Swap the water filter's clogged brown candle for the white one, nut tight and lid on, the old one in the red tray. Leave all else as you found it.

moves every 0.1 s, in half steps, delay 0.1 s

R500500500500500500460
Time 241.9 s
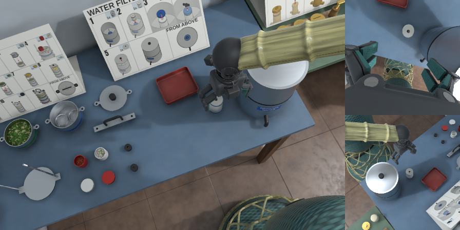C569 R517708341499600500594501533112e627604322

R504488503500500500460
R511470506500500500460
R524448513500500500464
R537432523e554494491
R550428531e563498494
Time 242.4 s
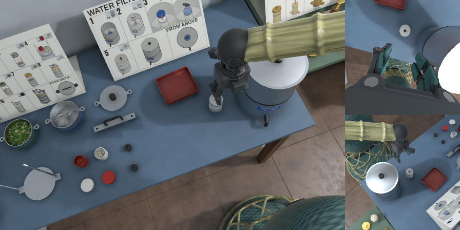C569 R521700343499600500594501533056e631603320

R560432536e566500492
R566438539500500498500e565502494
R569446543e565506496
R572454548e565510496
R576460548e567512497
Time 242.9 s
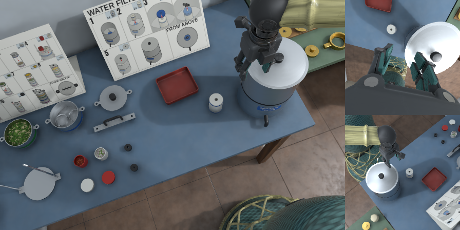C569 R540682356499600500594501533056e654604319

R575470546e563514500
R571482544e556514501
R556498536e542514503
R534514521e524510505
R515522510e507506505
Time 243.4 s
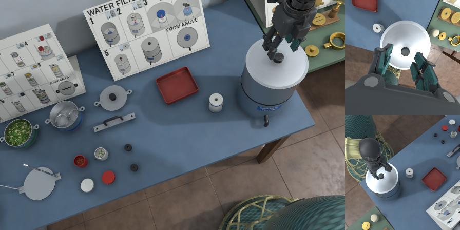C569 R556678365499600500594501533056e666607319

R504518503e501502504
R500510500e498502502
R500504500e498500502
Re498500500
hold
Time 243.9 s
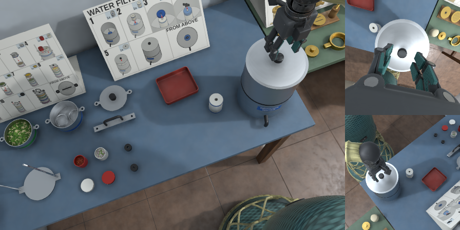C569 R557681366500600500594500533056e668608320

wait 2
R498504498
R501522494
R503540492500500498500
R505546495e503506510
R500542498e502508514
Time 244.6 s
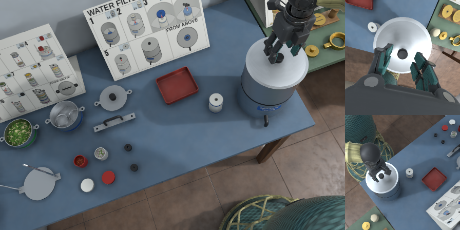C569 R558686365500600500594500533056e667608320

R500530498e501506510
R500518500500500500464
R498508500
R500504500
hold
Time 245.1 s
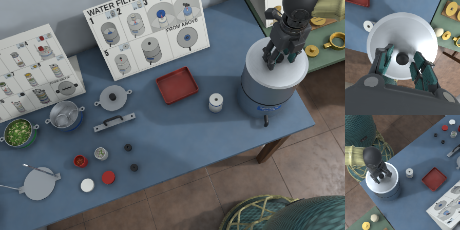C569 R558693365501600500594500533044e667610323

hold
hold
R496478497
R489456494500500500490
R462450485e471484488
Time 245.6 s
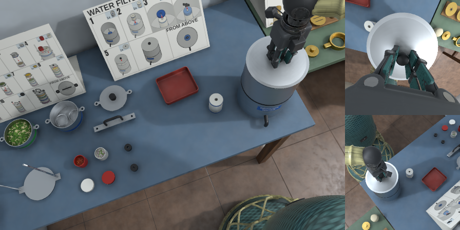C569 R557690365500600500594500533027e667609322

R431460475502500500500e444480495
R407478468e424480498
R398492462e411482499
R396502460e407486500
R398508462e409488500
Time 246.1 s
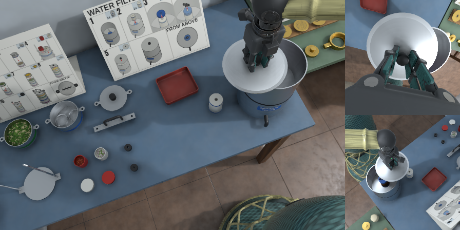C569 R533684356501600501594499533027e646603320

R398518462e409494502
R398528463e407500502
R402540463e407504502
R406548466e409508502
R411556468e413512505
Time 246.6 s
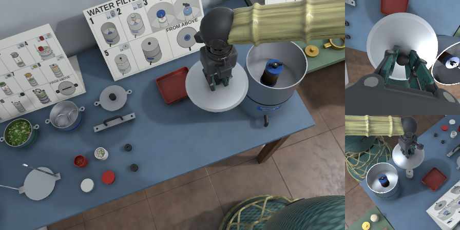C569 R509691346501600500594499533027e625603320

R417562471e415518505
R421570472e417522505
R425576472e417524505
R427578474e417526503
R427578474e417532503
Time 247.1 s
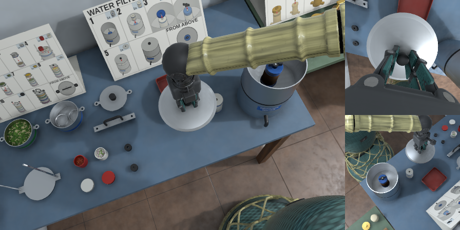C569 R487709338501600500594499533027e600608321

R429580475e419536504
R433584475
R438588480
R448594483
R461598487e440544508
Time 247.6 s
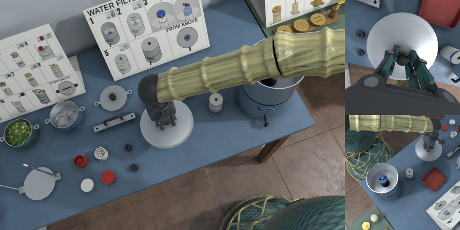C569 R467735331501600500594499533027e573621321

R475596491e452542512
R488578496e466532510
R498554500
R502534502
R502520502
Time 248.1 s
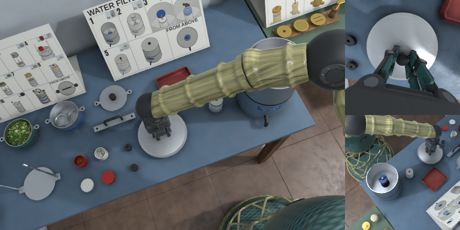C569 R464753329500600500594500533027e564628323

hold
R500502500
hold
hold
R500500500500500502523
hold
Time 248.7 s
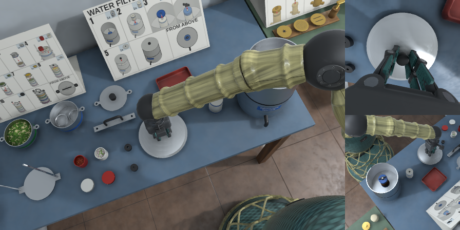C569 R464755329500600500594500533027e563629323

hold
hold
hold
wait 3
R500474500
R504446501
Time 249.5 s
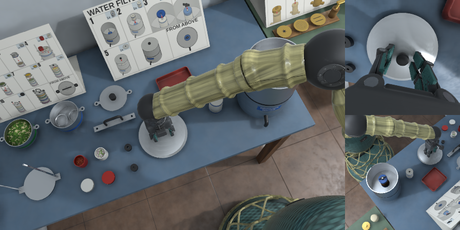C569 R464755329500600500594500533050e563629323

R517422506500502500500e541464493
R535410513500504500496e559456496
R554408519500506500500e573452497
R568414523500508498500e583452499
R577422526500508498500
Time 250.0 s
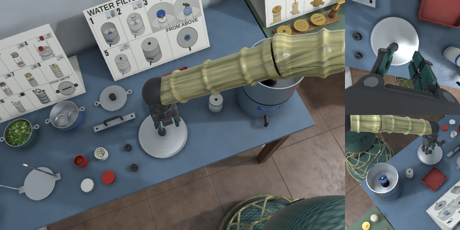C569 R475730334499600501596501529046e581616321

R579428528500506498500
R583430531498506498500
R585430531498506500500e593468500
R583432531500506498500e593472498
R583430529500508498500e590474494
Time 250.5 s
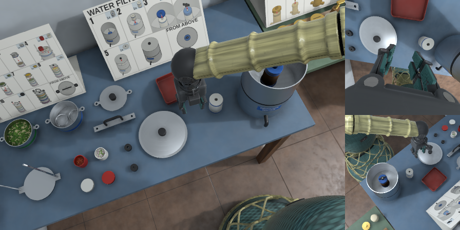C569 R494713341499600500597501524046e601608321

R585432529500508498500e590478490
R585434531498506498500
R588440534498506498500
R590444534500506498500e588488487
R595448533500506498500e590492490
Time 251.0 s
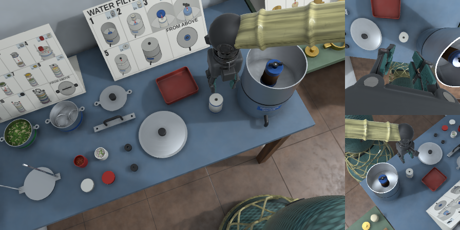C569 R520694351499600500598501517046e631601317

R596456535500506498500e588496489
R598466537500506498500e588502489
R602472539500508498500e588506489
R602484538498508498500e584510491
R594496535498508498500e574512491
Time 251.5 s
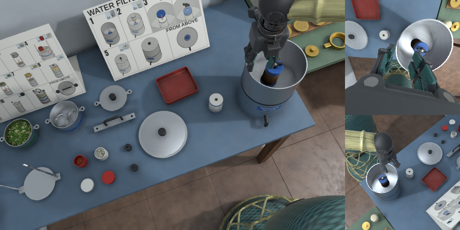C569 R547685361499600500599501511046e656602315

R567514527500506498500e551512497
R540526515e528508504
R517528508500502498500
R504520503
R500510500
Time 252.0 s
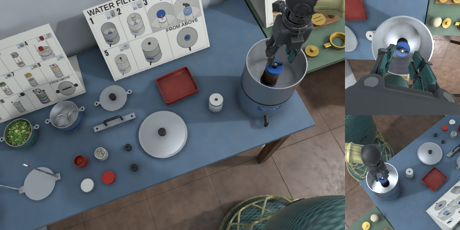C569 R558689365500600500600500508046e664604315

hold
hold
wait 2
R500502500500480500500
R500502500500458500500
R500504500500442500500e523532539
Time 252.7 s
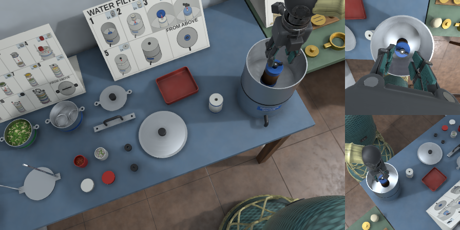C569 R558690365500600500598500518046e666606318

R500504500500430500500
R500504500498424500500
R498502500498424500500e520540547
R498502500500424498500
R500504500500424500500e517540543
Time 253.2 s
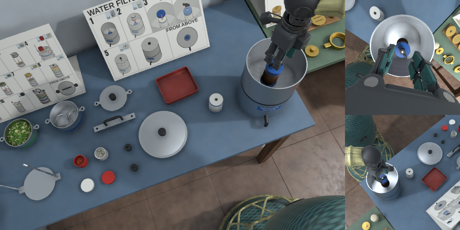C569 R558691365500600500571500571046e671615328

R500504500498424500500
R500506500498428500500
R498516500500438500500e510536534
R498528498500452500500e508534531
R500538500500474500500e503522523
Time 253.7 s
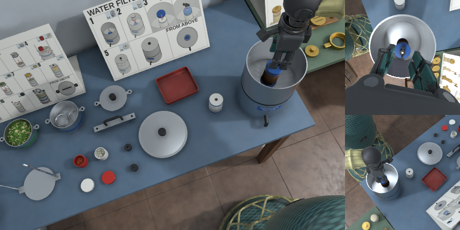C569 R558694365500600500506500600046e675626339

R500538500500492500500e500512514
R498524500
R500514500500500500462
R500508500
R500506498
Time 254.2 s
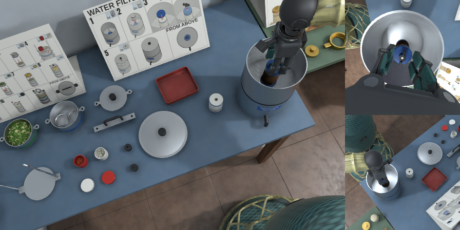C569 R558701365500600500498500600041e675628342

hold
hold
hold
R500500500498454500500
R500500500498408500500e511544536
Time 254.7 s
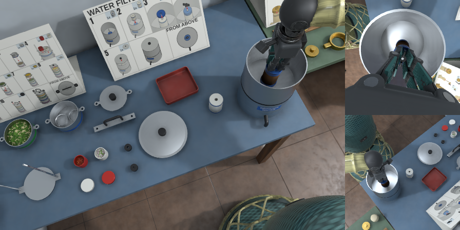C569 R558702365500600500485500599013e675630343

R500500500498390500500
R498500500498392500535e509550539
R498500500498418500500
R500500500500456500500
R500500498500516500500
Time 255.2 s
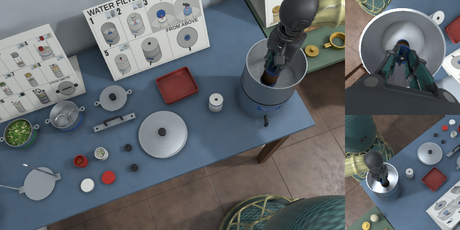C569 R558702365500600500419500559047e677640351

R498500498500574500500e495472479
R498498498500604500500
R500498498502612500500e491454462
R500498498502612500500
R500500500502612500500e483448457
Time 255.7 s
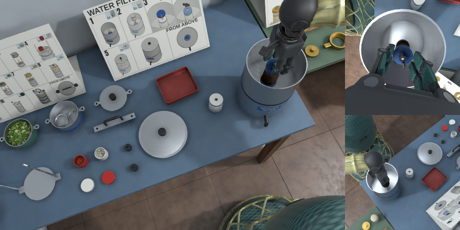C569 R558702365500600500495500600048e675629342

R498498500502612500500
R498498500502614500500e478446449
R500498500502614502500
R500500500502614502500e469444442
R500498498500618500500
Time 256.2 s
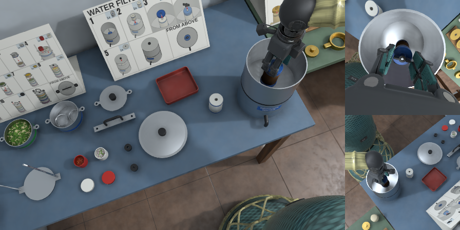C569 R558702365500600500580500561048e670617331

R498498498500618500500e454440434
R500498500502618500460e451444431
R502500500502618500500
R500498498502580500500e457464446
R498498498500492498500
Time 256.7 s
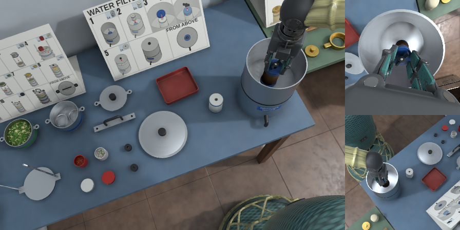C569 R558702365500600500591500458022e657601312

R502496500498416500500e547540557
R502496500498386502500e563558577
R500496500500382500500
R500496500500382500500e549562573
R500498500498382500500
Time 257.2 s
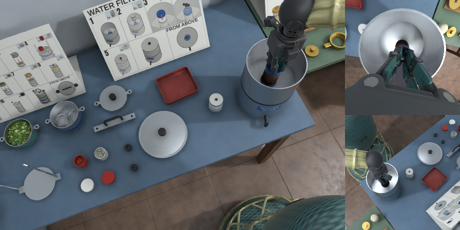C569 R558702365501600501593499536013e665609323

R500498500496384499500e536564563
R500498500498384500500
R500498500498384500500e527562556
R500498500498384500500
R498498500496388499500e516556548
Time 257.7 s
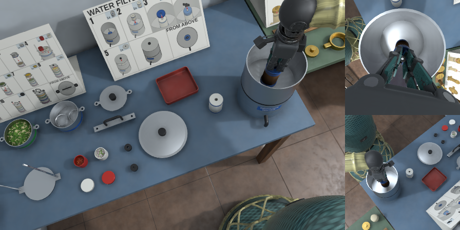C569 R558702365501600501511499599013e674625339

R498498500498390500500
R498498498498390500500e511550540
R500498498498400500500
R500498498498440500500
hold
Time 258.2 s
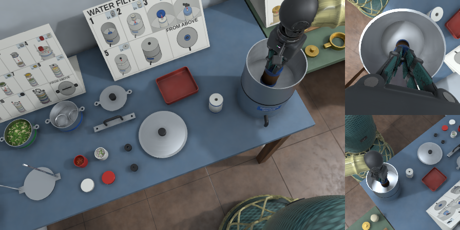C569 R558702365500600500425500566013e677638350

hold
R500498498500498500535
R500498498500490500500
hold
R498500500500534500500e497492494
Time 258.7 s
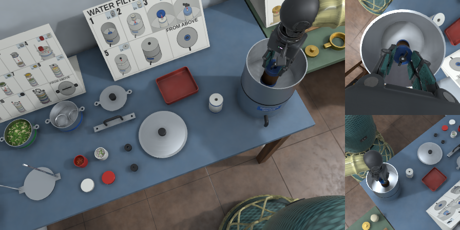C569 R558701365500600501420500560048e677640351

R498500500500582500500
R500498498500604500500e490456466
R500498498502610500500
R500500500502614500500e487450460
R500498500502614500500
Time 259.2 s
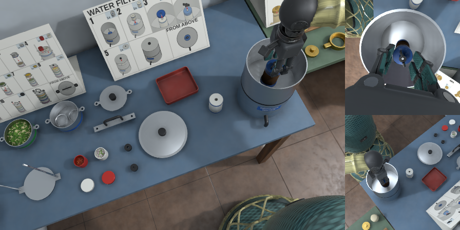C569 R558702365501600500488500599048e676631344

R498498500500612500500e482448453
R498498498502612502500
R500498500502614500500e475446446
R500498498502616500500
R500500500502616500500e462442439
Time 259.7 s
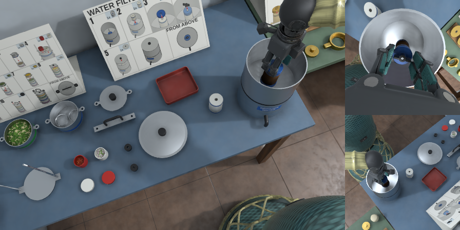C569 R558702365500600500588500547048e668613327

R500498498502616500500
R500498500502618500460e449442429
R498498498502620500500
R498498500500564500500
R500498500500470500500e521516523
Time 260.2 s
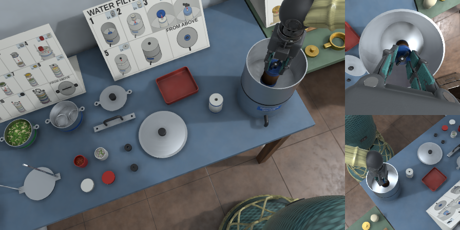C569 R558702365501600500589500455020e657601312

R502500500498406500500
R502500500498384500500e559560576
R500500500500380500500
R500500500498382502500e547564571
R500500500498382500500
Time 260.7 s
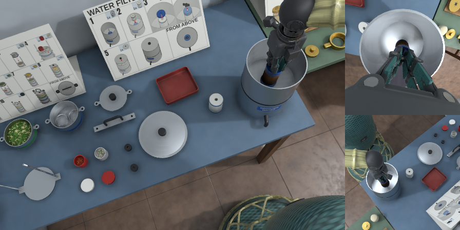C569 R558701365501600501587499549013e668613328

R500500500498382500500e536564565
R500500500498382500500
R500500500496382499500e525562556
R498500500498384500500
R498500500498386500500e516558546
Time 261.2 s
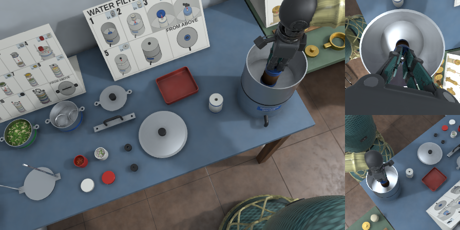C569 R558701365501600500507499600013e674626340

R500500500498390500500
R500500500498388500500e511552542
R500500500498402500535
R500500500498436500500
R500502498498486500500
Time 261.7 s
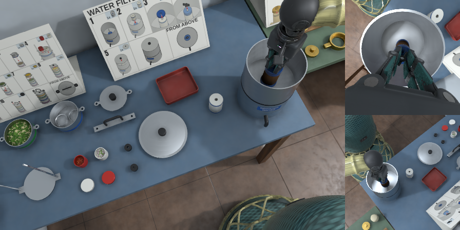C569 R558701365500600501422500563025e677639350

R498500498500546500500e497486490
R498498500502592500500
R500498500502608500500e492456465
R500498498502612500500
R500500500500614502500e489452458
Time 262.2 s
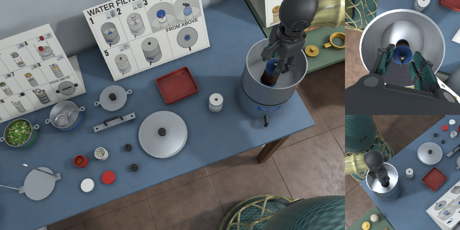C569 R558701365501600500474500597048e676634346

R498498500502612502500
R500498500502612500500e480448453
R500498498500612500500
R500500498500614500500e473446448
R500498498502616500500
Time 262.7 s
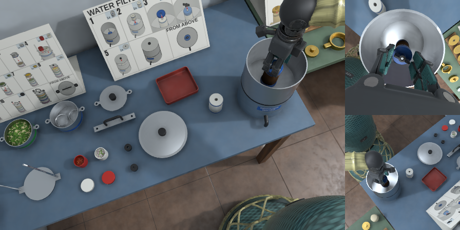C569 R558701365500600500572500569048e671619333

R498498498502618500500e460440436
R498498498502620500460
R500500500502618500500e447444429
R500498500502610500500
R500498500500538500500e481484475
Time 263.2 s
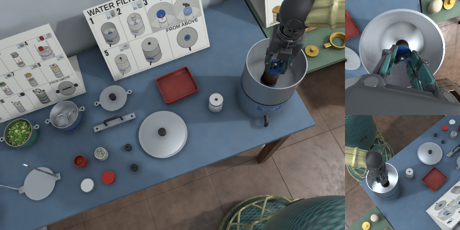C569 R558702365500600500594500466024e660603315

R502498500500446500500e533528539
R502498500498396500500
R500498500498382500500e555560576
R500498500498380500500
R500498500498382502500e545564570
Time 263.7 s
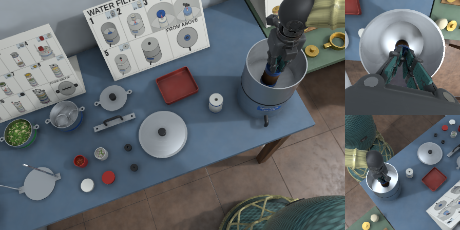C569 R558702365501600500593499536013e667612326

R500498500498384500500
R500498500498382500500e532564561
R500498500498384500500
R500498500498384500500e523560553
R498498500498386500500
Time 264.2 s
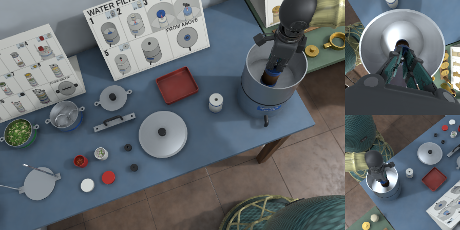C569 R558701365501600501521499598013e674624338

R498498500496390499500e514554544
R498498500498390500500
R500498500498390500500e509550538
R500498500498420500500
R500498500498464500500
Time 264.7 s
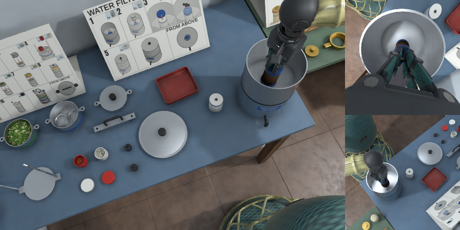C569 R558701365500600501428500569013e677638350

hold
hold
R500498498500500500500
R500498498500500500535
R500498498500494500500
R500498500500484500500
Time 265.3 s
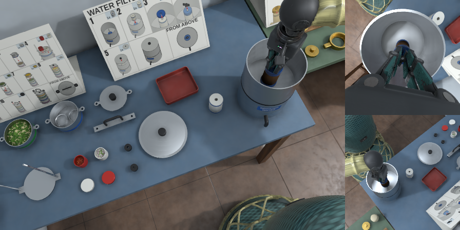C569 R558701365500600500421500562034e678641351

R498500500500514500500
R498500500500566500500e496476483
R498498498502598500500
R500500498502610500500e491454464
R500500498500612500500
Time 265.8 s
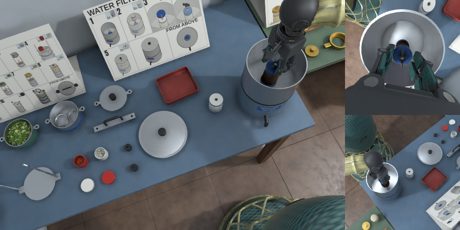C569 R558701365500600500460500592048e677636348

R500498500500612500500e487452460
R500498500502614500500
R500498500502612500500e482448453
R500498498502614500500
R498500500502614500500e473444444
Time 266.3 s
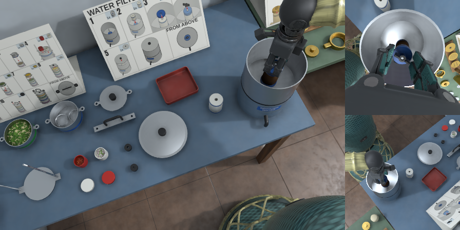C569 R558701365500600500561500579048e673622336

R498498498502618500500
R500498498502616500500e462442435
R500498498502618500460
R500500500502618500500e447444429
R498498500502596500500
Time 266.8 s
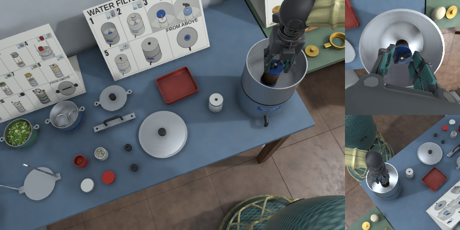C569 R558701365500600500598500480036e662606319

R500498500500510500500
R502498500500426500500e542536550
R502498500498388500500
R500498500498382500500e553560573
R500498500498382500500
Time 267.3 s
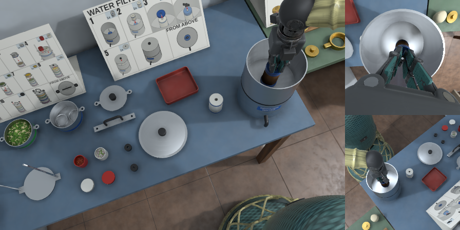C569 R558701365501600500599499511013e663607320

R500498500498384500500e540562566
R500498500498384500500
R500498500498384502500e531562558
R498498500498386500500
R498498500498386500500e520558549
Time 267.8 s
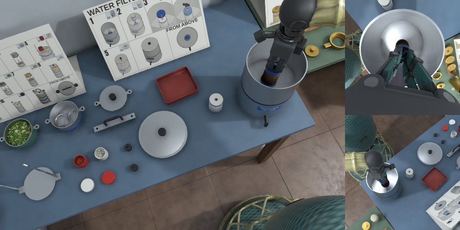C569 R558701365501600501536499593013e673623337

R498498500498388500500
R498498500498390500500e513554542
R498498500498390500500
R500498500496394499535e508546535
R500498500498422500500
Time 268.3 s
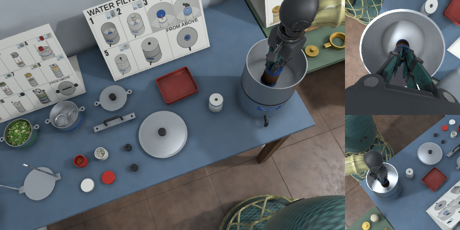C569 R558701365500600501437500578013e677637349

R500500500498462500500
R498500498500524500500e499492494
R498500498500578500500
R498500498502606500500e494456467
R500498498502610500500
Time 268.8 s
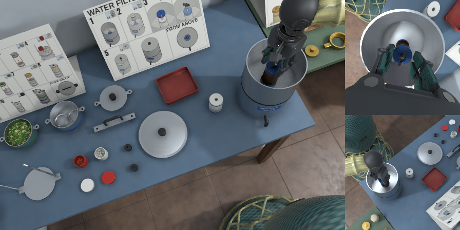C569 R558701365500600500446500584048e677638350

R500500500502612500500e489452460
R500498500502614500500
R498498498500614500500e484448456
R498498498502612502500
R500500500502614500500e478446449
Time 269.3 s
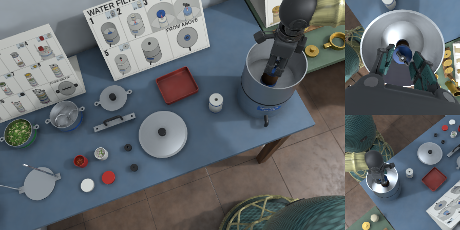C569 R558701365500600500549500587048e674625338

R500498500502616500500
R500498500502618500500e466442439
R500498498502616500500
R500500498502618500460e452442431
R498498498502618500500
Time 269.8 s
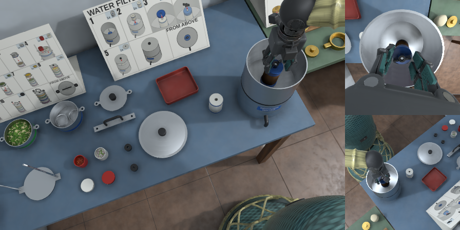C569 R558701365500600500600500496048e665609322

R498498500500574500500
R500498500500480500500e514512516
R502500502500410500500
R502500502498386502500e555558574
R500500500498380500500e553564575
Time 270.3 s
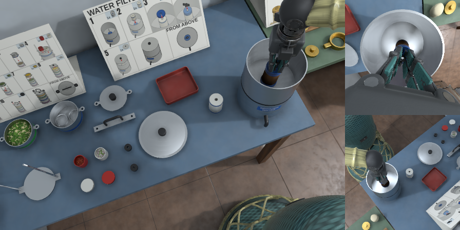C569 R558701365500600500600500495013e662605318

R500500500498382500500
R500500500498382500500e538564565
R500500500498382500500
R500500500498384500500e527562556
R498500500498384500500
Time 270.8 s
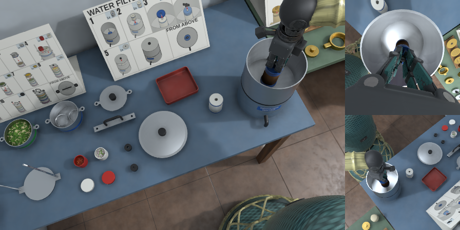C569 R558701365501600500550499587013e672621335

R498500500498386500500e518556549
R498500500498388500500
R498500500498390500500e513552542
R498500500498390500500
R500500500498404500500e506544531
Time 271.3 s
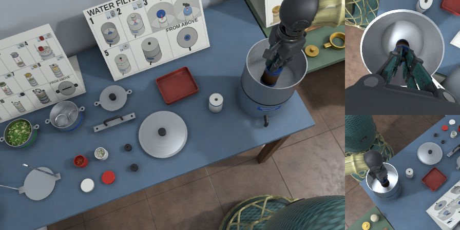C569 R558701365500600501448500586013e677636348

R500500500498446500500
hold
R500500498500498500500
hold
R500500500500496500535
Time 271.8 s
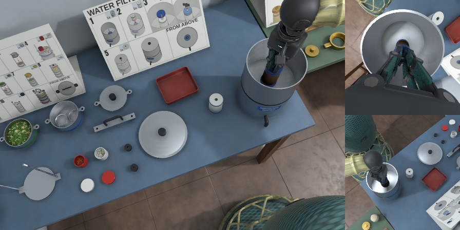C569 R558701365500600500422500563013e678641352

R500500500500488500500
R498500500500498500500
R498500498500544500500
R498500498500588500500e495466475
R500498498500608500500
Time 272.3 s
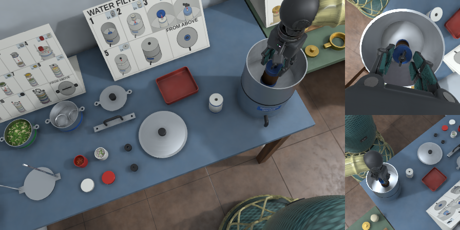C569 R558701365500600500435500576048e677640351

R500500500500610500500e491454464
R500498500502612500500
R500498500502612500500e487450458
R498498498502612500500
R500500498502612500500e480448453
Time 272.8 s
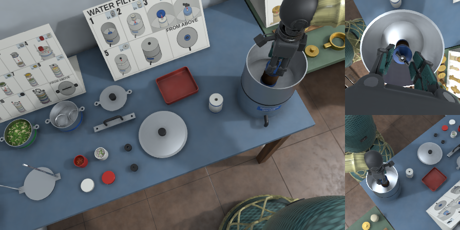C569 R558701365500600500545500590048e673624338

R500498498502614500500
R500498500502618500500e471444444
R498498500502618500500
R498500500502618500460e458440434
R500498498502618500500
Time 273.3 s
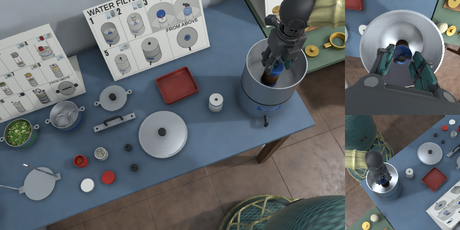C569 R558701365500600500599499512048e667612326

R500498498502616500500e449444427
R500498500500548500500
R500498500500452500500
R500498500498398500500e550550565
R500498500498384500500
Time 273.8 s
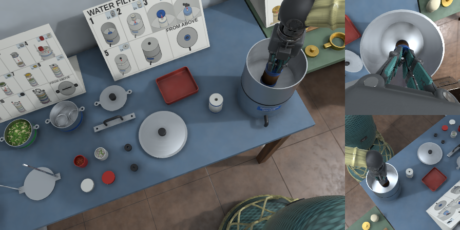C569 R558701365500600500598500480013e661604316

R500498500498382500500e547562571
R500498500498382500500
R500498500498384500500e534562563
R500498500498386500500
R500498500498386500500e525560554
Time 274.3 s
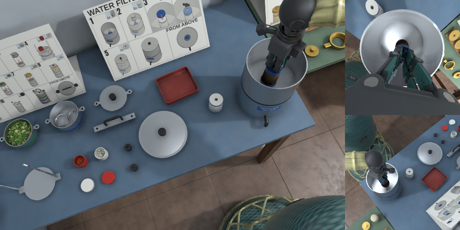C569 R558701365501600501563499578013e672620334

R498498500498388500500
R498498500498390500500e516554544
R498498500498392500500
R500498500496390499500e509550539
R500498500498390500500
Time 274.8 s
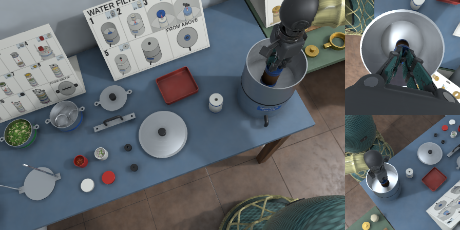C569 R558701365500600500454500589013e677637349

R500498500498406500535e504540529
R500498500498442500500
R498500500500492500500
R498500498500552500500e496480487
R499498496500594500500
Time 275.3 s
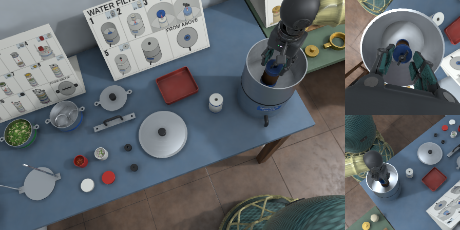C569 R558701365500600500424500566048e678642352

R500500498502610500500e492454465
R500500500502612500500
R500500500500614500500e489452462
R500498500502612500500
R498498498502614500500e482448455
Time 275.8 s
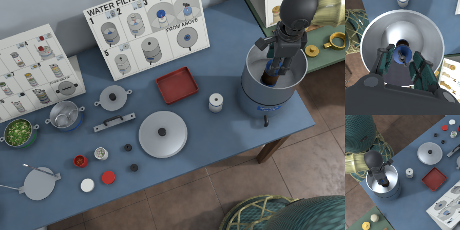C569 R558701365500600500518500598048e675630343

R498498498502614500500
R500500500502614500500e477446447
R500498500502616500500
R500498498502618500500e466442437
R500498498502618500460
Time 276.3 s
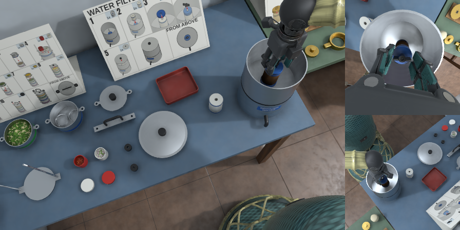C569 R558701365501600500598499519048e667612325

R500498500502618500500e453442429
R498498500502606500500
R498498500500528500500
R500500500500438500500e535532541
R500498500498392502500
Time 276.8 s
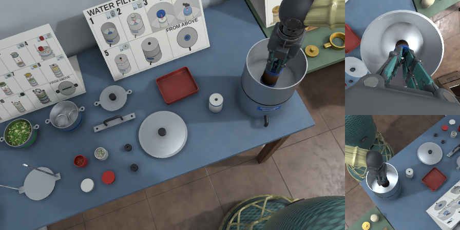C569 R558701365501600500593499465013e659602314

R500498500498384500500e551562573
R500498500498382500500
R500500500498382500500e540562568
R500500500498382500500
R500500500498382500500e529562558
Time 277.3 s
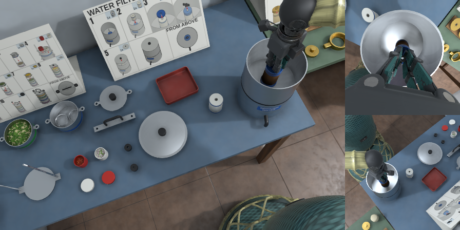C569 R558701365501600501576499565013e671617332

R500500500498384500500
R500500500496388499500e518558549
R500500500498388500500
R500498500498388500500e510554544
R500498500498390498500
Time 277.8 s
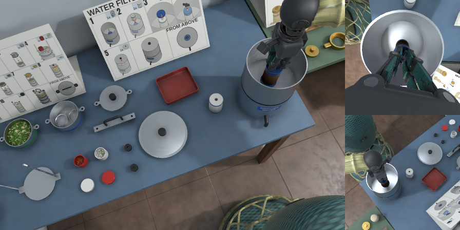C569 R558701365500600501470499595013e677635347

R500498500498390498500e505550537
R500498500498418498500
R500500500498462500500
hold
hold
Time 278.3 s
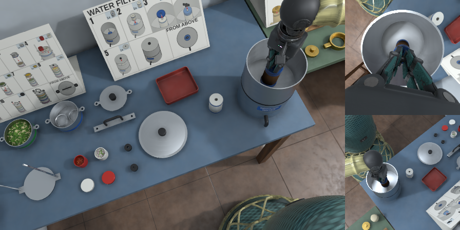C569 R558700365500600500422500563013e678642352

R500500500500490500535
hold
R500500500500532500500
R498498500500582500500e495466477
R498496498502604500500
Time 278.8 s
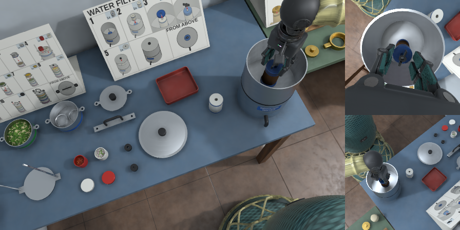C569 R558701365500600500432500573048e678641352

R498498498502608500500e492456467
R500500498502610500500
R500500500500612500500e489452460
R500498500502612500500
R500498500502612500500e484448454
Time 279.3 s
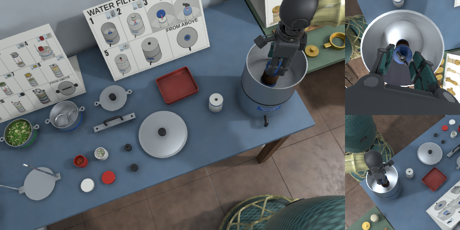C569 R558701365500600500529500596048e675629342

R500498498502614502500
R500498498502616500500e475444446
R498498498502618500500
R498500500502616500500e462442439
R500498500500618500460
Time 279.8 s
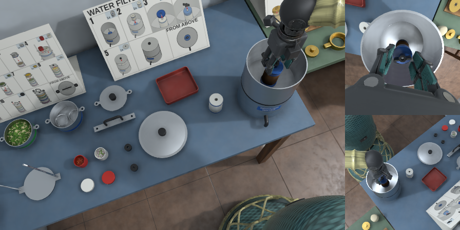C569 R558701365500600500598500518048e668614328

R500498500500618500500e451442429
R500498498502574500500
R500498498502480500500e513510512
R502498500500410500500
R500498500498386500500e551560573
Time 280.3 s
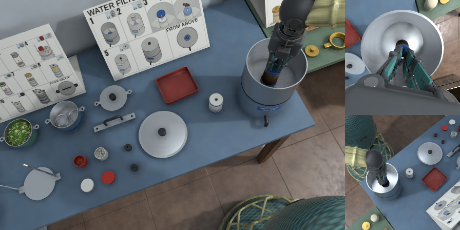C569 R558700365501600501597500474013e661604316

R500498500498382500500
R500496502498382500500e540564566
R500496500498382500500
R498496500498382500500e529560558
R498494500498386500500
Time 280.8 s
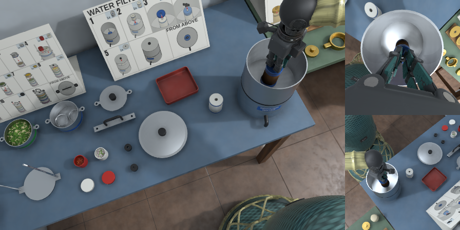C569 R558700365501600501559499581013e673623337

R498494500498388500500e520556549
R498494500498390500500
R498494500498390502500e515552540
R498494500498390502500
R498494500498390500500e509548538
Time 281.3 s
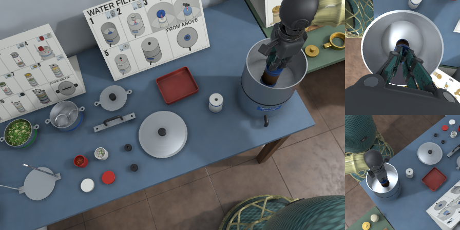C569 R558699365500600500459500591013e677636348

R500498500498400498500
R500502500498442500500
R500500498500480500500
hold
hold
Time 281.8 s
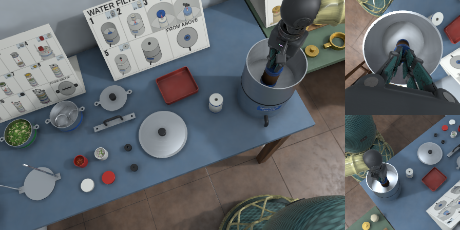C569 R558699365500600500422500563013e678642352

R496478497500512500500
R493454493500524500500e492478487
R479450477500538500500e480466481
R462460463500550500500e465452475
R443478446500560500500e447442471
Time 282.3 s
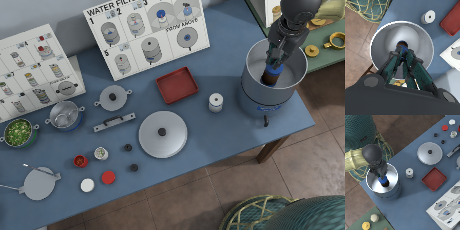C569 R554690361500600500442500581013e673634348

R428490432500566500500e434436467
R423500423500566500500e426434462
R425506424502566502500e425438460
R432522431502568502500
R441544442500568502500
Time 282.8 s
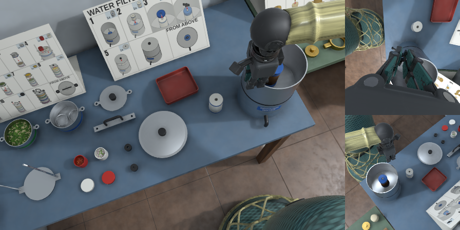C569 R536690343501600501494499600013e657620340

R455570456500566502500
R470590470500568502500e445474475
R481600479500566502500e446480481
R484606482500566502500e438480478
R482608482500566502500e429480475
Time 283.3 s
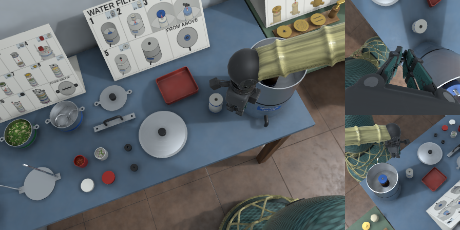C569 R526712333501600500555500584013e639610331

R484608482502566502500e419482471
R488608486502564502500e413486470
R491610489502564502500e405492469
R495608493500564500500e403498469
R497600496500560500500e405504473
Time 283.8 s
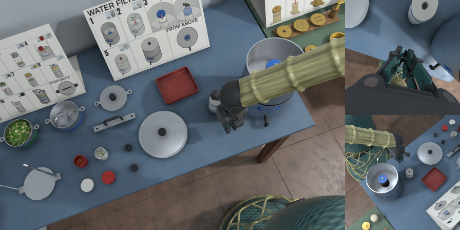C569 R523742329500600500593500536013e616606323

R498580498502540502500e425508484
R502556498502520502500
R502536498
R500520500
R500508500
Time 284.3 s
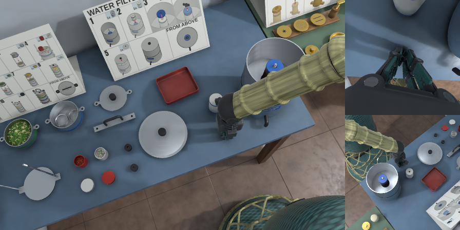C569 R522759329500600500599500511013e599608319

R500502500
hold
hold
R500502500500500500526
hold
hold
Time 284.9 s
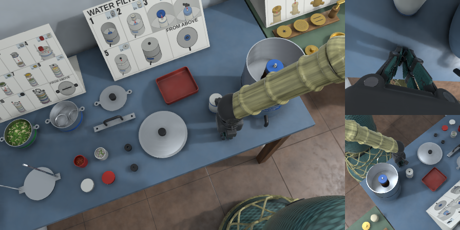C569 R522759329500600500599500511014e598608319

hold
hold
hold
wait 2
R500474500
R500446500
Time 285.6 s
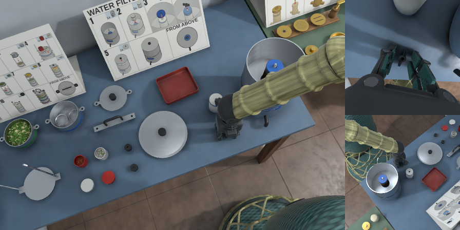C569 R522758329500600500599500511039e599607319

R502416500e563474484
R504398503500500500528e575474484
R505390507e577474482
R509390509e573478479
R511390511e571482479
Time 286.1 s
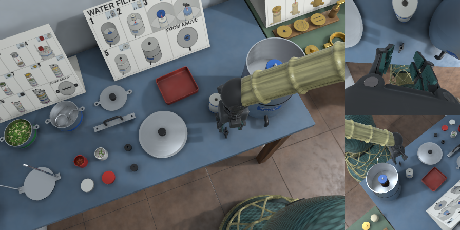C569 R523734330499600500599501511062e614601315

R512390514e567486479
R514390514e563488480
R516390516e559490481
R525396525e566502505
R536404537e575516526
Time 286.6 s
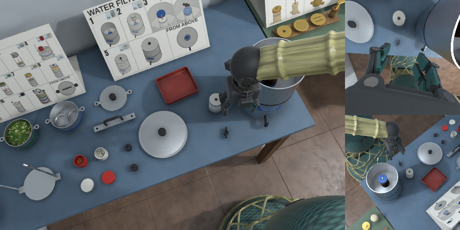C569 R527704334499600500599501511067e633597309

R551422555e575520526
R564440567e570518517
R571460572e567518515
R577476577500500498500e564520516
R578492579e560524518
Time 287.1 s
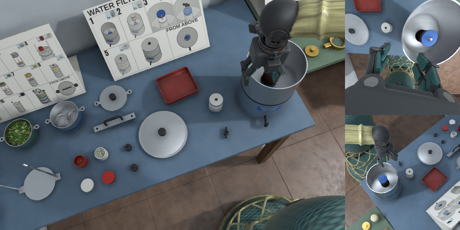C569 R543686350499600500599501511067e654601314

R573502574e554524519
R552518553e534520517
R532532532e516514514
R512530514e505508511
R504520503500500498500
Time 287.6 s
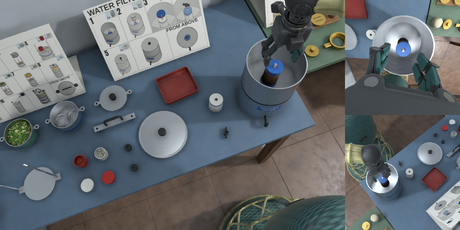C569 R558690365500600500599500511067e666607319

R500510500
hold
hold
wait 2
R498524498
R500548498
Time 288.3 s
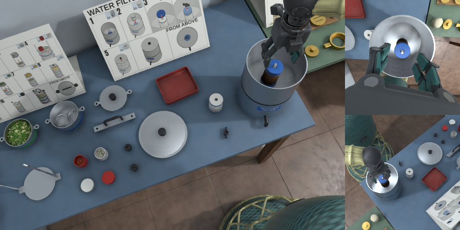C569 R558692365500600500599500511067e666608320

R500556500e496510516
R500546500e496510516
R500532498e497506510
R500518500502500500473e499502506
R500508500e500500502
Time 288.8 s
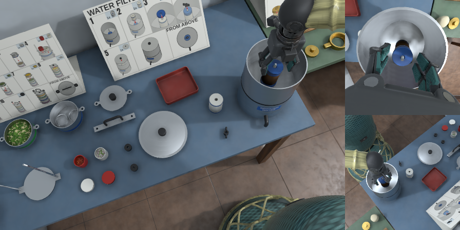C569 R558704365500600500599500511067e664609323

R500504500
hold
hold
hold
R498476500500500500490
R496452497500498500500
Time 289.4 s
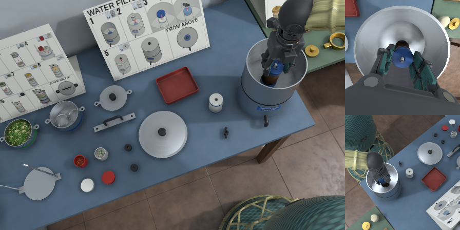C569 R558705365500600500599500511047e664609323

R484436486500488500500e504494488
R469440474500476500500
R454458466498466500500
R441474454498460500500
R427490444500458500500e453500518
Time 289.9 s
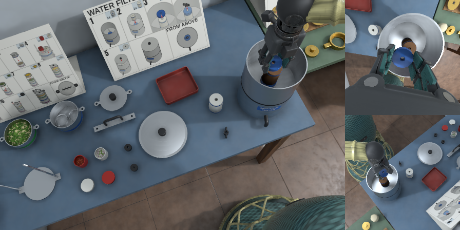C569 R552691360500600500596500527047e663608321

R418500435500456500500e443500523
R414514432498456500500e434502524
R416530435498456502500e432504525
R425546442498458502500e434512530
R436558449500458502500e437518534
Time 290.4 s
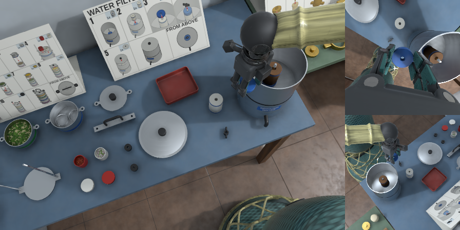C569 R528694341500600500575499566047e643608327

R441572454500456502500e437524538
R445580457498458502500e436528540
R451590459498458502500e434532540
R454596464500458502500e432536542
R458596466500458502500e432540542
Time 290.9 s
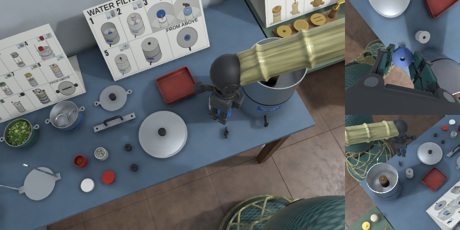C569 R515713330500600500546500589047e628613335

R462598469500456500500e432544540
R467598474500458500500e435548538
R471598478500460502500e439550536
R478602483500462502500e443550535
R487600488500466500500e447550531
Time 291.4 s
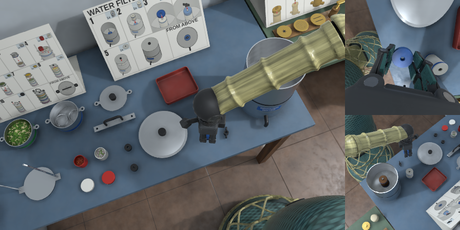C569 R505739322500600500509500600047e609625346

R493584493500476500500
R498560498500486502500
R502536500
R502520500
R500510500
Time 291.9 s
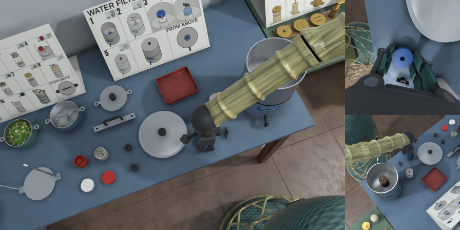C569 R503758321500600500489500599047e599635351

hold
hold
hold
R500500498500500500519
hold
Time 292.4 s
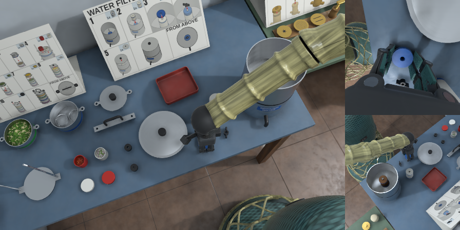C569 R503760320500600500489500599047e599635351

hold
hold
hold
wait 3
R500476500e512496500
R502448502e527486495
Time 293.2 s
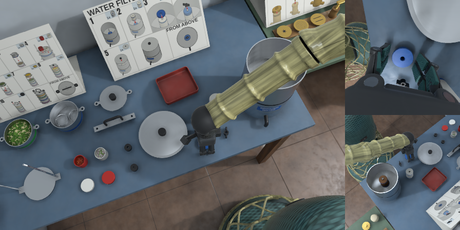C569 R503759320500600500489500599066e599635351

R505420505e543474492
R513406510500500500503e554470489
R520398517500500498503e564470490
R527400524e570474491
R535402529e574476489
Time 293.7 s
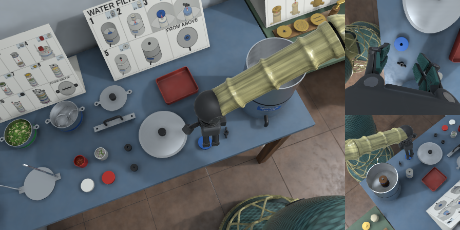C569 R506735323500600500489500599069e611628349

R540406531e576478490
R544408534e576482492
R545408538e574486489
R547412540e572490489
R551414541e572492489
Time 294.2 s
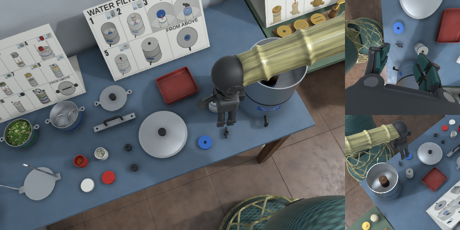C569 R518710333499600500489500599069e632623346

R557422546e572496489
R562428550e572500491
R569438555e575506494
R573450560e575512496
R577464562e575520498
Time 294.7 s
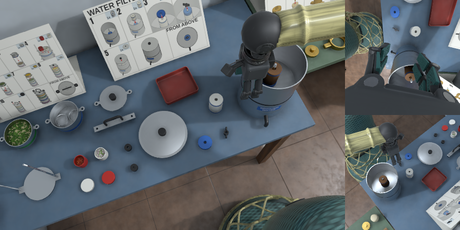C569 R535690346499600500489500599069e653623344

R580476565e575524498
R580490565e571528499
R575502560e564530502
R553518543
R529530526
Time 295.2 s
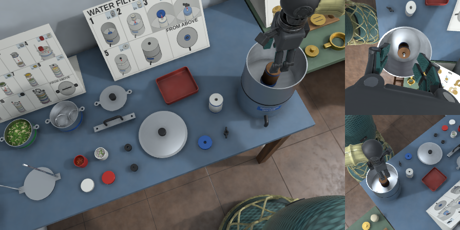C569 R555687363499600500489500599069e673630344

R511528509
R502518502
R500510500
hold
hold
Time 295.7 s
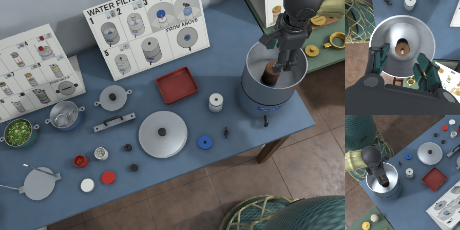C569 R558692365500600500489500599069e676632345

hold
R500520500
R500544500e500516514
R500566500e501522520
R500572502e499522520
R500560500e500518514
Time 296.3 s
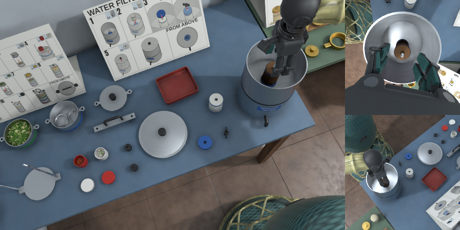C569 R558701365500600500489500599069e677635347

R500544500e499514510
R500528498e499510508
R498514498500500500471
R498506500
R500504500
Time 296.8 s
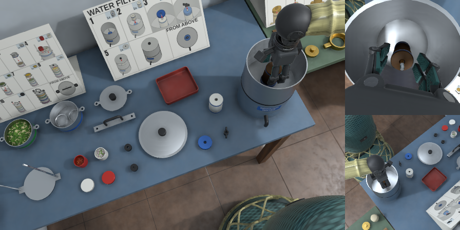C569 R558712365500600500489500599068e676638350

hold
hold
hold
R500478500
R500452500500500500490
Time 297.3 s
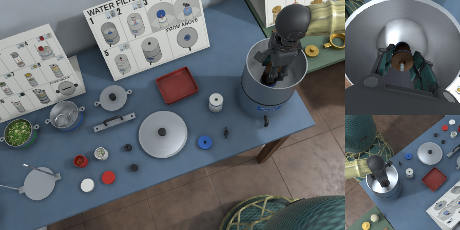C569 R558712365500600500489500599047e676639350

R500420500e503478480
R500400500e501474478
R498390500e497470475
R496390499e491468475
R486396500e479466479
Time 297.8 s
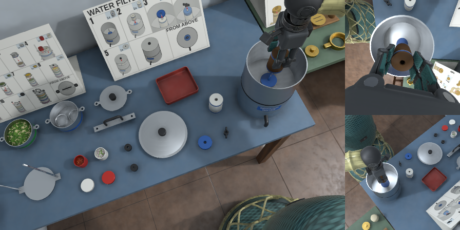C569 R558688365500600500489500599047e677633345

R471406504e462466485
R440434510e434470497
R413464515e412476507
R399486519e399480513
R395498519e399488517
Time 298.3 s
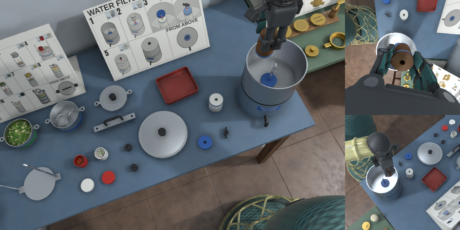C569 R543670368501600500489500599047e663625343

R397514517e401496519
R399530517e405504518
R407550516e413514521
R415564515e422520522
R424574514e428524523
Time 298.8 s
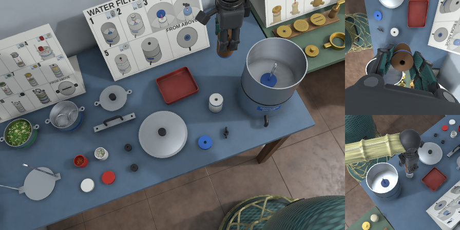C569 R516677372501600500489501599047e636624347

R426578513e432528523
R428578513e433532521
R430580513e431534519
R430580513e431536519
R428580513e429540517
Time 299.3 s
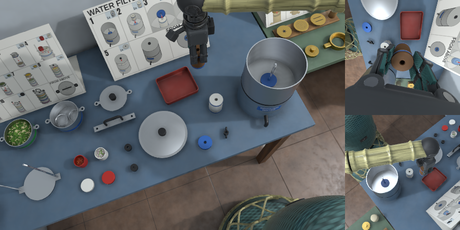C569 R496698376501600500489500599047e616632353

R430582513e429542515
R436584512e434544514
R450588510e448542515
R465588506e464540515
R481572504e480532514
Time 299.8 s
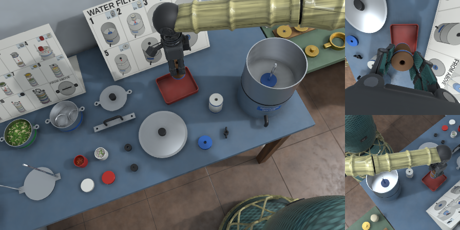C569 R480721379501600500489501599047e597644357

R494552501e491522511
R500532500
R502520498
hold
R500500500
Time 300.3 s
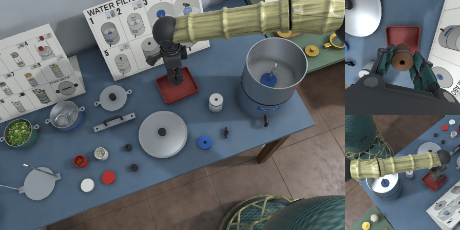C569 R478732379500600500489500599047e594649360

R500498500
hold
R500504500
R500524500
R500546500
R500554498e496524512
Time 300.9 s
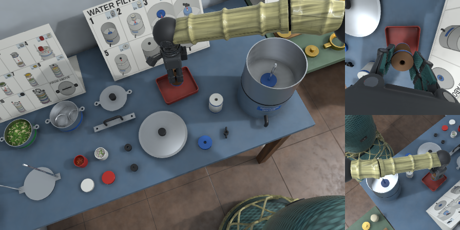C569 R478736379500600500489500599047e593651360

R502548498e496524514
R502534498
R500520500
hold
R500500500
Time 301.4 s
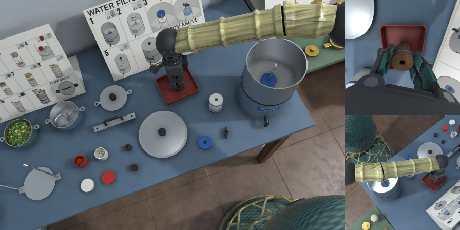C569 R478746379500600500489500599047e593655362

hold
hold
R500502500500500500522
hold
hold
hold
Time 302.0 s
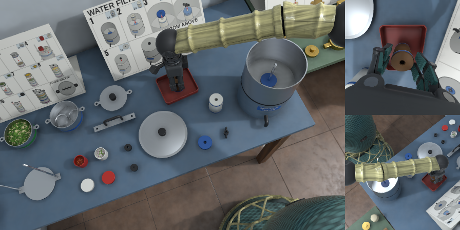C569 R478747379500600500489500599068e592655362

hold
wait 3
R500474498
R502450498500504500500
R507438495500524500500e512466483
R513444490500548500503e515458478
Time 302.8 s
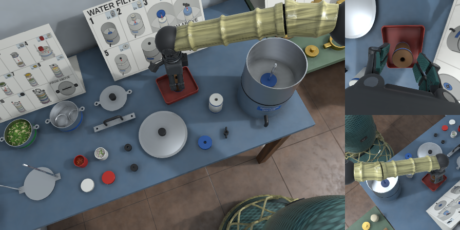C569 R478741379500600500491500600070e593652361

R529454482500570500500e522442471
R540462473500582500500e531434464
R546470470500588500500e531432460
R549480468500588500500e530434456
R553484465500588500500e531432452
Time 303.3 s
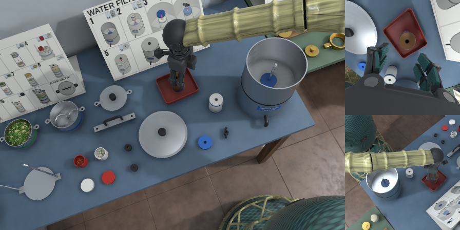C569 R486730373500600500553500585072e600637353

R557484463500588500500e531432446
R560486461500590500500e528432439
R558492461500590500500e522434436
R551494466500588500500e513438433
R546498470498586500500e503446432
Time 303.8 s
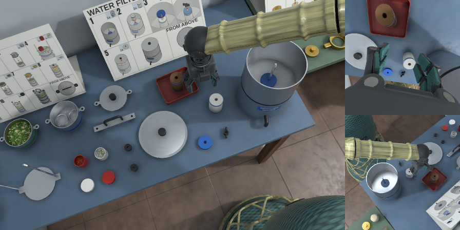C569 R502726363499600501599501516072e608618337

R544508469498584498500e497452431
R542514471500576498500e492460436
R531520480500560500500
R517522490500544500500
R506520497500524498500
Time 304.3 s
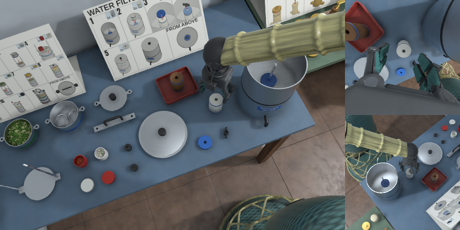C569 R514730356500600500582500443072e606605318

R500514500500508498500
R500508498
hold
R498500500500500500500
R498500500
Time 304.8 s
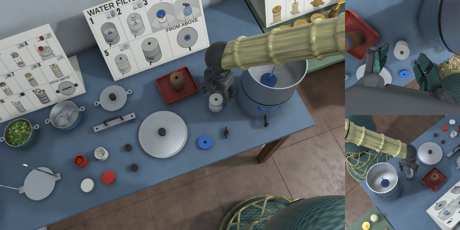C569 R514732356500600500578500437073e605605318

hold
hold
R500516500
R498536500
R498552500500500502500e481516520
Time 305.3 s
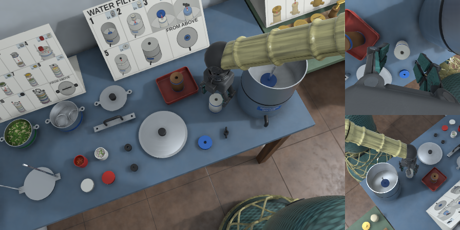C569 R514734356500600500578500437072e604605318

R498554498e483518522
R500544500
R500532500
R500520498
R500512498500500500467
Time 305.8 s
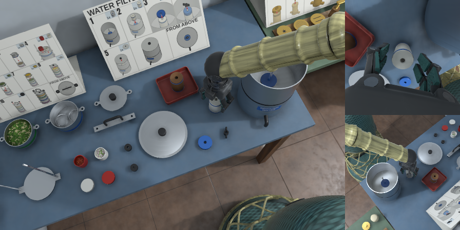C569 R514746356500600500578500437073e599609322

R500506500
hold
hold
hold
hold
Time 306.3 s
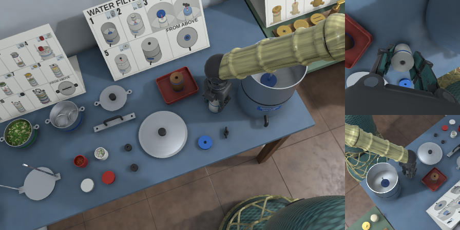C569 R514748356500600500578500437047e598610322

R498476500
R498448500500498500490
R500418498500496500500e543476481
R502398498500496500500e551474478
R502390502500496500500e552472474
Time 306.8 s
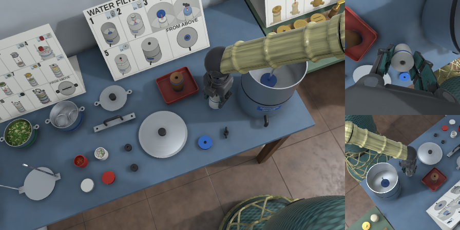C569 R514735355500600500579500439047e602607320

R502388500500494500500e548474474
R506390501500494500500e548478476
R510390501500496500500e548480476
R518392504500496500500e548482476
R524392505500494498500e547484478
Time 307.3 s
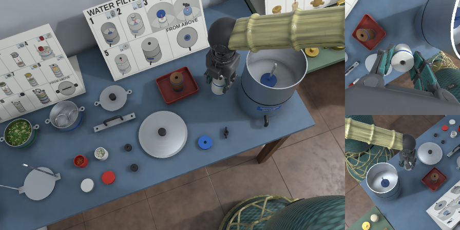C569 R516705356499600500582501442047e616600313

R533396506e553486479
R547404510500496500500
R567418515498494500500
R583434517498494500500
R592454520500496498500e597508511
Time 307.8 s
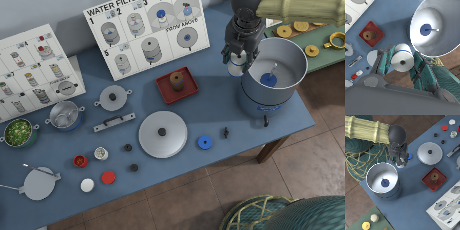C569 R529680359499600500585501447047e633596307

R600470521500496498500e623534546
R604490524500494498500e626548557
R598504523500494500500e618558558
R567520515500496500500e581546543
R537530509498496498500e538524521
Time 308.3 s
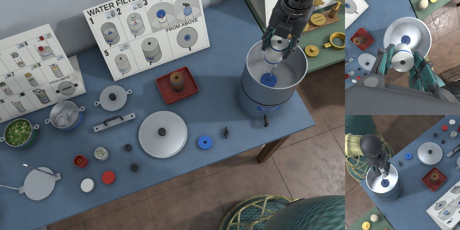C569 R555675364499600501587501451047e664605316

R514528504e511510509
R502518500e503504506
R500508498
hold
hold
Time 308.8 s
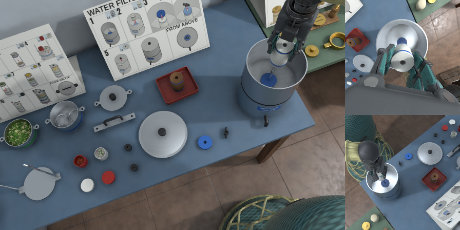C569 R558681365500600500588500452047e669608320

R498498500
hold
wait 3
R498514498502500500500
R497528496504500501500
R499530496
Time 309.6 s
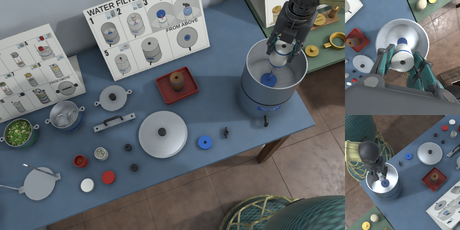C569 R558683365500600501588501452047e669608320

R500522498
R500516500
R500512500
hold
hold
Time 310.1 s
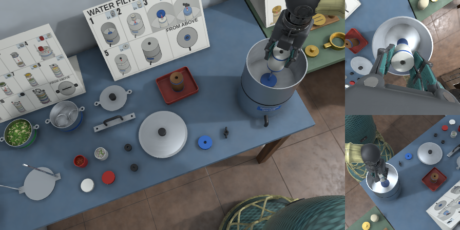C569 R558689365500600502588501452047e668608320

hold
hold
R498524500e500508512
R498552500e497512520
R500576502e493512523
R500584500e489512525
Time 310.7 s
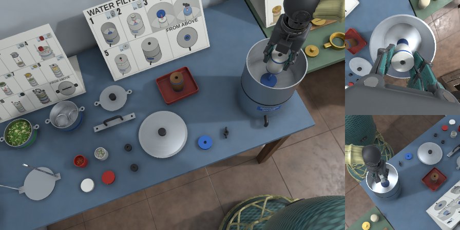C569 R557694365500600502588501452047e668610323

R498572498e489512521
R500554498e492510517
R500534498
R498518498
hold
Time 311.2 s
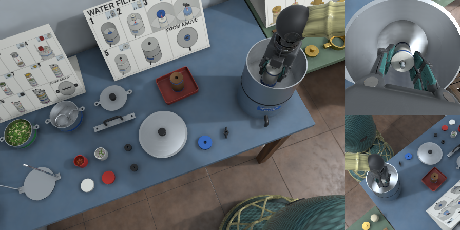C569 R558712365500600502588501452047e665612328

hold
R498502500500500500521
hold
hold
R500500498
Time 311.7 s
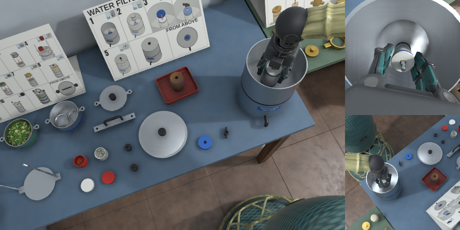C569 R557713365500600502588501452065e664613328

hold
hold
hold
R500476500
R500450500e512494485
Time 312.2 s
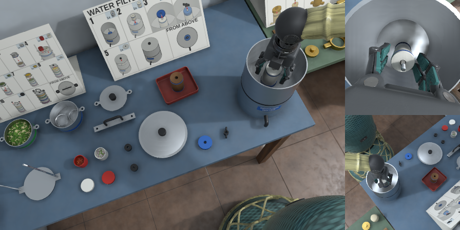C569 R557711365500600501588501452068e665612327

R500422498500498500500e517492480
R498406498500494500500e515488476
R489402492500486500500e507488479
R474410481500480500500e494490485
R452438464500478498500e471486492
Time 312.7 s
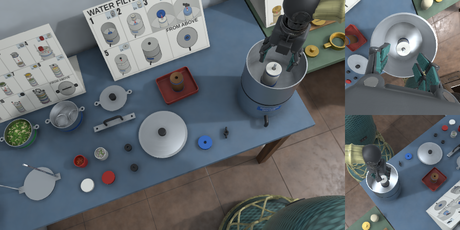C569 R556690363499600502591502458068e668610323

R432464449500476498500e452484498
R419486439498476500500e439484500
R417498437498478500500e435486502
R418506435500480500500e431488503
R418516435500478500500e429490505
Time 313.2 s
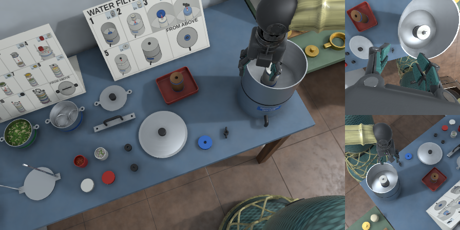C569 R537683348500600501598500479068e655606321

R425536440498478500500e432498511
R432558447498478502500e435506520
R443578456498478502500e438512526
R452588464498478502500e440516528
R456592466500480502500e440520528
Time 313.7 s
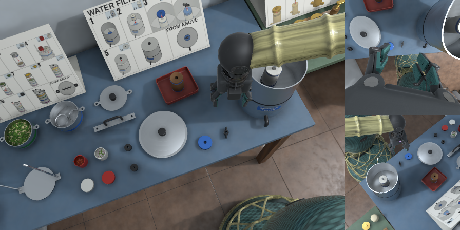C569 R518699333500600501600500501068e633606326

R458592466500480500500e438522528
R458592466500478500500e434524528
R458594466498478502500e432526525
R462594469498480502500e432528523
R467596474500480500500e432532525
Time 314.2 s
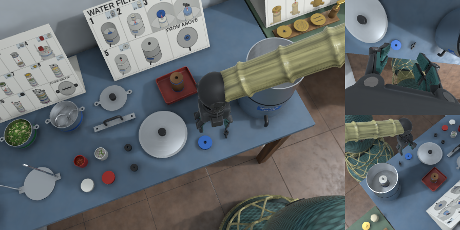C569 R508722325500600500598500519068e618611331

R476598481500480500500e438534526
R485592490500482502500e450532526
R495572495500486502500e467526522
R498550498500490502500
R500530500500494502500
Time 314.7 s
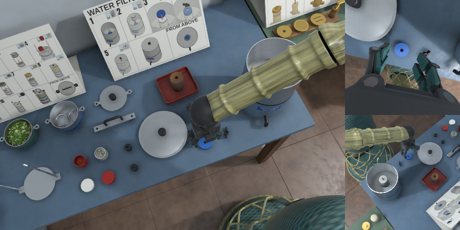C569 R503745321500600500594500534068e602620338

R502518500
R502508500
hold
hold
R500520500
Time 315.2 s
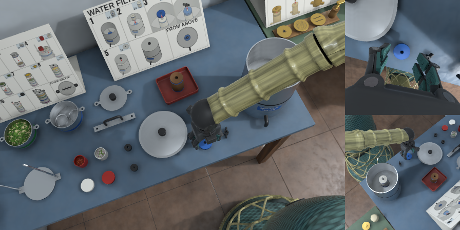C569 R503748321500600500593500536068e600621339

R498542498500500498500e475514505
R499548496e471518506
R498540498e477514505
R502524498
R500514498500500500472
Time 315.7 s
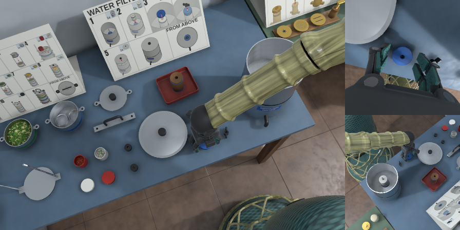C569 R503758320501600500593499536068e595625340

R500508498
hold
R500502500
hold
hold
R500476500500500500490
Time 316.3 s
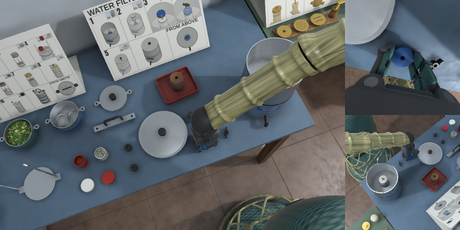C569 R503760320501600500593499536047e594625340

R502450500e531482494
R506420503e549474494
R513404510500500500500e564472492
R518394514e574470491
R526396519e576474492
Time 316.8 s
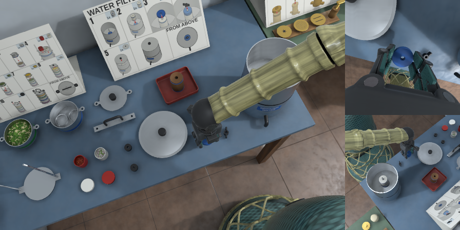C569 R504744321500600500593500536047e604620338

R531400526e576478492
R535402529e578482492
R540404531e578484492
R544406534e576486492
R547408538e578490492
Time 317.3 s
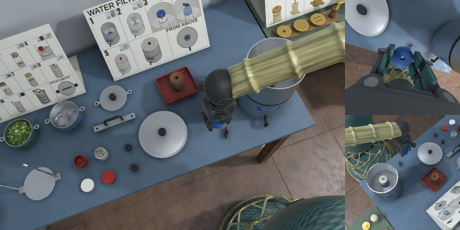C569 R513717328500600500593500536047e625614336

R551414541e576494492
R559422546e576498492
R564432553e577504494
R573446560e581510498
R579458563e580516502
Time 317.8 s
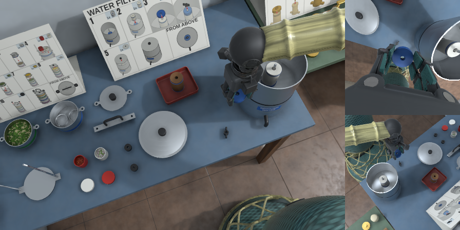C569 R528694340499600500593500536047e646613334

R580472567e580522504
R584486569e578526506
R582500567e574530508
R575512560e565530509
R553526543
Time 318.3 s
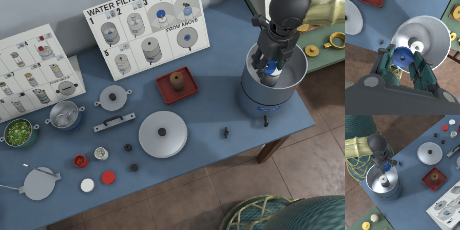C569 R550688358499600500593501536047e668620336

R529532526
R511528511
R504518503
R500508500
hold
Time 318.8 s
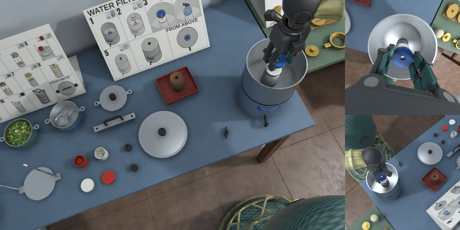C569 R558694365500600500593500536047e674624337

R498500500500500502500
hold
hold
R500512498
R500522498
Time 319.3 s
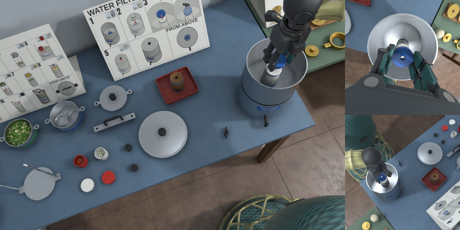C569 R558695365499600500593501536047e675624338

R500524500
R500522500e499510510
R498526500e498510512
R500530500e499508510
R500526500e499506506
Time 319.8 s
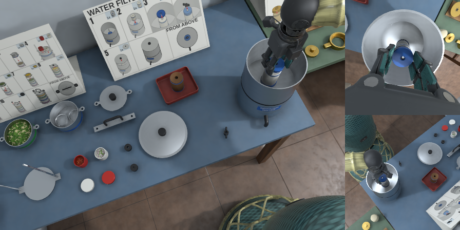C569 R558701365499600500593500536047e675626339

R500516500e499506504
hold
R498502498
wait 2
R500500500
hold
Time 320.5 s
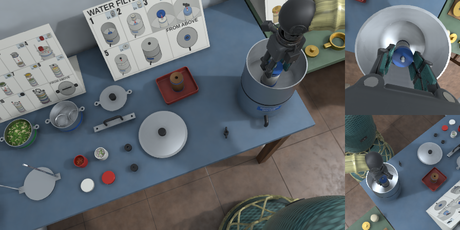C569 R558705365500600500593500536047e674627340

hold
hold
R498500500500500500519
hold
hold
hold
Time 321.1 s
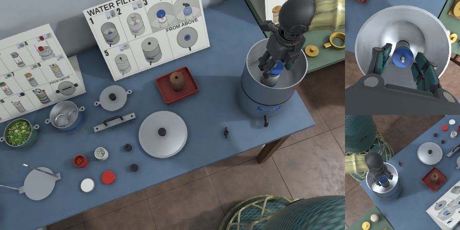C569 R558705365499600500593500536066e674627340

hold
hold
R500476498
R498450498500500500480
R488434486500502500500e490478481
R473438472500506498500e476472481
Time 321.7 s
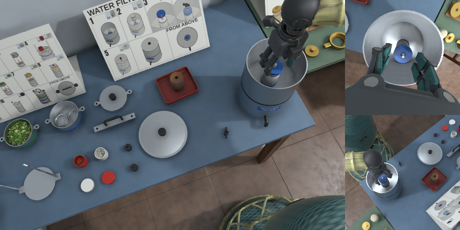C569 R557698364499600500593501536052e675625339

R450458451500508498500e456466482
R430480432500508500500e440462482
R421496423500508500500e430462483
R422506421500508500500e426464482
R427524426500510500500e425470486
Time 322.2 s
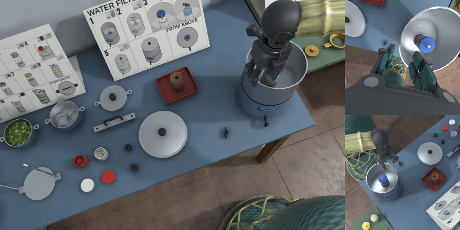C569 R539690346500600501596500528046e657614332

R432542433500510500500e427478490
R448570449500508502500e435492502
R466594467498508502500e448502511
R481608479498508502500e449508518
R482610484500508502500e449512520
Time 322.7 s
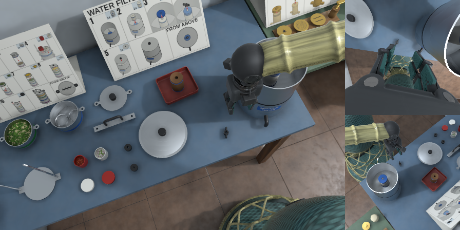C569 R527707334501600500598499521046e643611332

R484610484500508502500e445514521
R486608484500508502500e441514519
R488608486500508500500e437516518
R489600489500508500500e440518514
R495580493e454514512
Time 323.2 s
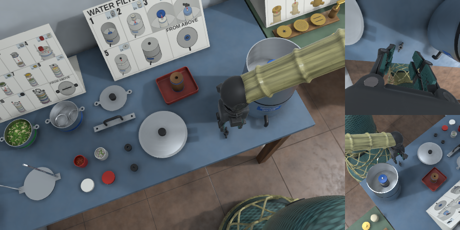C569 R523737330501600500599499513046e626614336

R498556498500504502500e466510510
R500534498e481506506
R500522498e490506503
R500510500e496502501
hold
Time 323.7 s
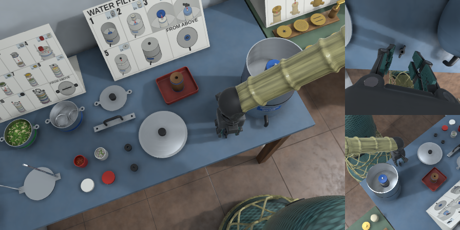C569 R523749329500600500599500511046e617617338

hold
hold
R500502500502508500500
R500508500502518500500
R498518498500522500500e481496491
R498530500500522500500e476502497
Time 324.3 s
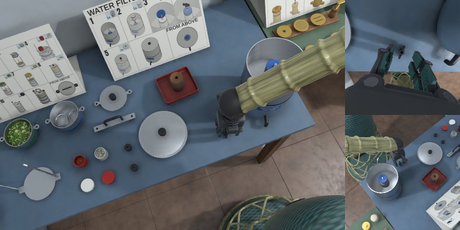C569 R523750329500600501600500504046e616616337

R500536502500514500500
R500534500
R500526500
R500516500500500500462
R500506498
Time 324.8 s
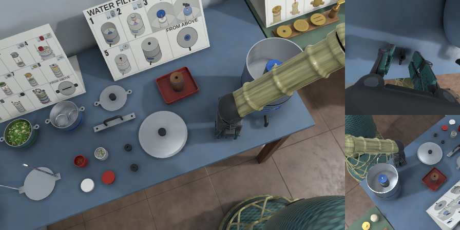C569 R523758329500600500600500494046e609617337

R500502498
R500502500
hold
hold
hold
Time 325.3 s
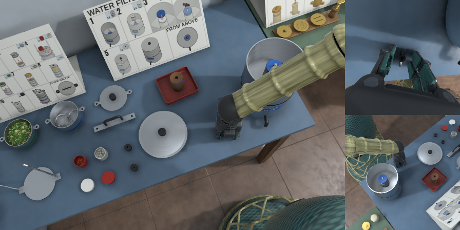C569 R523759329501600500600499494032e608617337

hold
hold
hold
R500476500500486500500
R500452500500470500500e547502514
R502428500500444500500e571512529
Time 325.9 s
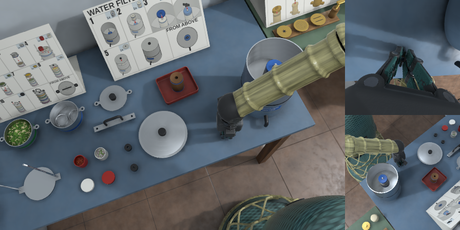C569 R523756329500600501600500501013e610617337

R503414504500420500500e582522539
R505408507498410500500e581528541
R507408507498406498500e574534538
R507412507500404498500e564536535
R509416509500406498500e556536534
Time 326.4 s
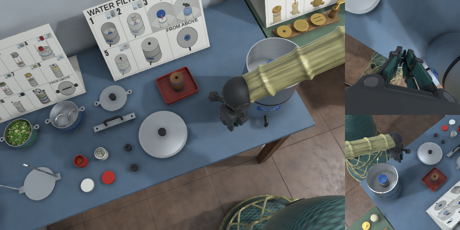C569 R524732330499600501571500570013e631623346

R511416511500406498500e548536531
R513416512498406498500e543536530
R514416514498406498500e539536527
R516420516500406498500e533534524
R518426520500406498500e529536524
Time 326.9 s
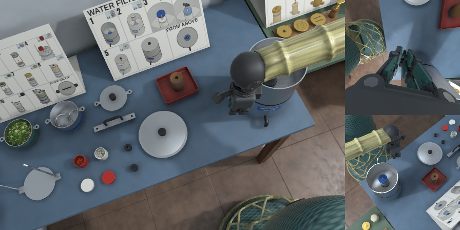C569 R528709334499600500490500600013e645632354

R523434523500406498500e527538524
R528442530500404498500e531542526
R534448537500406498500e531544526
R543456544500406498500e535550525
R548464549500406498500e541554524
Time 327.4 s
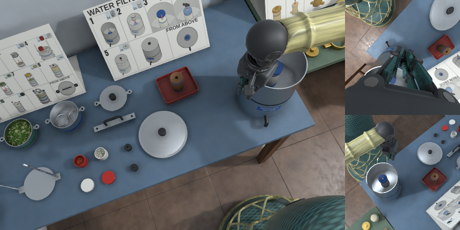C569 R535692342499600500417499556013e654643361

R555476558500406498500e543558524
R557486560501406496500e544558522
R555496556501406496500e540560521
R550502549500408498500e536558519
R544512546500412498500e532552514
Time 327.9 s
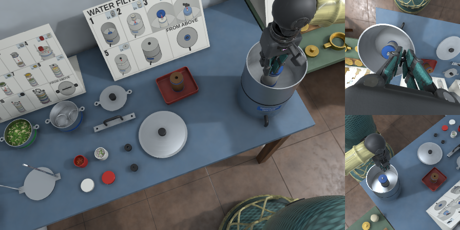C569 R550687357499600500404499471013e666659367

R539522541500418498500e536524499
R527528528500436498500e534496486
R513530512500458498500e524488485
R502526502500478500500e511496493
R500520502500492500500
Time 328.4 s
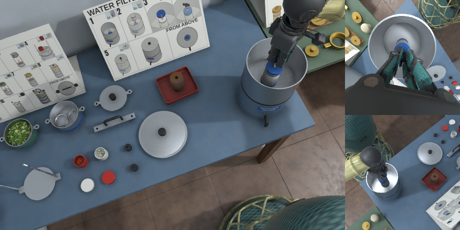C569 R558694365500600500437500423013e675664366

hold
R500502498
hold
hold
hold
R498502500
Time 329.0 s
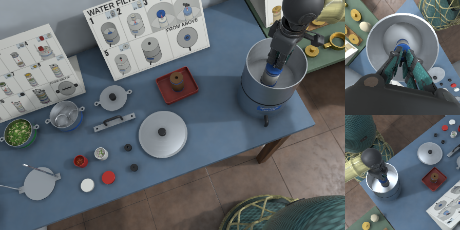C569 R558696365500600500438500422013e676664366

R498506498
R498510498
R500510498
R500508500
R500508500
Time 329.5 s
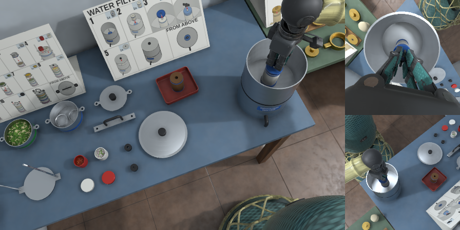C569 R558698365500600500438500422013e676665367

R498508500
R498510498
R498512498
R498500500500500500500
hold
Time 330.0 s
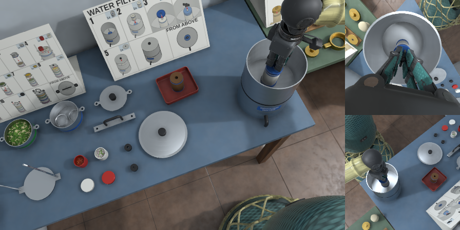C569 R558699365500600501438500422013e676665367

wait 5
R500502498
R500504498
hold
R498506498
hold
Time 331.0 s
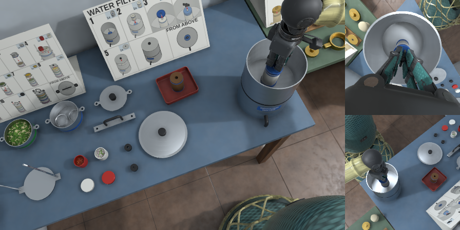C569 R558699365500600501438500422013e676665366

R498504500
R498502498
R498502498
R498504498
R500506500
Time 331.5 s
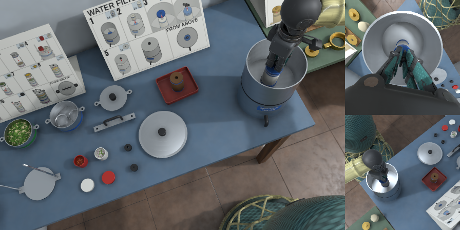C569 R558700365500600500438500422013e676665366

R500508498
R498508498
R498510498
R498510500
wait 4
R500508500
R498500500
hold
hold
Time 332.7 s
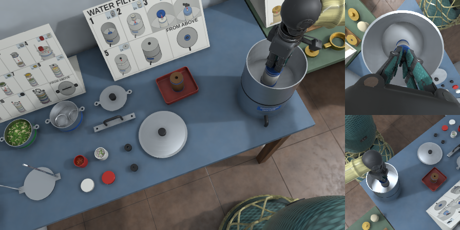C569 R558700365500600500438500422013e676665366

hold
hold
R500500500500544500500
R500500500500588500500e506472485
R500500500502604500500
R500500500502606502500e505466480
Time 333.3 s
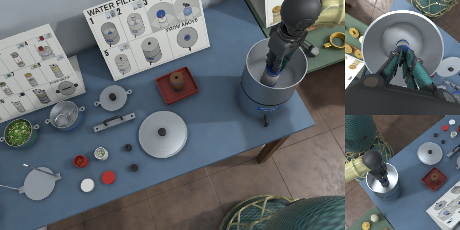C569 R558700365500600500411500454013e677662365

R500500500502606502500
R500500500500606500500e503464480
R500500500500606500500
R500500500502608502500e503464476
R500500500502610500500
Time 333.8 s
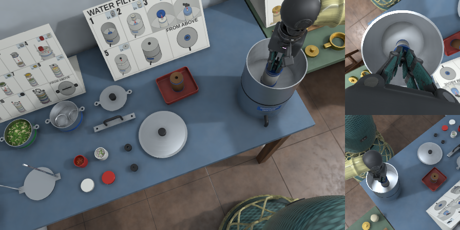C569 R558700365500600500413500550013e678652359

R500500500500610500500e499460474
R500500500500608502500
R500500500500610502500e498458469
R500500500502610500500e496458469
R500500500502608500500
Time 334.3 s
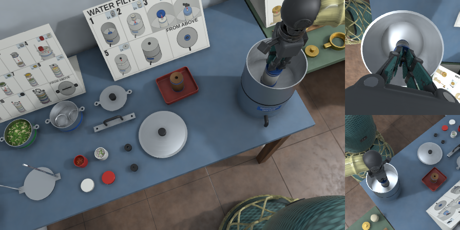C569 R558700365499600500509500600013e678639350

R500500500500610500500e493454465
R500500500500610500500
R500500500502610500500e487450460
R500500500502612500500
R500500500500610500535e482448453
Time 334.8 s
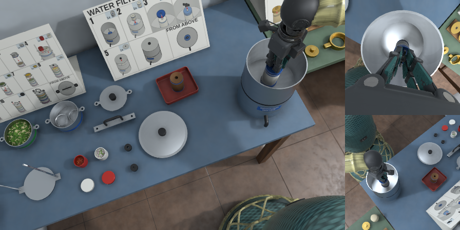C569 R558700365499600500586500551013e675628342

R500498500500580500500
R500496500502538500500
R500496500502474500500e506512513
R498500498500418500500e517542541
R500502502500394498500e518554547
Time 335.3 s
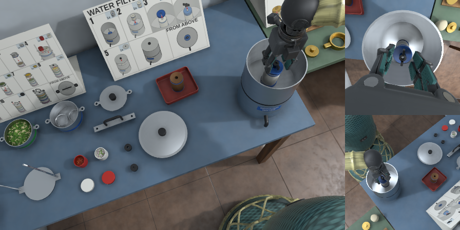C569 R558700365499600500594501535048e674624338

R500500500500388498500
R498498498500386498500e512552544
R498500500500386500500
R500504502498390500500e509550538
R500500500498392498500
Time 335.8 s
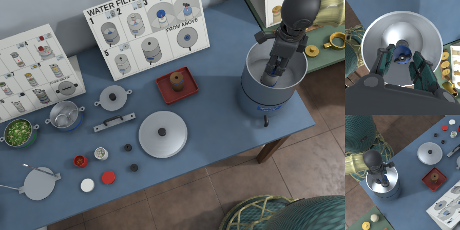C569 R558700365499600501525500597048e677635347

R498500500500392498500e504544533
R498500498500394500500
R500502500500392498500e502544531
R500500500500392498500
R498500500500392498460e499540526
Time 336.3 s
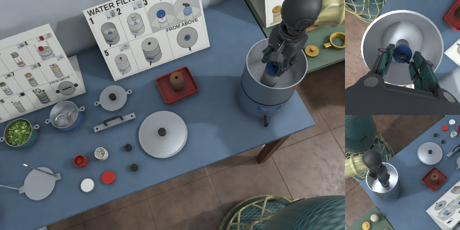C569 R558700365500600501431499572048e678647356

R500500498498392498500
R500502500498398500500e497540524
R498502500500466500500
R498500500500550500500
R498502500500596500500e503468480
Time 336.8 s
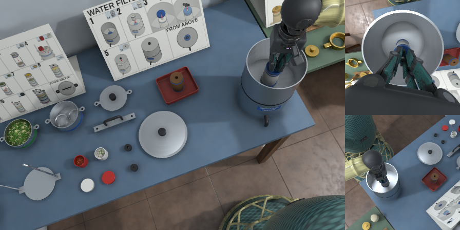C569 R558700365500600501403500526013e678654360

R500502500500608502500
R500502500500612502500e501462474
R498502500502612500500
R498502500502612500500e497458473
R498502500502610500500
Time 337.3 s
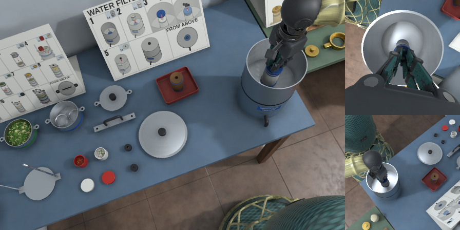C569 R558700365500600500462500593013e678645354

R498502500500610500500e496456469
R498502500502610500500
R500502500502610500500e493454465
R500502500502610500500
R500502500500610502500e487452460
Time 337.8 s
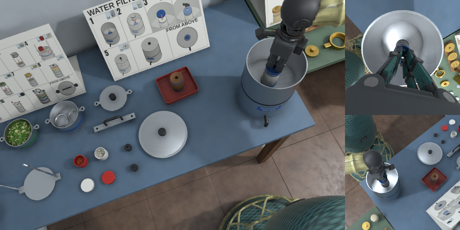C569 R558700365500600500561500579013e677633346

R500502500500612500500e485452458
R500500500500604500500
R500500500502564500500
hold
hold
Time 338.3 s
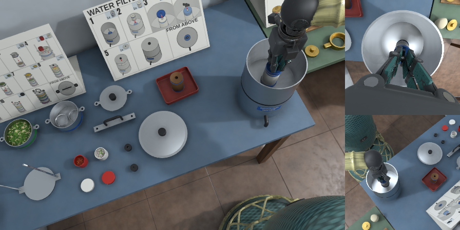C569 R558700365499600501599501511013e673621335

R500500502500502500535
R500502500500510500500e500502502
R500504500
R500502500500464500500
R500500500500414500500e515540538
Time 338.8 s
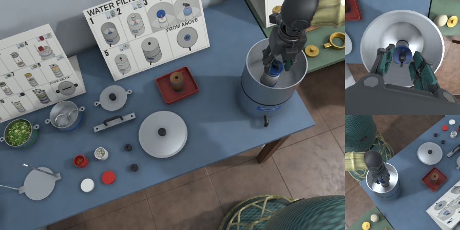C569 R558701365499600501598501518048e674622336

R500500502500392498500e518554549
R500502502500388498500
R498500500500388498500e511550540
R498500498500390500500
R500502500498394500500e507548535
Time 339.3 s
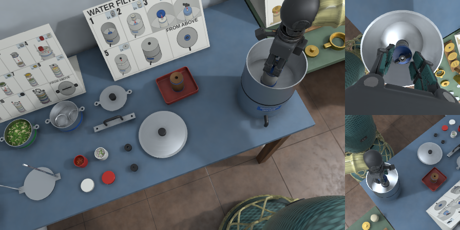C569 R558701365500600501544499590048e677634346

R500500500498394498500
R498500500500392498500e502544533
R498500498500392500500
R500500500500392500500e502544531
R498500500500392498500
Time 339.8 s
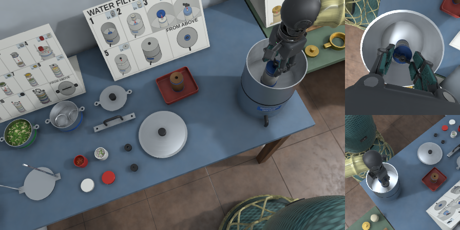C569 R558701365499600500447499585048e678646355

R498502500500394498460e497540526
R500500498500392498500
R500500500498398498500e497538524
R500500500498466500500
R500502500500550500500
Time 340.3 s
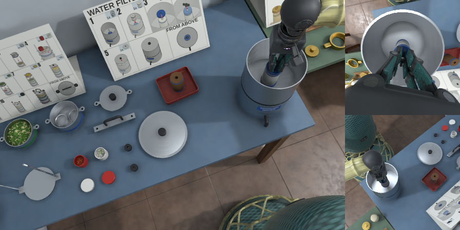C569 R558701365499600500401499511013e678656361

R500502500502596500500e503468480
R500502500500610500500
R500502500500612502500e501462474
R500502500502612502500
R500502500500610500500e498458471
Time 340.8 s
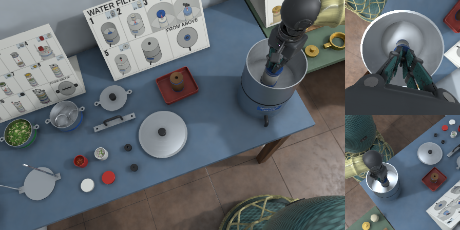C569 R558701365499600500444499583013e678648357

R498502500500610500500
R498502500502610500500e496456471
R500502500502610500500
R500502500500610500500e492454465
R500502500500610500500
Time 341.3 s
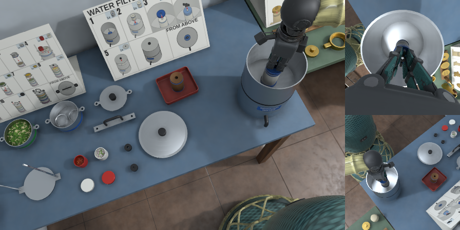C569 R558701365499600500543500590013e677636348

R500502500500612500500e487452460
R500502500502614500500
R500502500502606500535e483452457
R500502500502572500500
R500502500500526500500
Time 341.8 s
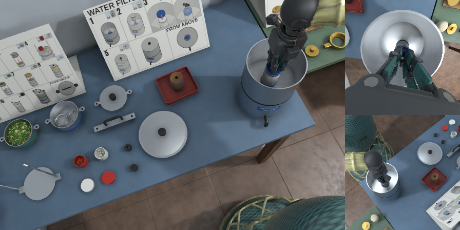C569 R558701365500600500599500513013e674623337

R500502500500462500500
R500502500500410500500e517542539
R500500500500390500500e518554549
R500500502500388498500e514554546
R498500500500388498500
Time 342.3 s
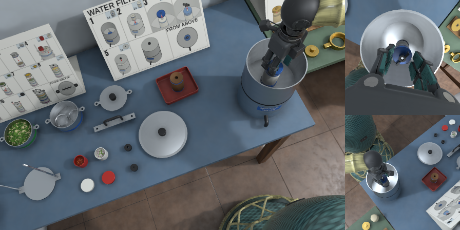C569 R558701365499600500576500565048e676629342

R498500500500390500500e509548538
R500500500500392500500
R500500500500394498500e504546533
R498500498500394498500
R498500500500394500500e502542529
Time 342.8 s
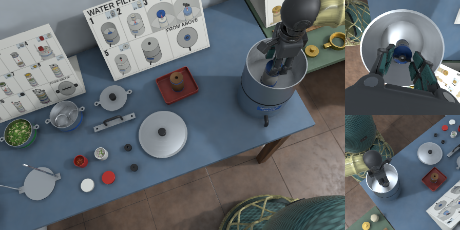C569 R558701365500600501473499596048e678644353

R500500500498392500500
R500502500500392498500e498542528
R498502500500392498460
R498500500500392498500e497538524
R498498498500402498500
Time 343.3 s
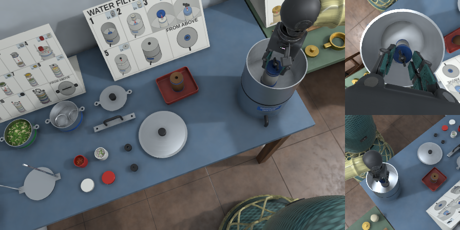C569 R558701365499600501407499537034e678653359

R500500500500474500500e499514508
R500500500500556500500
R500500500500596502500e503468480
R500500500500606502500
R500500500500610500500e501460476
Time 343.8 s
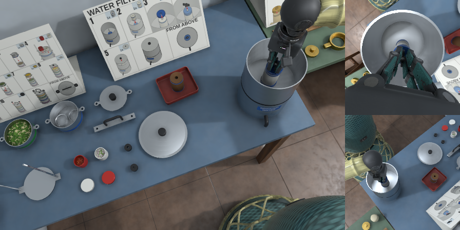C569 R558701365499600500416499554013e678653360

R500500500500610500500
R500500500500610500500e498458471
R500500500502610500500
R500500500502610500500e496458469
R500500500500610500500
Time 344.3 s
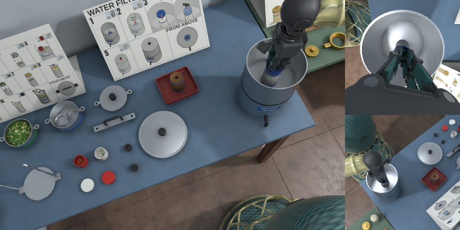C569 R558701365499600500503500600013e678641352

R500500500500610500500e492454467
R500500500502610500500
R500500500502610500500e489452460
R500500500502612500500
R500500500500604500500e485452458
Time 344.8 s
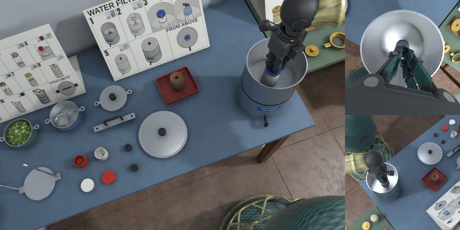C569 R558701365500600500593500538013e675626340

R500500500502562500500
R500500500502520500500
hold
hold
R500500500500510500535
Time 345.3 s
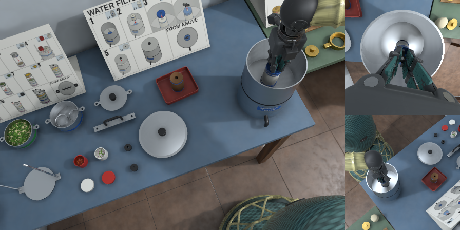C569 R558701365500600500599500511013e673623337

hold
R500500500500466500500e510518515
R500500500500414500500
R500502502500390500500e518552547
R498500500500388498500e516554546
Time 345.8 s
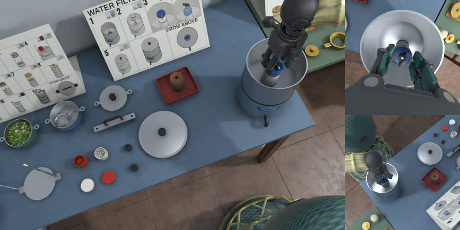C569 R558701365500600500589500546048e675626340

R498500498500390498500
R500502500500392500500e509548536
R500500500500392500500e509550538
R500500500500392498500
R498500500500392498500e502544531
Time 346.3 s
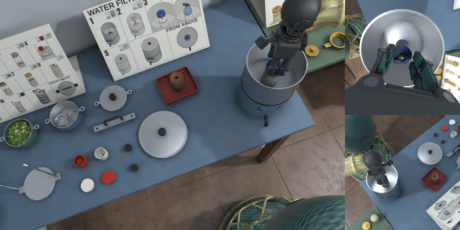C569 R558701365499600501505499600048e678640350

R498500498498394498500
R500502500498394498500e500542528
R498500500500392500500
R498500500500394500460e499540526
R500500500500394498500
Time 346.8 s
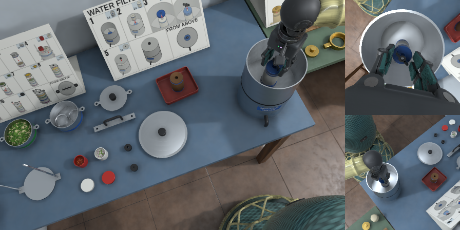C569 R558701365499600501412499548047e678653359

R500502500500398498500e497538522
R498500498500464500500
R498500500500548500500
R498500500500594500500e502468482
R498502500500606502500
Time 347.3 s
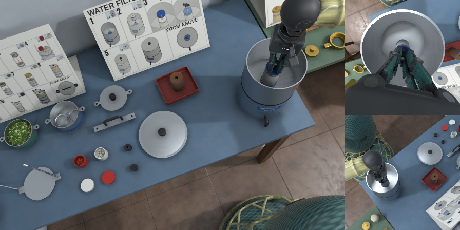C569 R558701365500600501406500534013e678655361

R500502500500608502500e501462476
R498502500500610500500
R498500500500610500500e499460474
R498500500502610500500
R498500500502610500500e496458469
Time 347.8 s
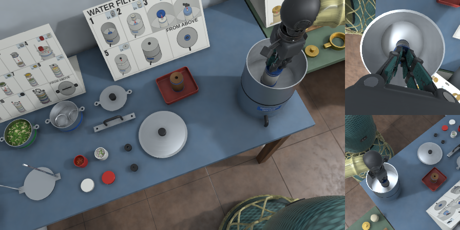C569 R558701365500600500491500600013e678642352

R500502500502610500500
R500500500502610500500e494454465
R500500500502610500500
R500500500502610500500e489450462
R500500500502612500500
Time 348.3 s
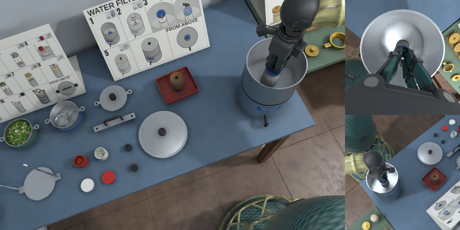C569 R558701365500600500581500558013e676630343

R500500500500608500535e484450456
R500500500500576500500
R500500500502532500500
R500498500502470500500e508514515
R500500500500416500500
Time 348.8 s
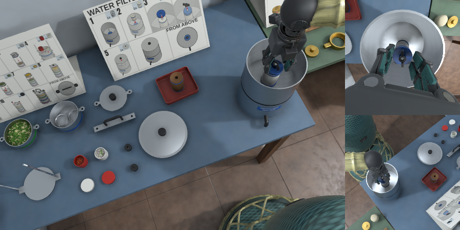C569 R558701365500600501600500510048e673622336

R500502502498390500500e516552546
R500502500500386498500e512556544
R498500500500390498500
R498500500500392498500e507548537
R498500500500392500500
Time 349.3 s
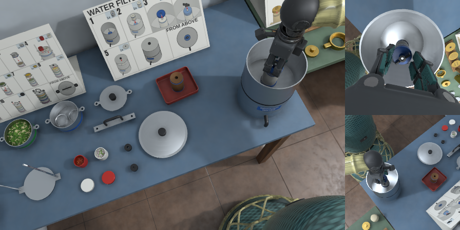C569 R558701365500600500545500589048e677635347

R500502500500392500500e506546533
R500500498500392498500
R498500500500392498500e500542530
R498500500498394498500
R500500500498394498500e499540526
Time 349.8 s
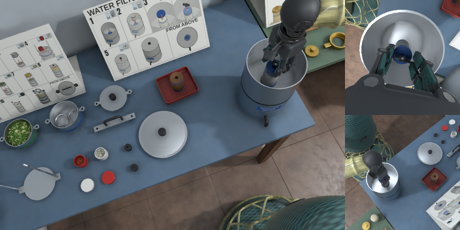C569 R558701365499600501447499585048e678647355

R500500498500392500460
R500500500500392500500e499542524
R498500500500398498500
R498502500500466498500e497514510
R498502500500550500500
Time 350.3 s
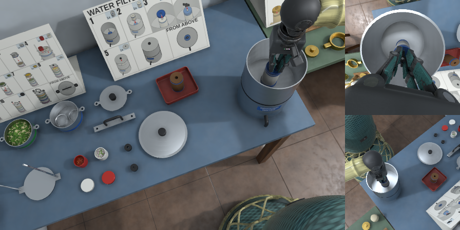C569 R558701365500600500400500508013e678657362

R500502500500594502500e503468480
R500502500502604500500
R500502500502608500500e501462476
R500502500502610500500
R500502500500608500500e499460474
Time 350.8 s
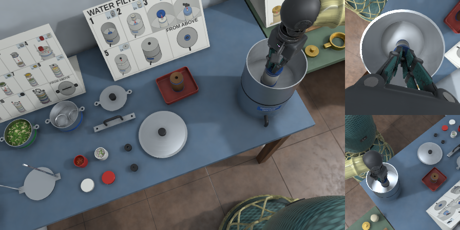C569 R558701365499600500452500588013e678647356

R500502500500608500500e497460473
R500502500502610500500e496458471
R500502500502610500500
R500502500500610500500e493454465
R500502500500612500500e491454464
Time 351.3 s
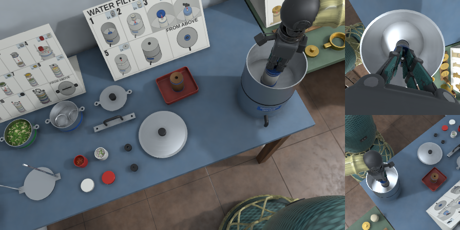C569 R558701365499600500551500586013e677635347

R500502500502610500500
R500502500502612500500e487450458
R500502500500606500500
R500502500500568500500
hold
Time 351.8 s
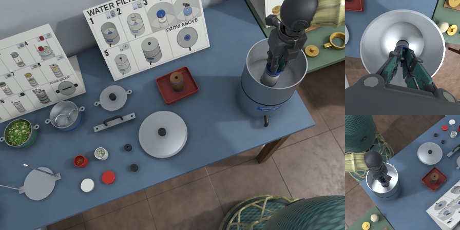C569 R558701365499600500599501515013e674625339

hold
hold
R500500500500510500535e500498500
R500498500e500498498
R500498500502464500500e508518515
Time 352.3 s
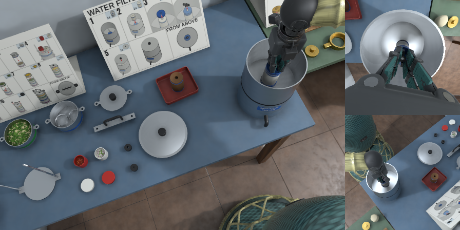C569 R558701365499600500600501506019e674623337

R498498498500414498500
R500500500500390498500e514550544
R498500500500388500500
R500500500500390500500e513552542
R500500500500392498500
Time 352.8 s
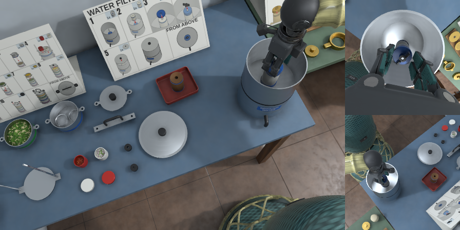C569 R558701365499600501562500578048e677632345

R498502500498392498500e506546535
R498500500498392498500
R500500500500392498500e504546531
R500500500500392500500
R498502500500394500500e500542528
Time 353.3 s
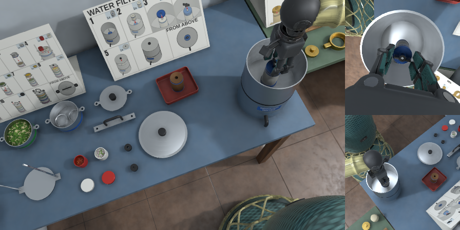C569 R558701365500600501465499594048e678645354

R498500500500394498500
R498500498500392498460e497540526
R500500500500394498500
R500502500498398498500e497538522
R498500500498464500500
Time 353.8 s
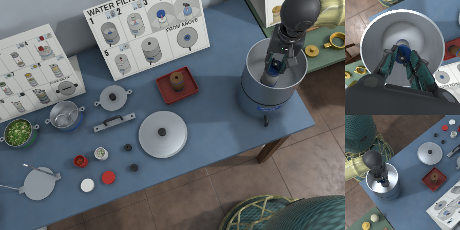C569 R558701365500600501401500512014e678657362

R498500500500548502500e501486492
R498500500502596502500
R498500500500606500500e503462478
R498500500500606500500
R498500500500608500500e501462474
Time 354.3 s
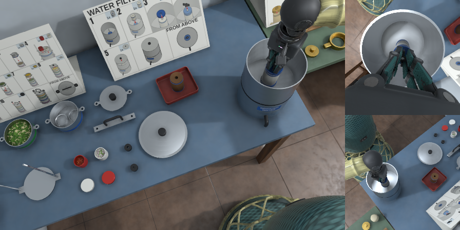C569 R558701365500600500427500569013e678652359

R498500500502610502500
R498500500502610502500e500458472
R498500500502610500500
R498500500500610500500e494456469
R498500500500612500500
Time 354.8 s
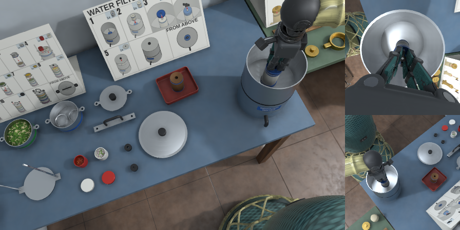C569 R558701365499600500522500598013e678640351

R498500500500610500500e491454464
R500500500502608500500
R500500500502612500500e487450460
R500500500502608500535
R500500500500576500500e488466468
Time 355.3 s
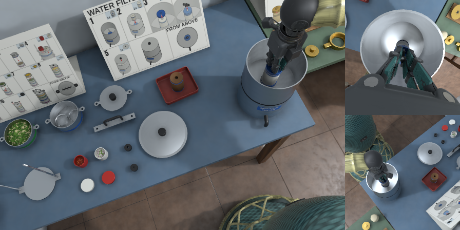C569 R558701365500600500595500530013e675628341

R500500500500534500500
R500500500500468500500
R500498500500414500500e513540536
R498500500500392500500e516552546
R500502500500388500500e514552544
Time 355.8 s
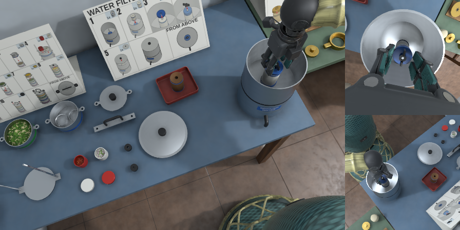C569 R558701365499600500589501546048e675627341

R500500500500388498500e509550539
R500500500500390498500
R498500500500394498500e506544533
R498500498500392500500
R500502500500392500500e504544531
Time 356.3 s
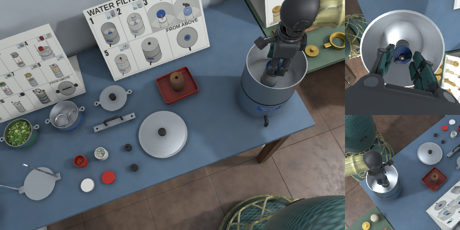C569 R558701365500600501505499600048e678640351

R500500500500394498500
R498500500500392498500e498542528
R498500500498392498500
R500502500498394498460e499542526
R500500500500392500500
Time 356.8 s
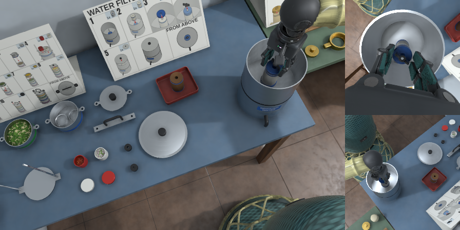C569 R558701365500600500418500557048e678651359

R498500500500394500500e497538522
R498500500500430498500
R498500500500472500500
hold
hold
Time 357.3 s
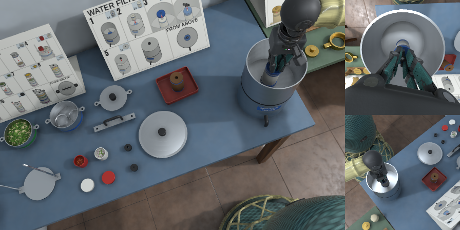C569 R558701365499600501400499497013e678659363

R498500500500546500500e499486494
R498500500500590500500
R498500500500604500500e503464478
R498500500500606500500
R498500500500606500500e501464478
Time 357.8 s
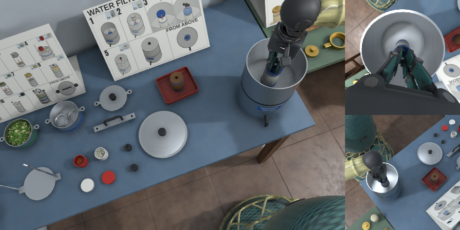C569 R558701365500600500424500565013e678652359

R498500500502608500500
R498500500502608502500e501460474
R498500500502610502500
R498500500502610500500e496456469
R498500500500610500500
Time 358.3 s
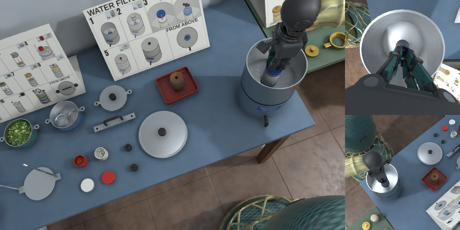C569 R558701365499600500506500600013e678643353

R498500500500606500500e494458469
R500500500500600500500
R500500500502590500500e492462469
R500500500502576500500
R500500500500562500500
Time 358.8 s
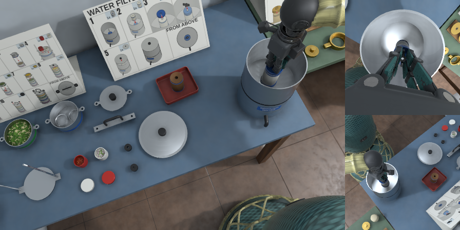C569 R558701365500600501583500555013e676632344

R500500500500550500500e494476481
R500500500500544500500
R500500500500542500500
R500500500500540500500e494484485
R500500500502530500500
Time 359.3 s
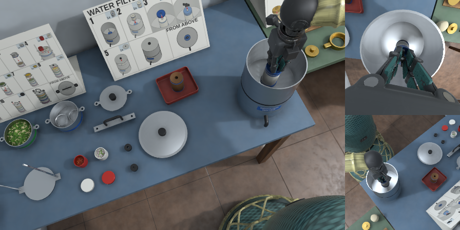C569 R558701365499600500599500515013e674625339

R500500500502520500500
R500500500500500500500
hold
hold
hold
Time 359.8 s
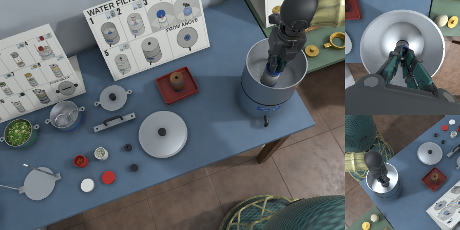C569 R558701365499600500600501507013e674624338

hold
R500500500500498500531
hold
hold
hold
hold
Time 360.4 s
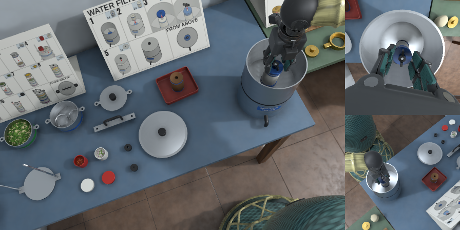C569 R558701365499600500600501508044e674624338

hold
R498476498
R494452497500500500512e497490490
R471444488e477482491
R446452481e452474494
R421470472e428472497
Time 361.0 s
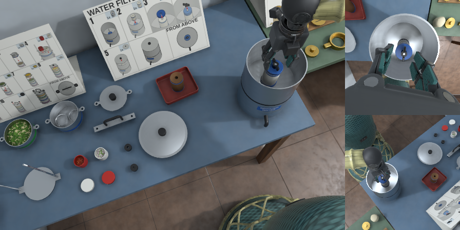C569 R555693364499600500600501508056e672622336

R404488463e411474501
R398504460e405478504
R398514462e402482505
R400522463e404488506
R404532463e405494504
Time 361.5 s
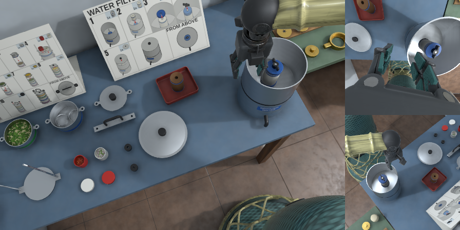C569 R528691354500600500600500508056e643614336

R406542466e404502506
R408550466e404506506
R411556468e406510506
R415560469e409514504
R417564469e409518504
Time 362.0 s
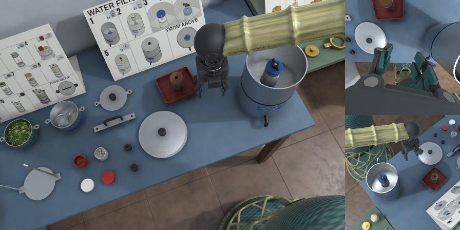C569 R505702345500600500600500508056e622615337

R417566469e409522502
R417566471502500500500e409526500
R419568471e407530498
R419568471e410532496
R421570472e412536495
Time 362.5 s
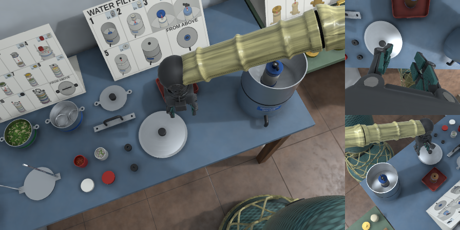C569 R483720336501600500600499508056e596621337

R429574475e418538495
R438574478e428538495
R458562484e448532497
R477548493
R492532499
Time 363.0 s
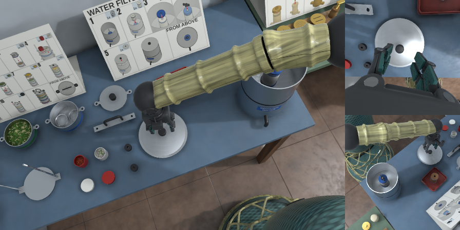C569 R465739329501600500600499508056e573632335

R498520500
hold
R502502500
hold
hold
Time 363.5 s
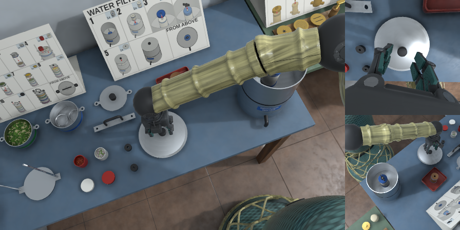C569 R464743329500600500600500508056e572633335

hold
R500522500
R500542500
R498550500e486522512
R500542500500500502500
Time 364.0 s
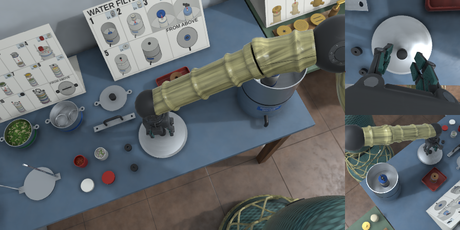C569 R464749329500600500600500508056e571635335

R500530500
R500514500500500500464
R500506498
R500504500
hold
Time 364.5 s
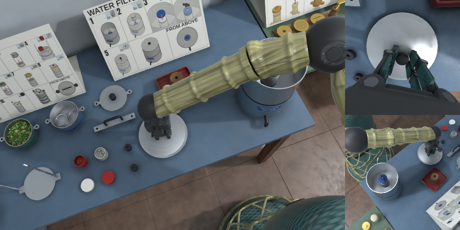C569 R464755329500600500600500508027e569638337

hold
hold
R500478500
R502450500500500500490
R510420503e537470497
R521402507e549464498
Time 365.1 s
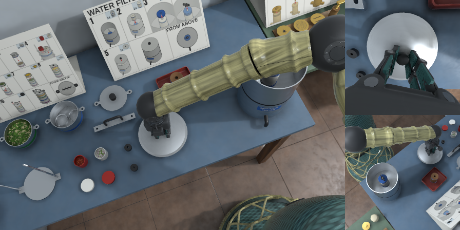C569 R464750329500600500600500508027e571635336

R534398515e561458498
R544402516e567456497
R554408519e573460499
R564414522e576462502
R569418525e583466501
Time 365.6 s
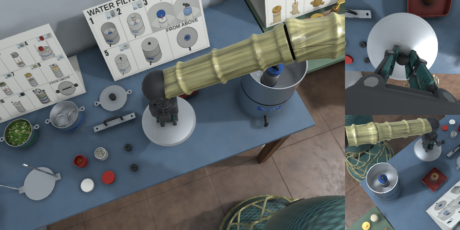C569 R474724333499600500600501508027e587624336

R571422525e583470501
R573422528498500498500e583474499
R575422528e583476497
R577428528e583480497
R579432528e583482495
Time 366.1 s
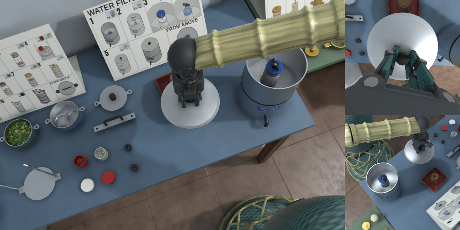C569 R493702341499600500600501508027e611616336

R583436531e587486495
R588444534e589492498
R594454534e591496498
R596462537e593500498
R598470537e593506498
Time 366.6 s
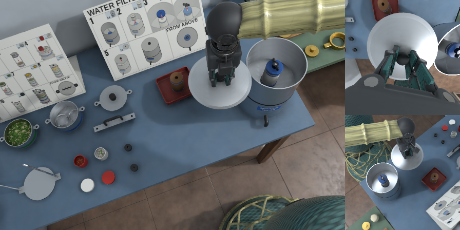C569 R516687349499600500600501508027e636613335

R600476537e593512498
R602484538e593516496
R604490538e593520496
R600502535e587524497
R589514532e577526498
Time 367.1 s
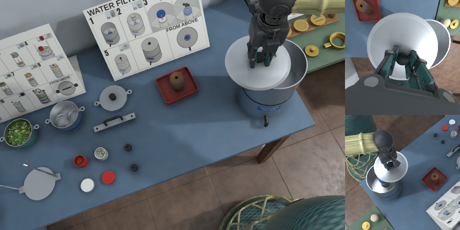C569 R544681360499600500600501508027e662617334

R560528522e552522503
R531534512e525516507
R510530503
R502518500
R500508500
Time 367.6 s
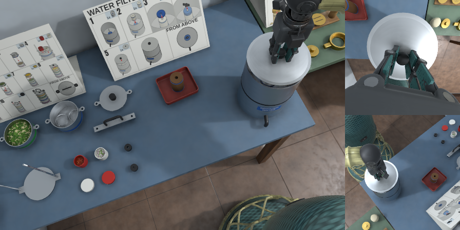C569 R558687365500600500600500508027e674622335

R500502500
hold
hold
hold
R498508498
R496516497
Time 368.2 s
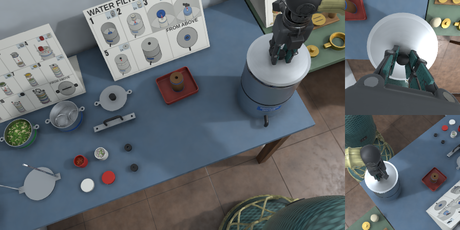C569 R558689365500600500600500508027e674622335

R496518497
R498514500
R500512500
R500510500
hold
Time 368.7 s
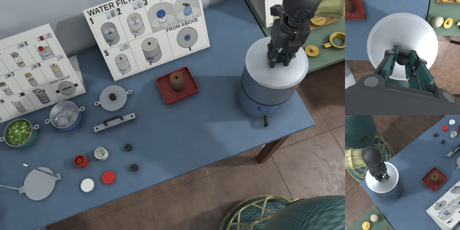C569 R557693365500600500600500508027e674622336

hold
hold
R500500500
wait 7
R500500500500500500529
hold
hold
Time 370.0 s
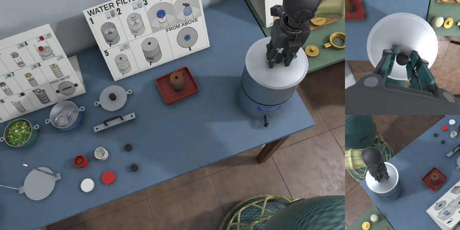C569 R558693365500600500600500508043e674623336

hold
hold
hold
R498480498
R498458498
R498438498e498486486
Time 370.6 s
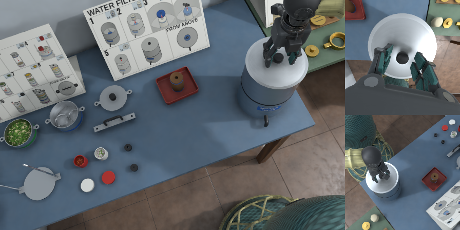C569 R557690365500600500600500508056e674622336

R500428500500500498524e496486485
R500438500e496488487
R498456498
R498472500
R500484500
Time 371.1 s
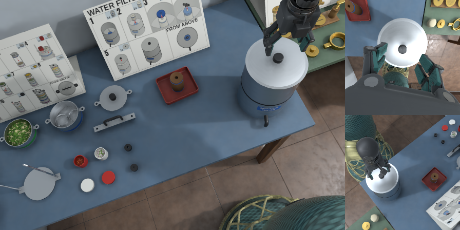C569 R557675365500600500600500508080e673619332

R500492500
hold
R498500500
hold
hold
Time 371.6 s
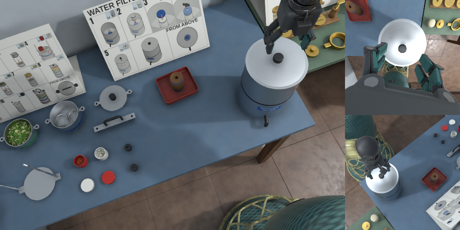C569 R557674365501600500600499508080e673618331

hold
hold
hold
hold
hold
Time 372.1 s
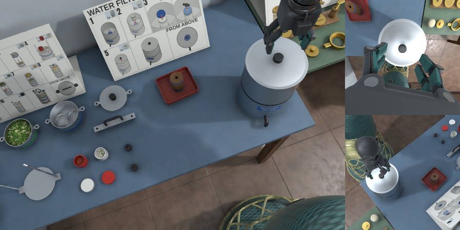C569 R557674365501600500600499508080e673618331

done
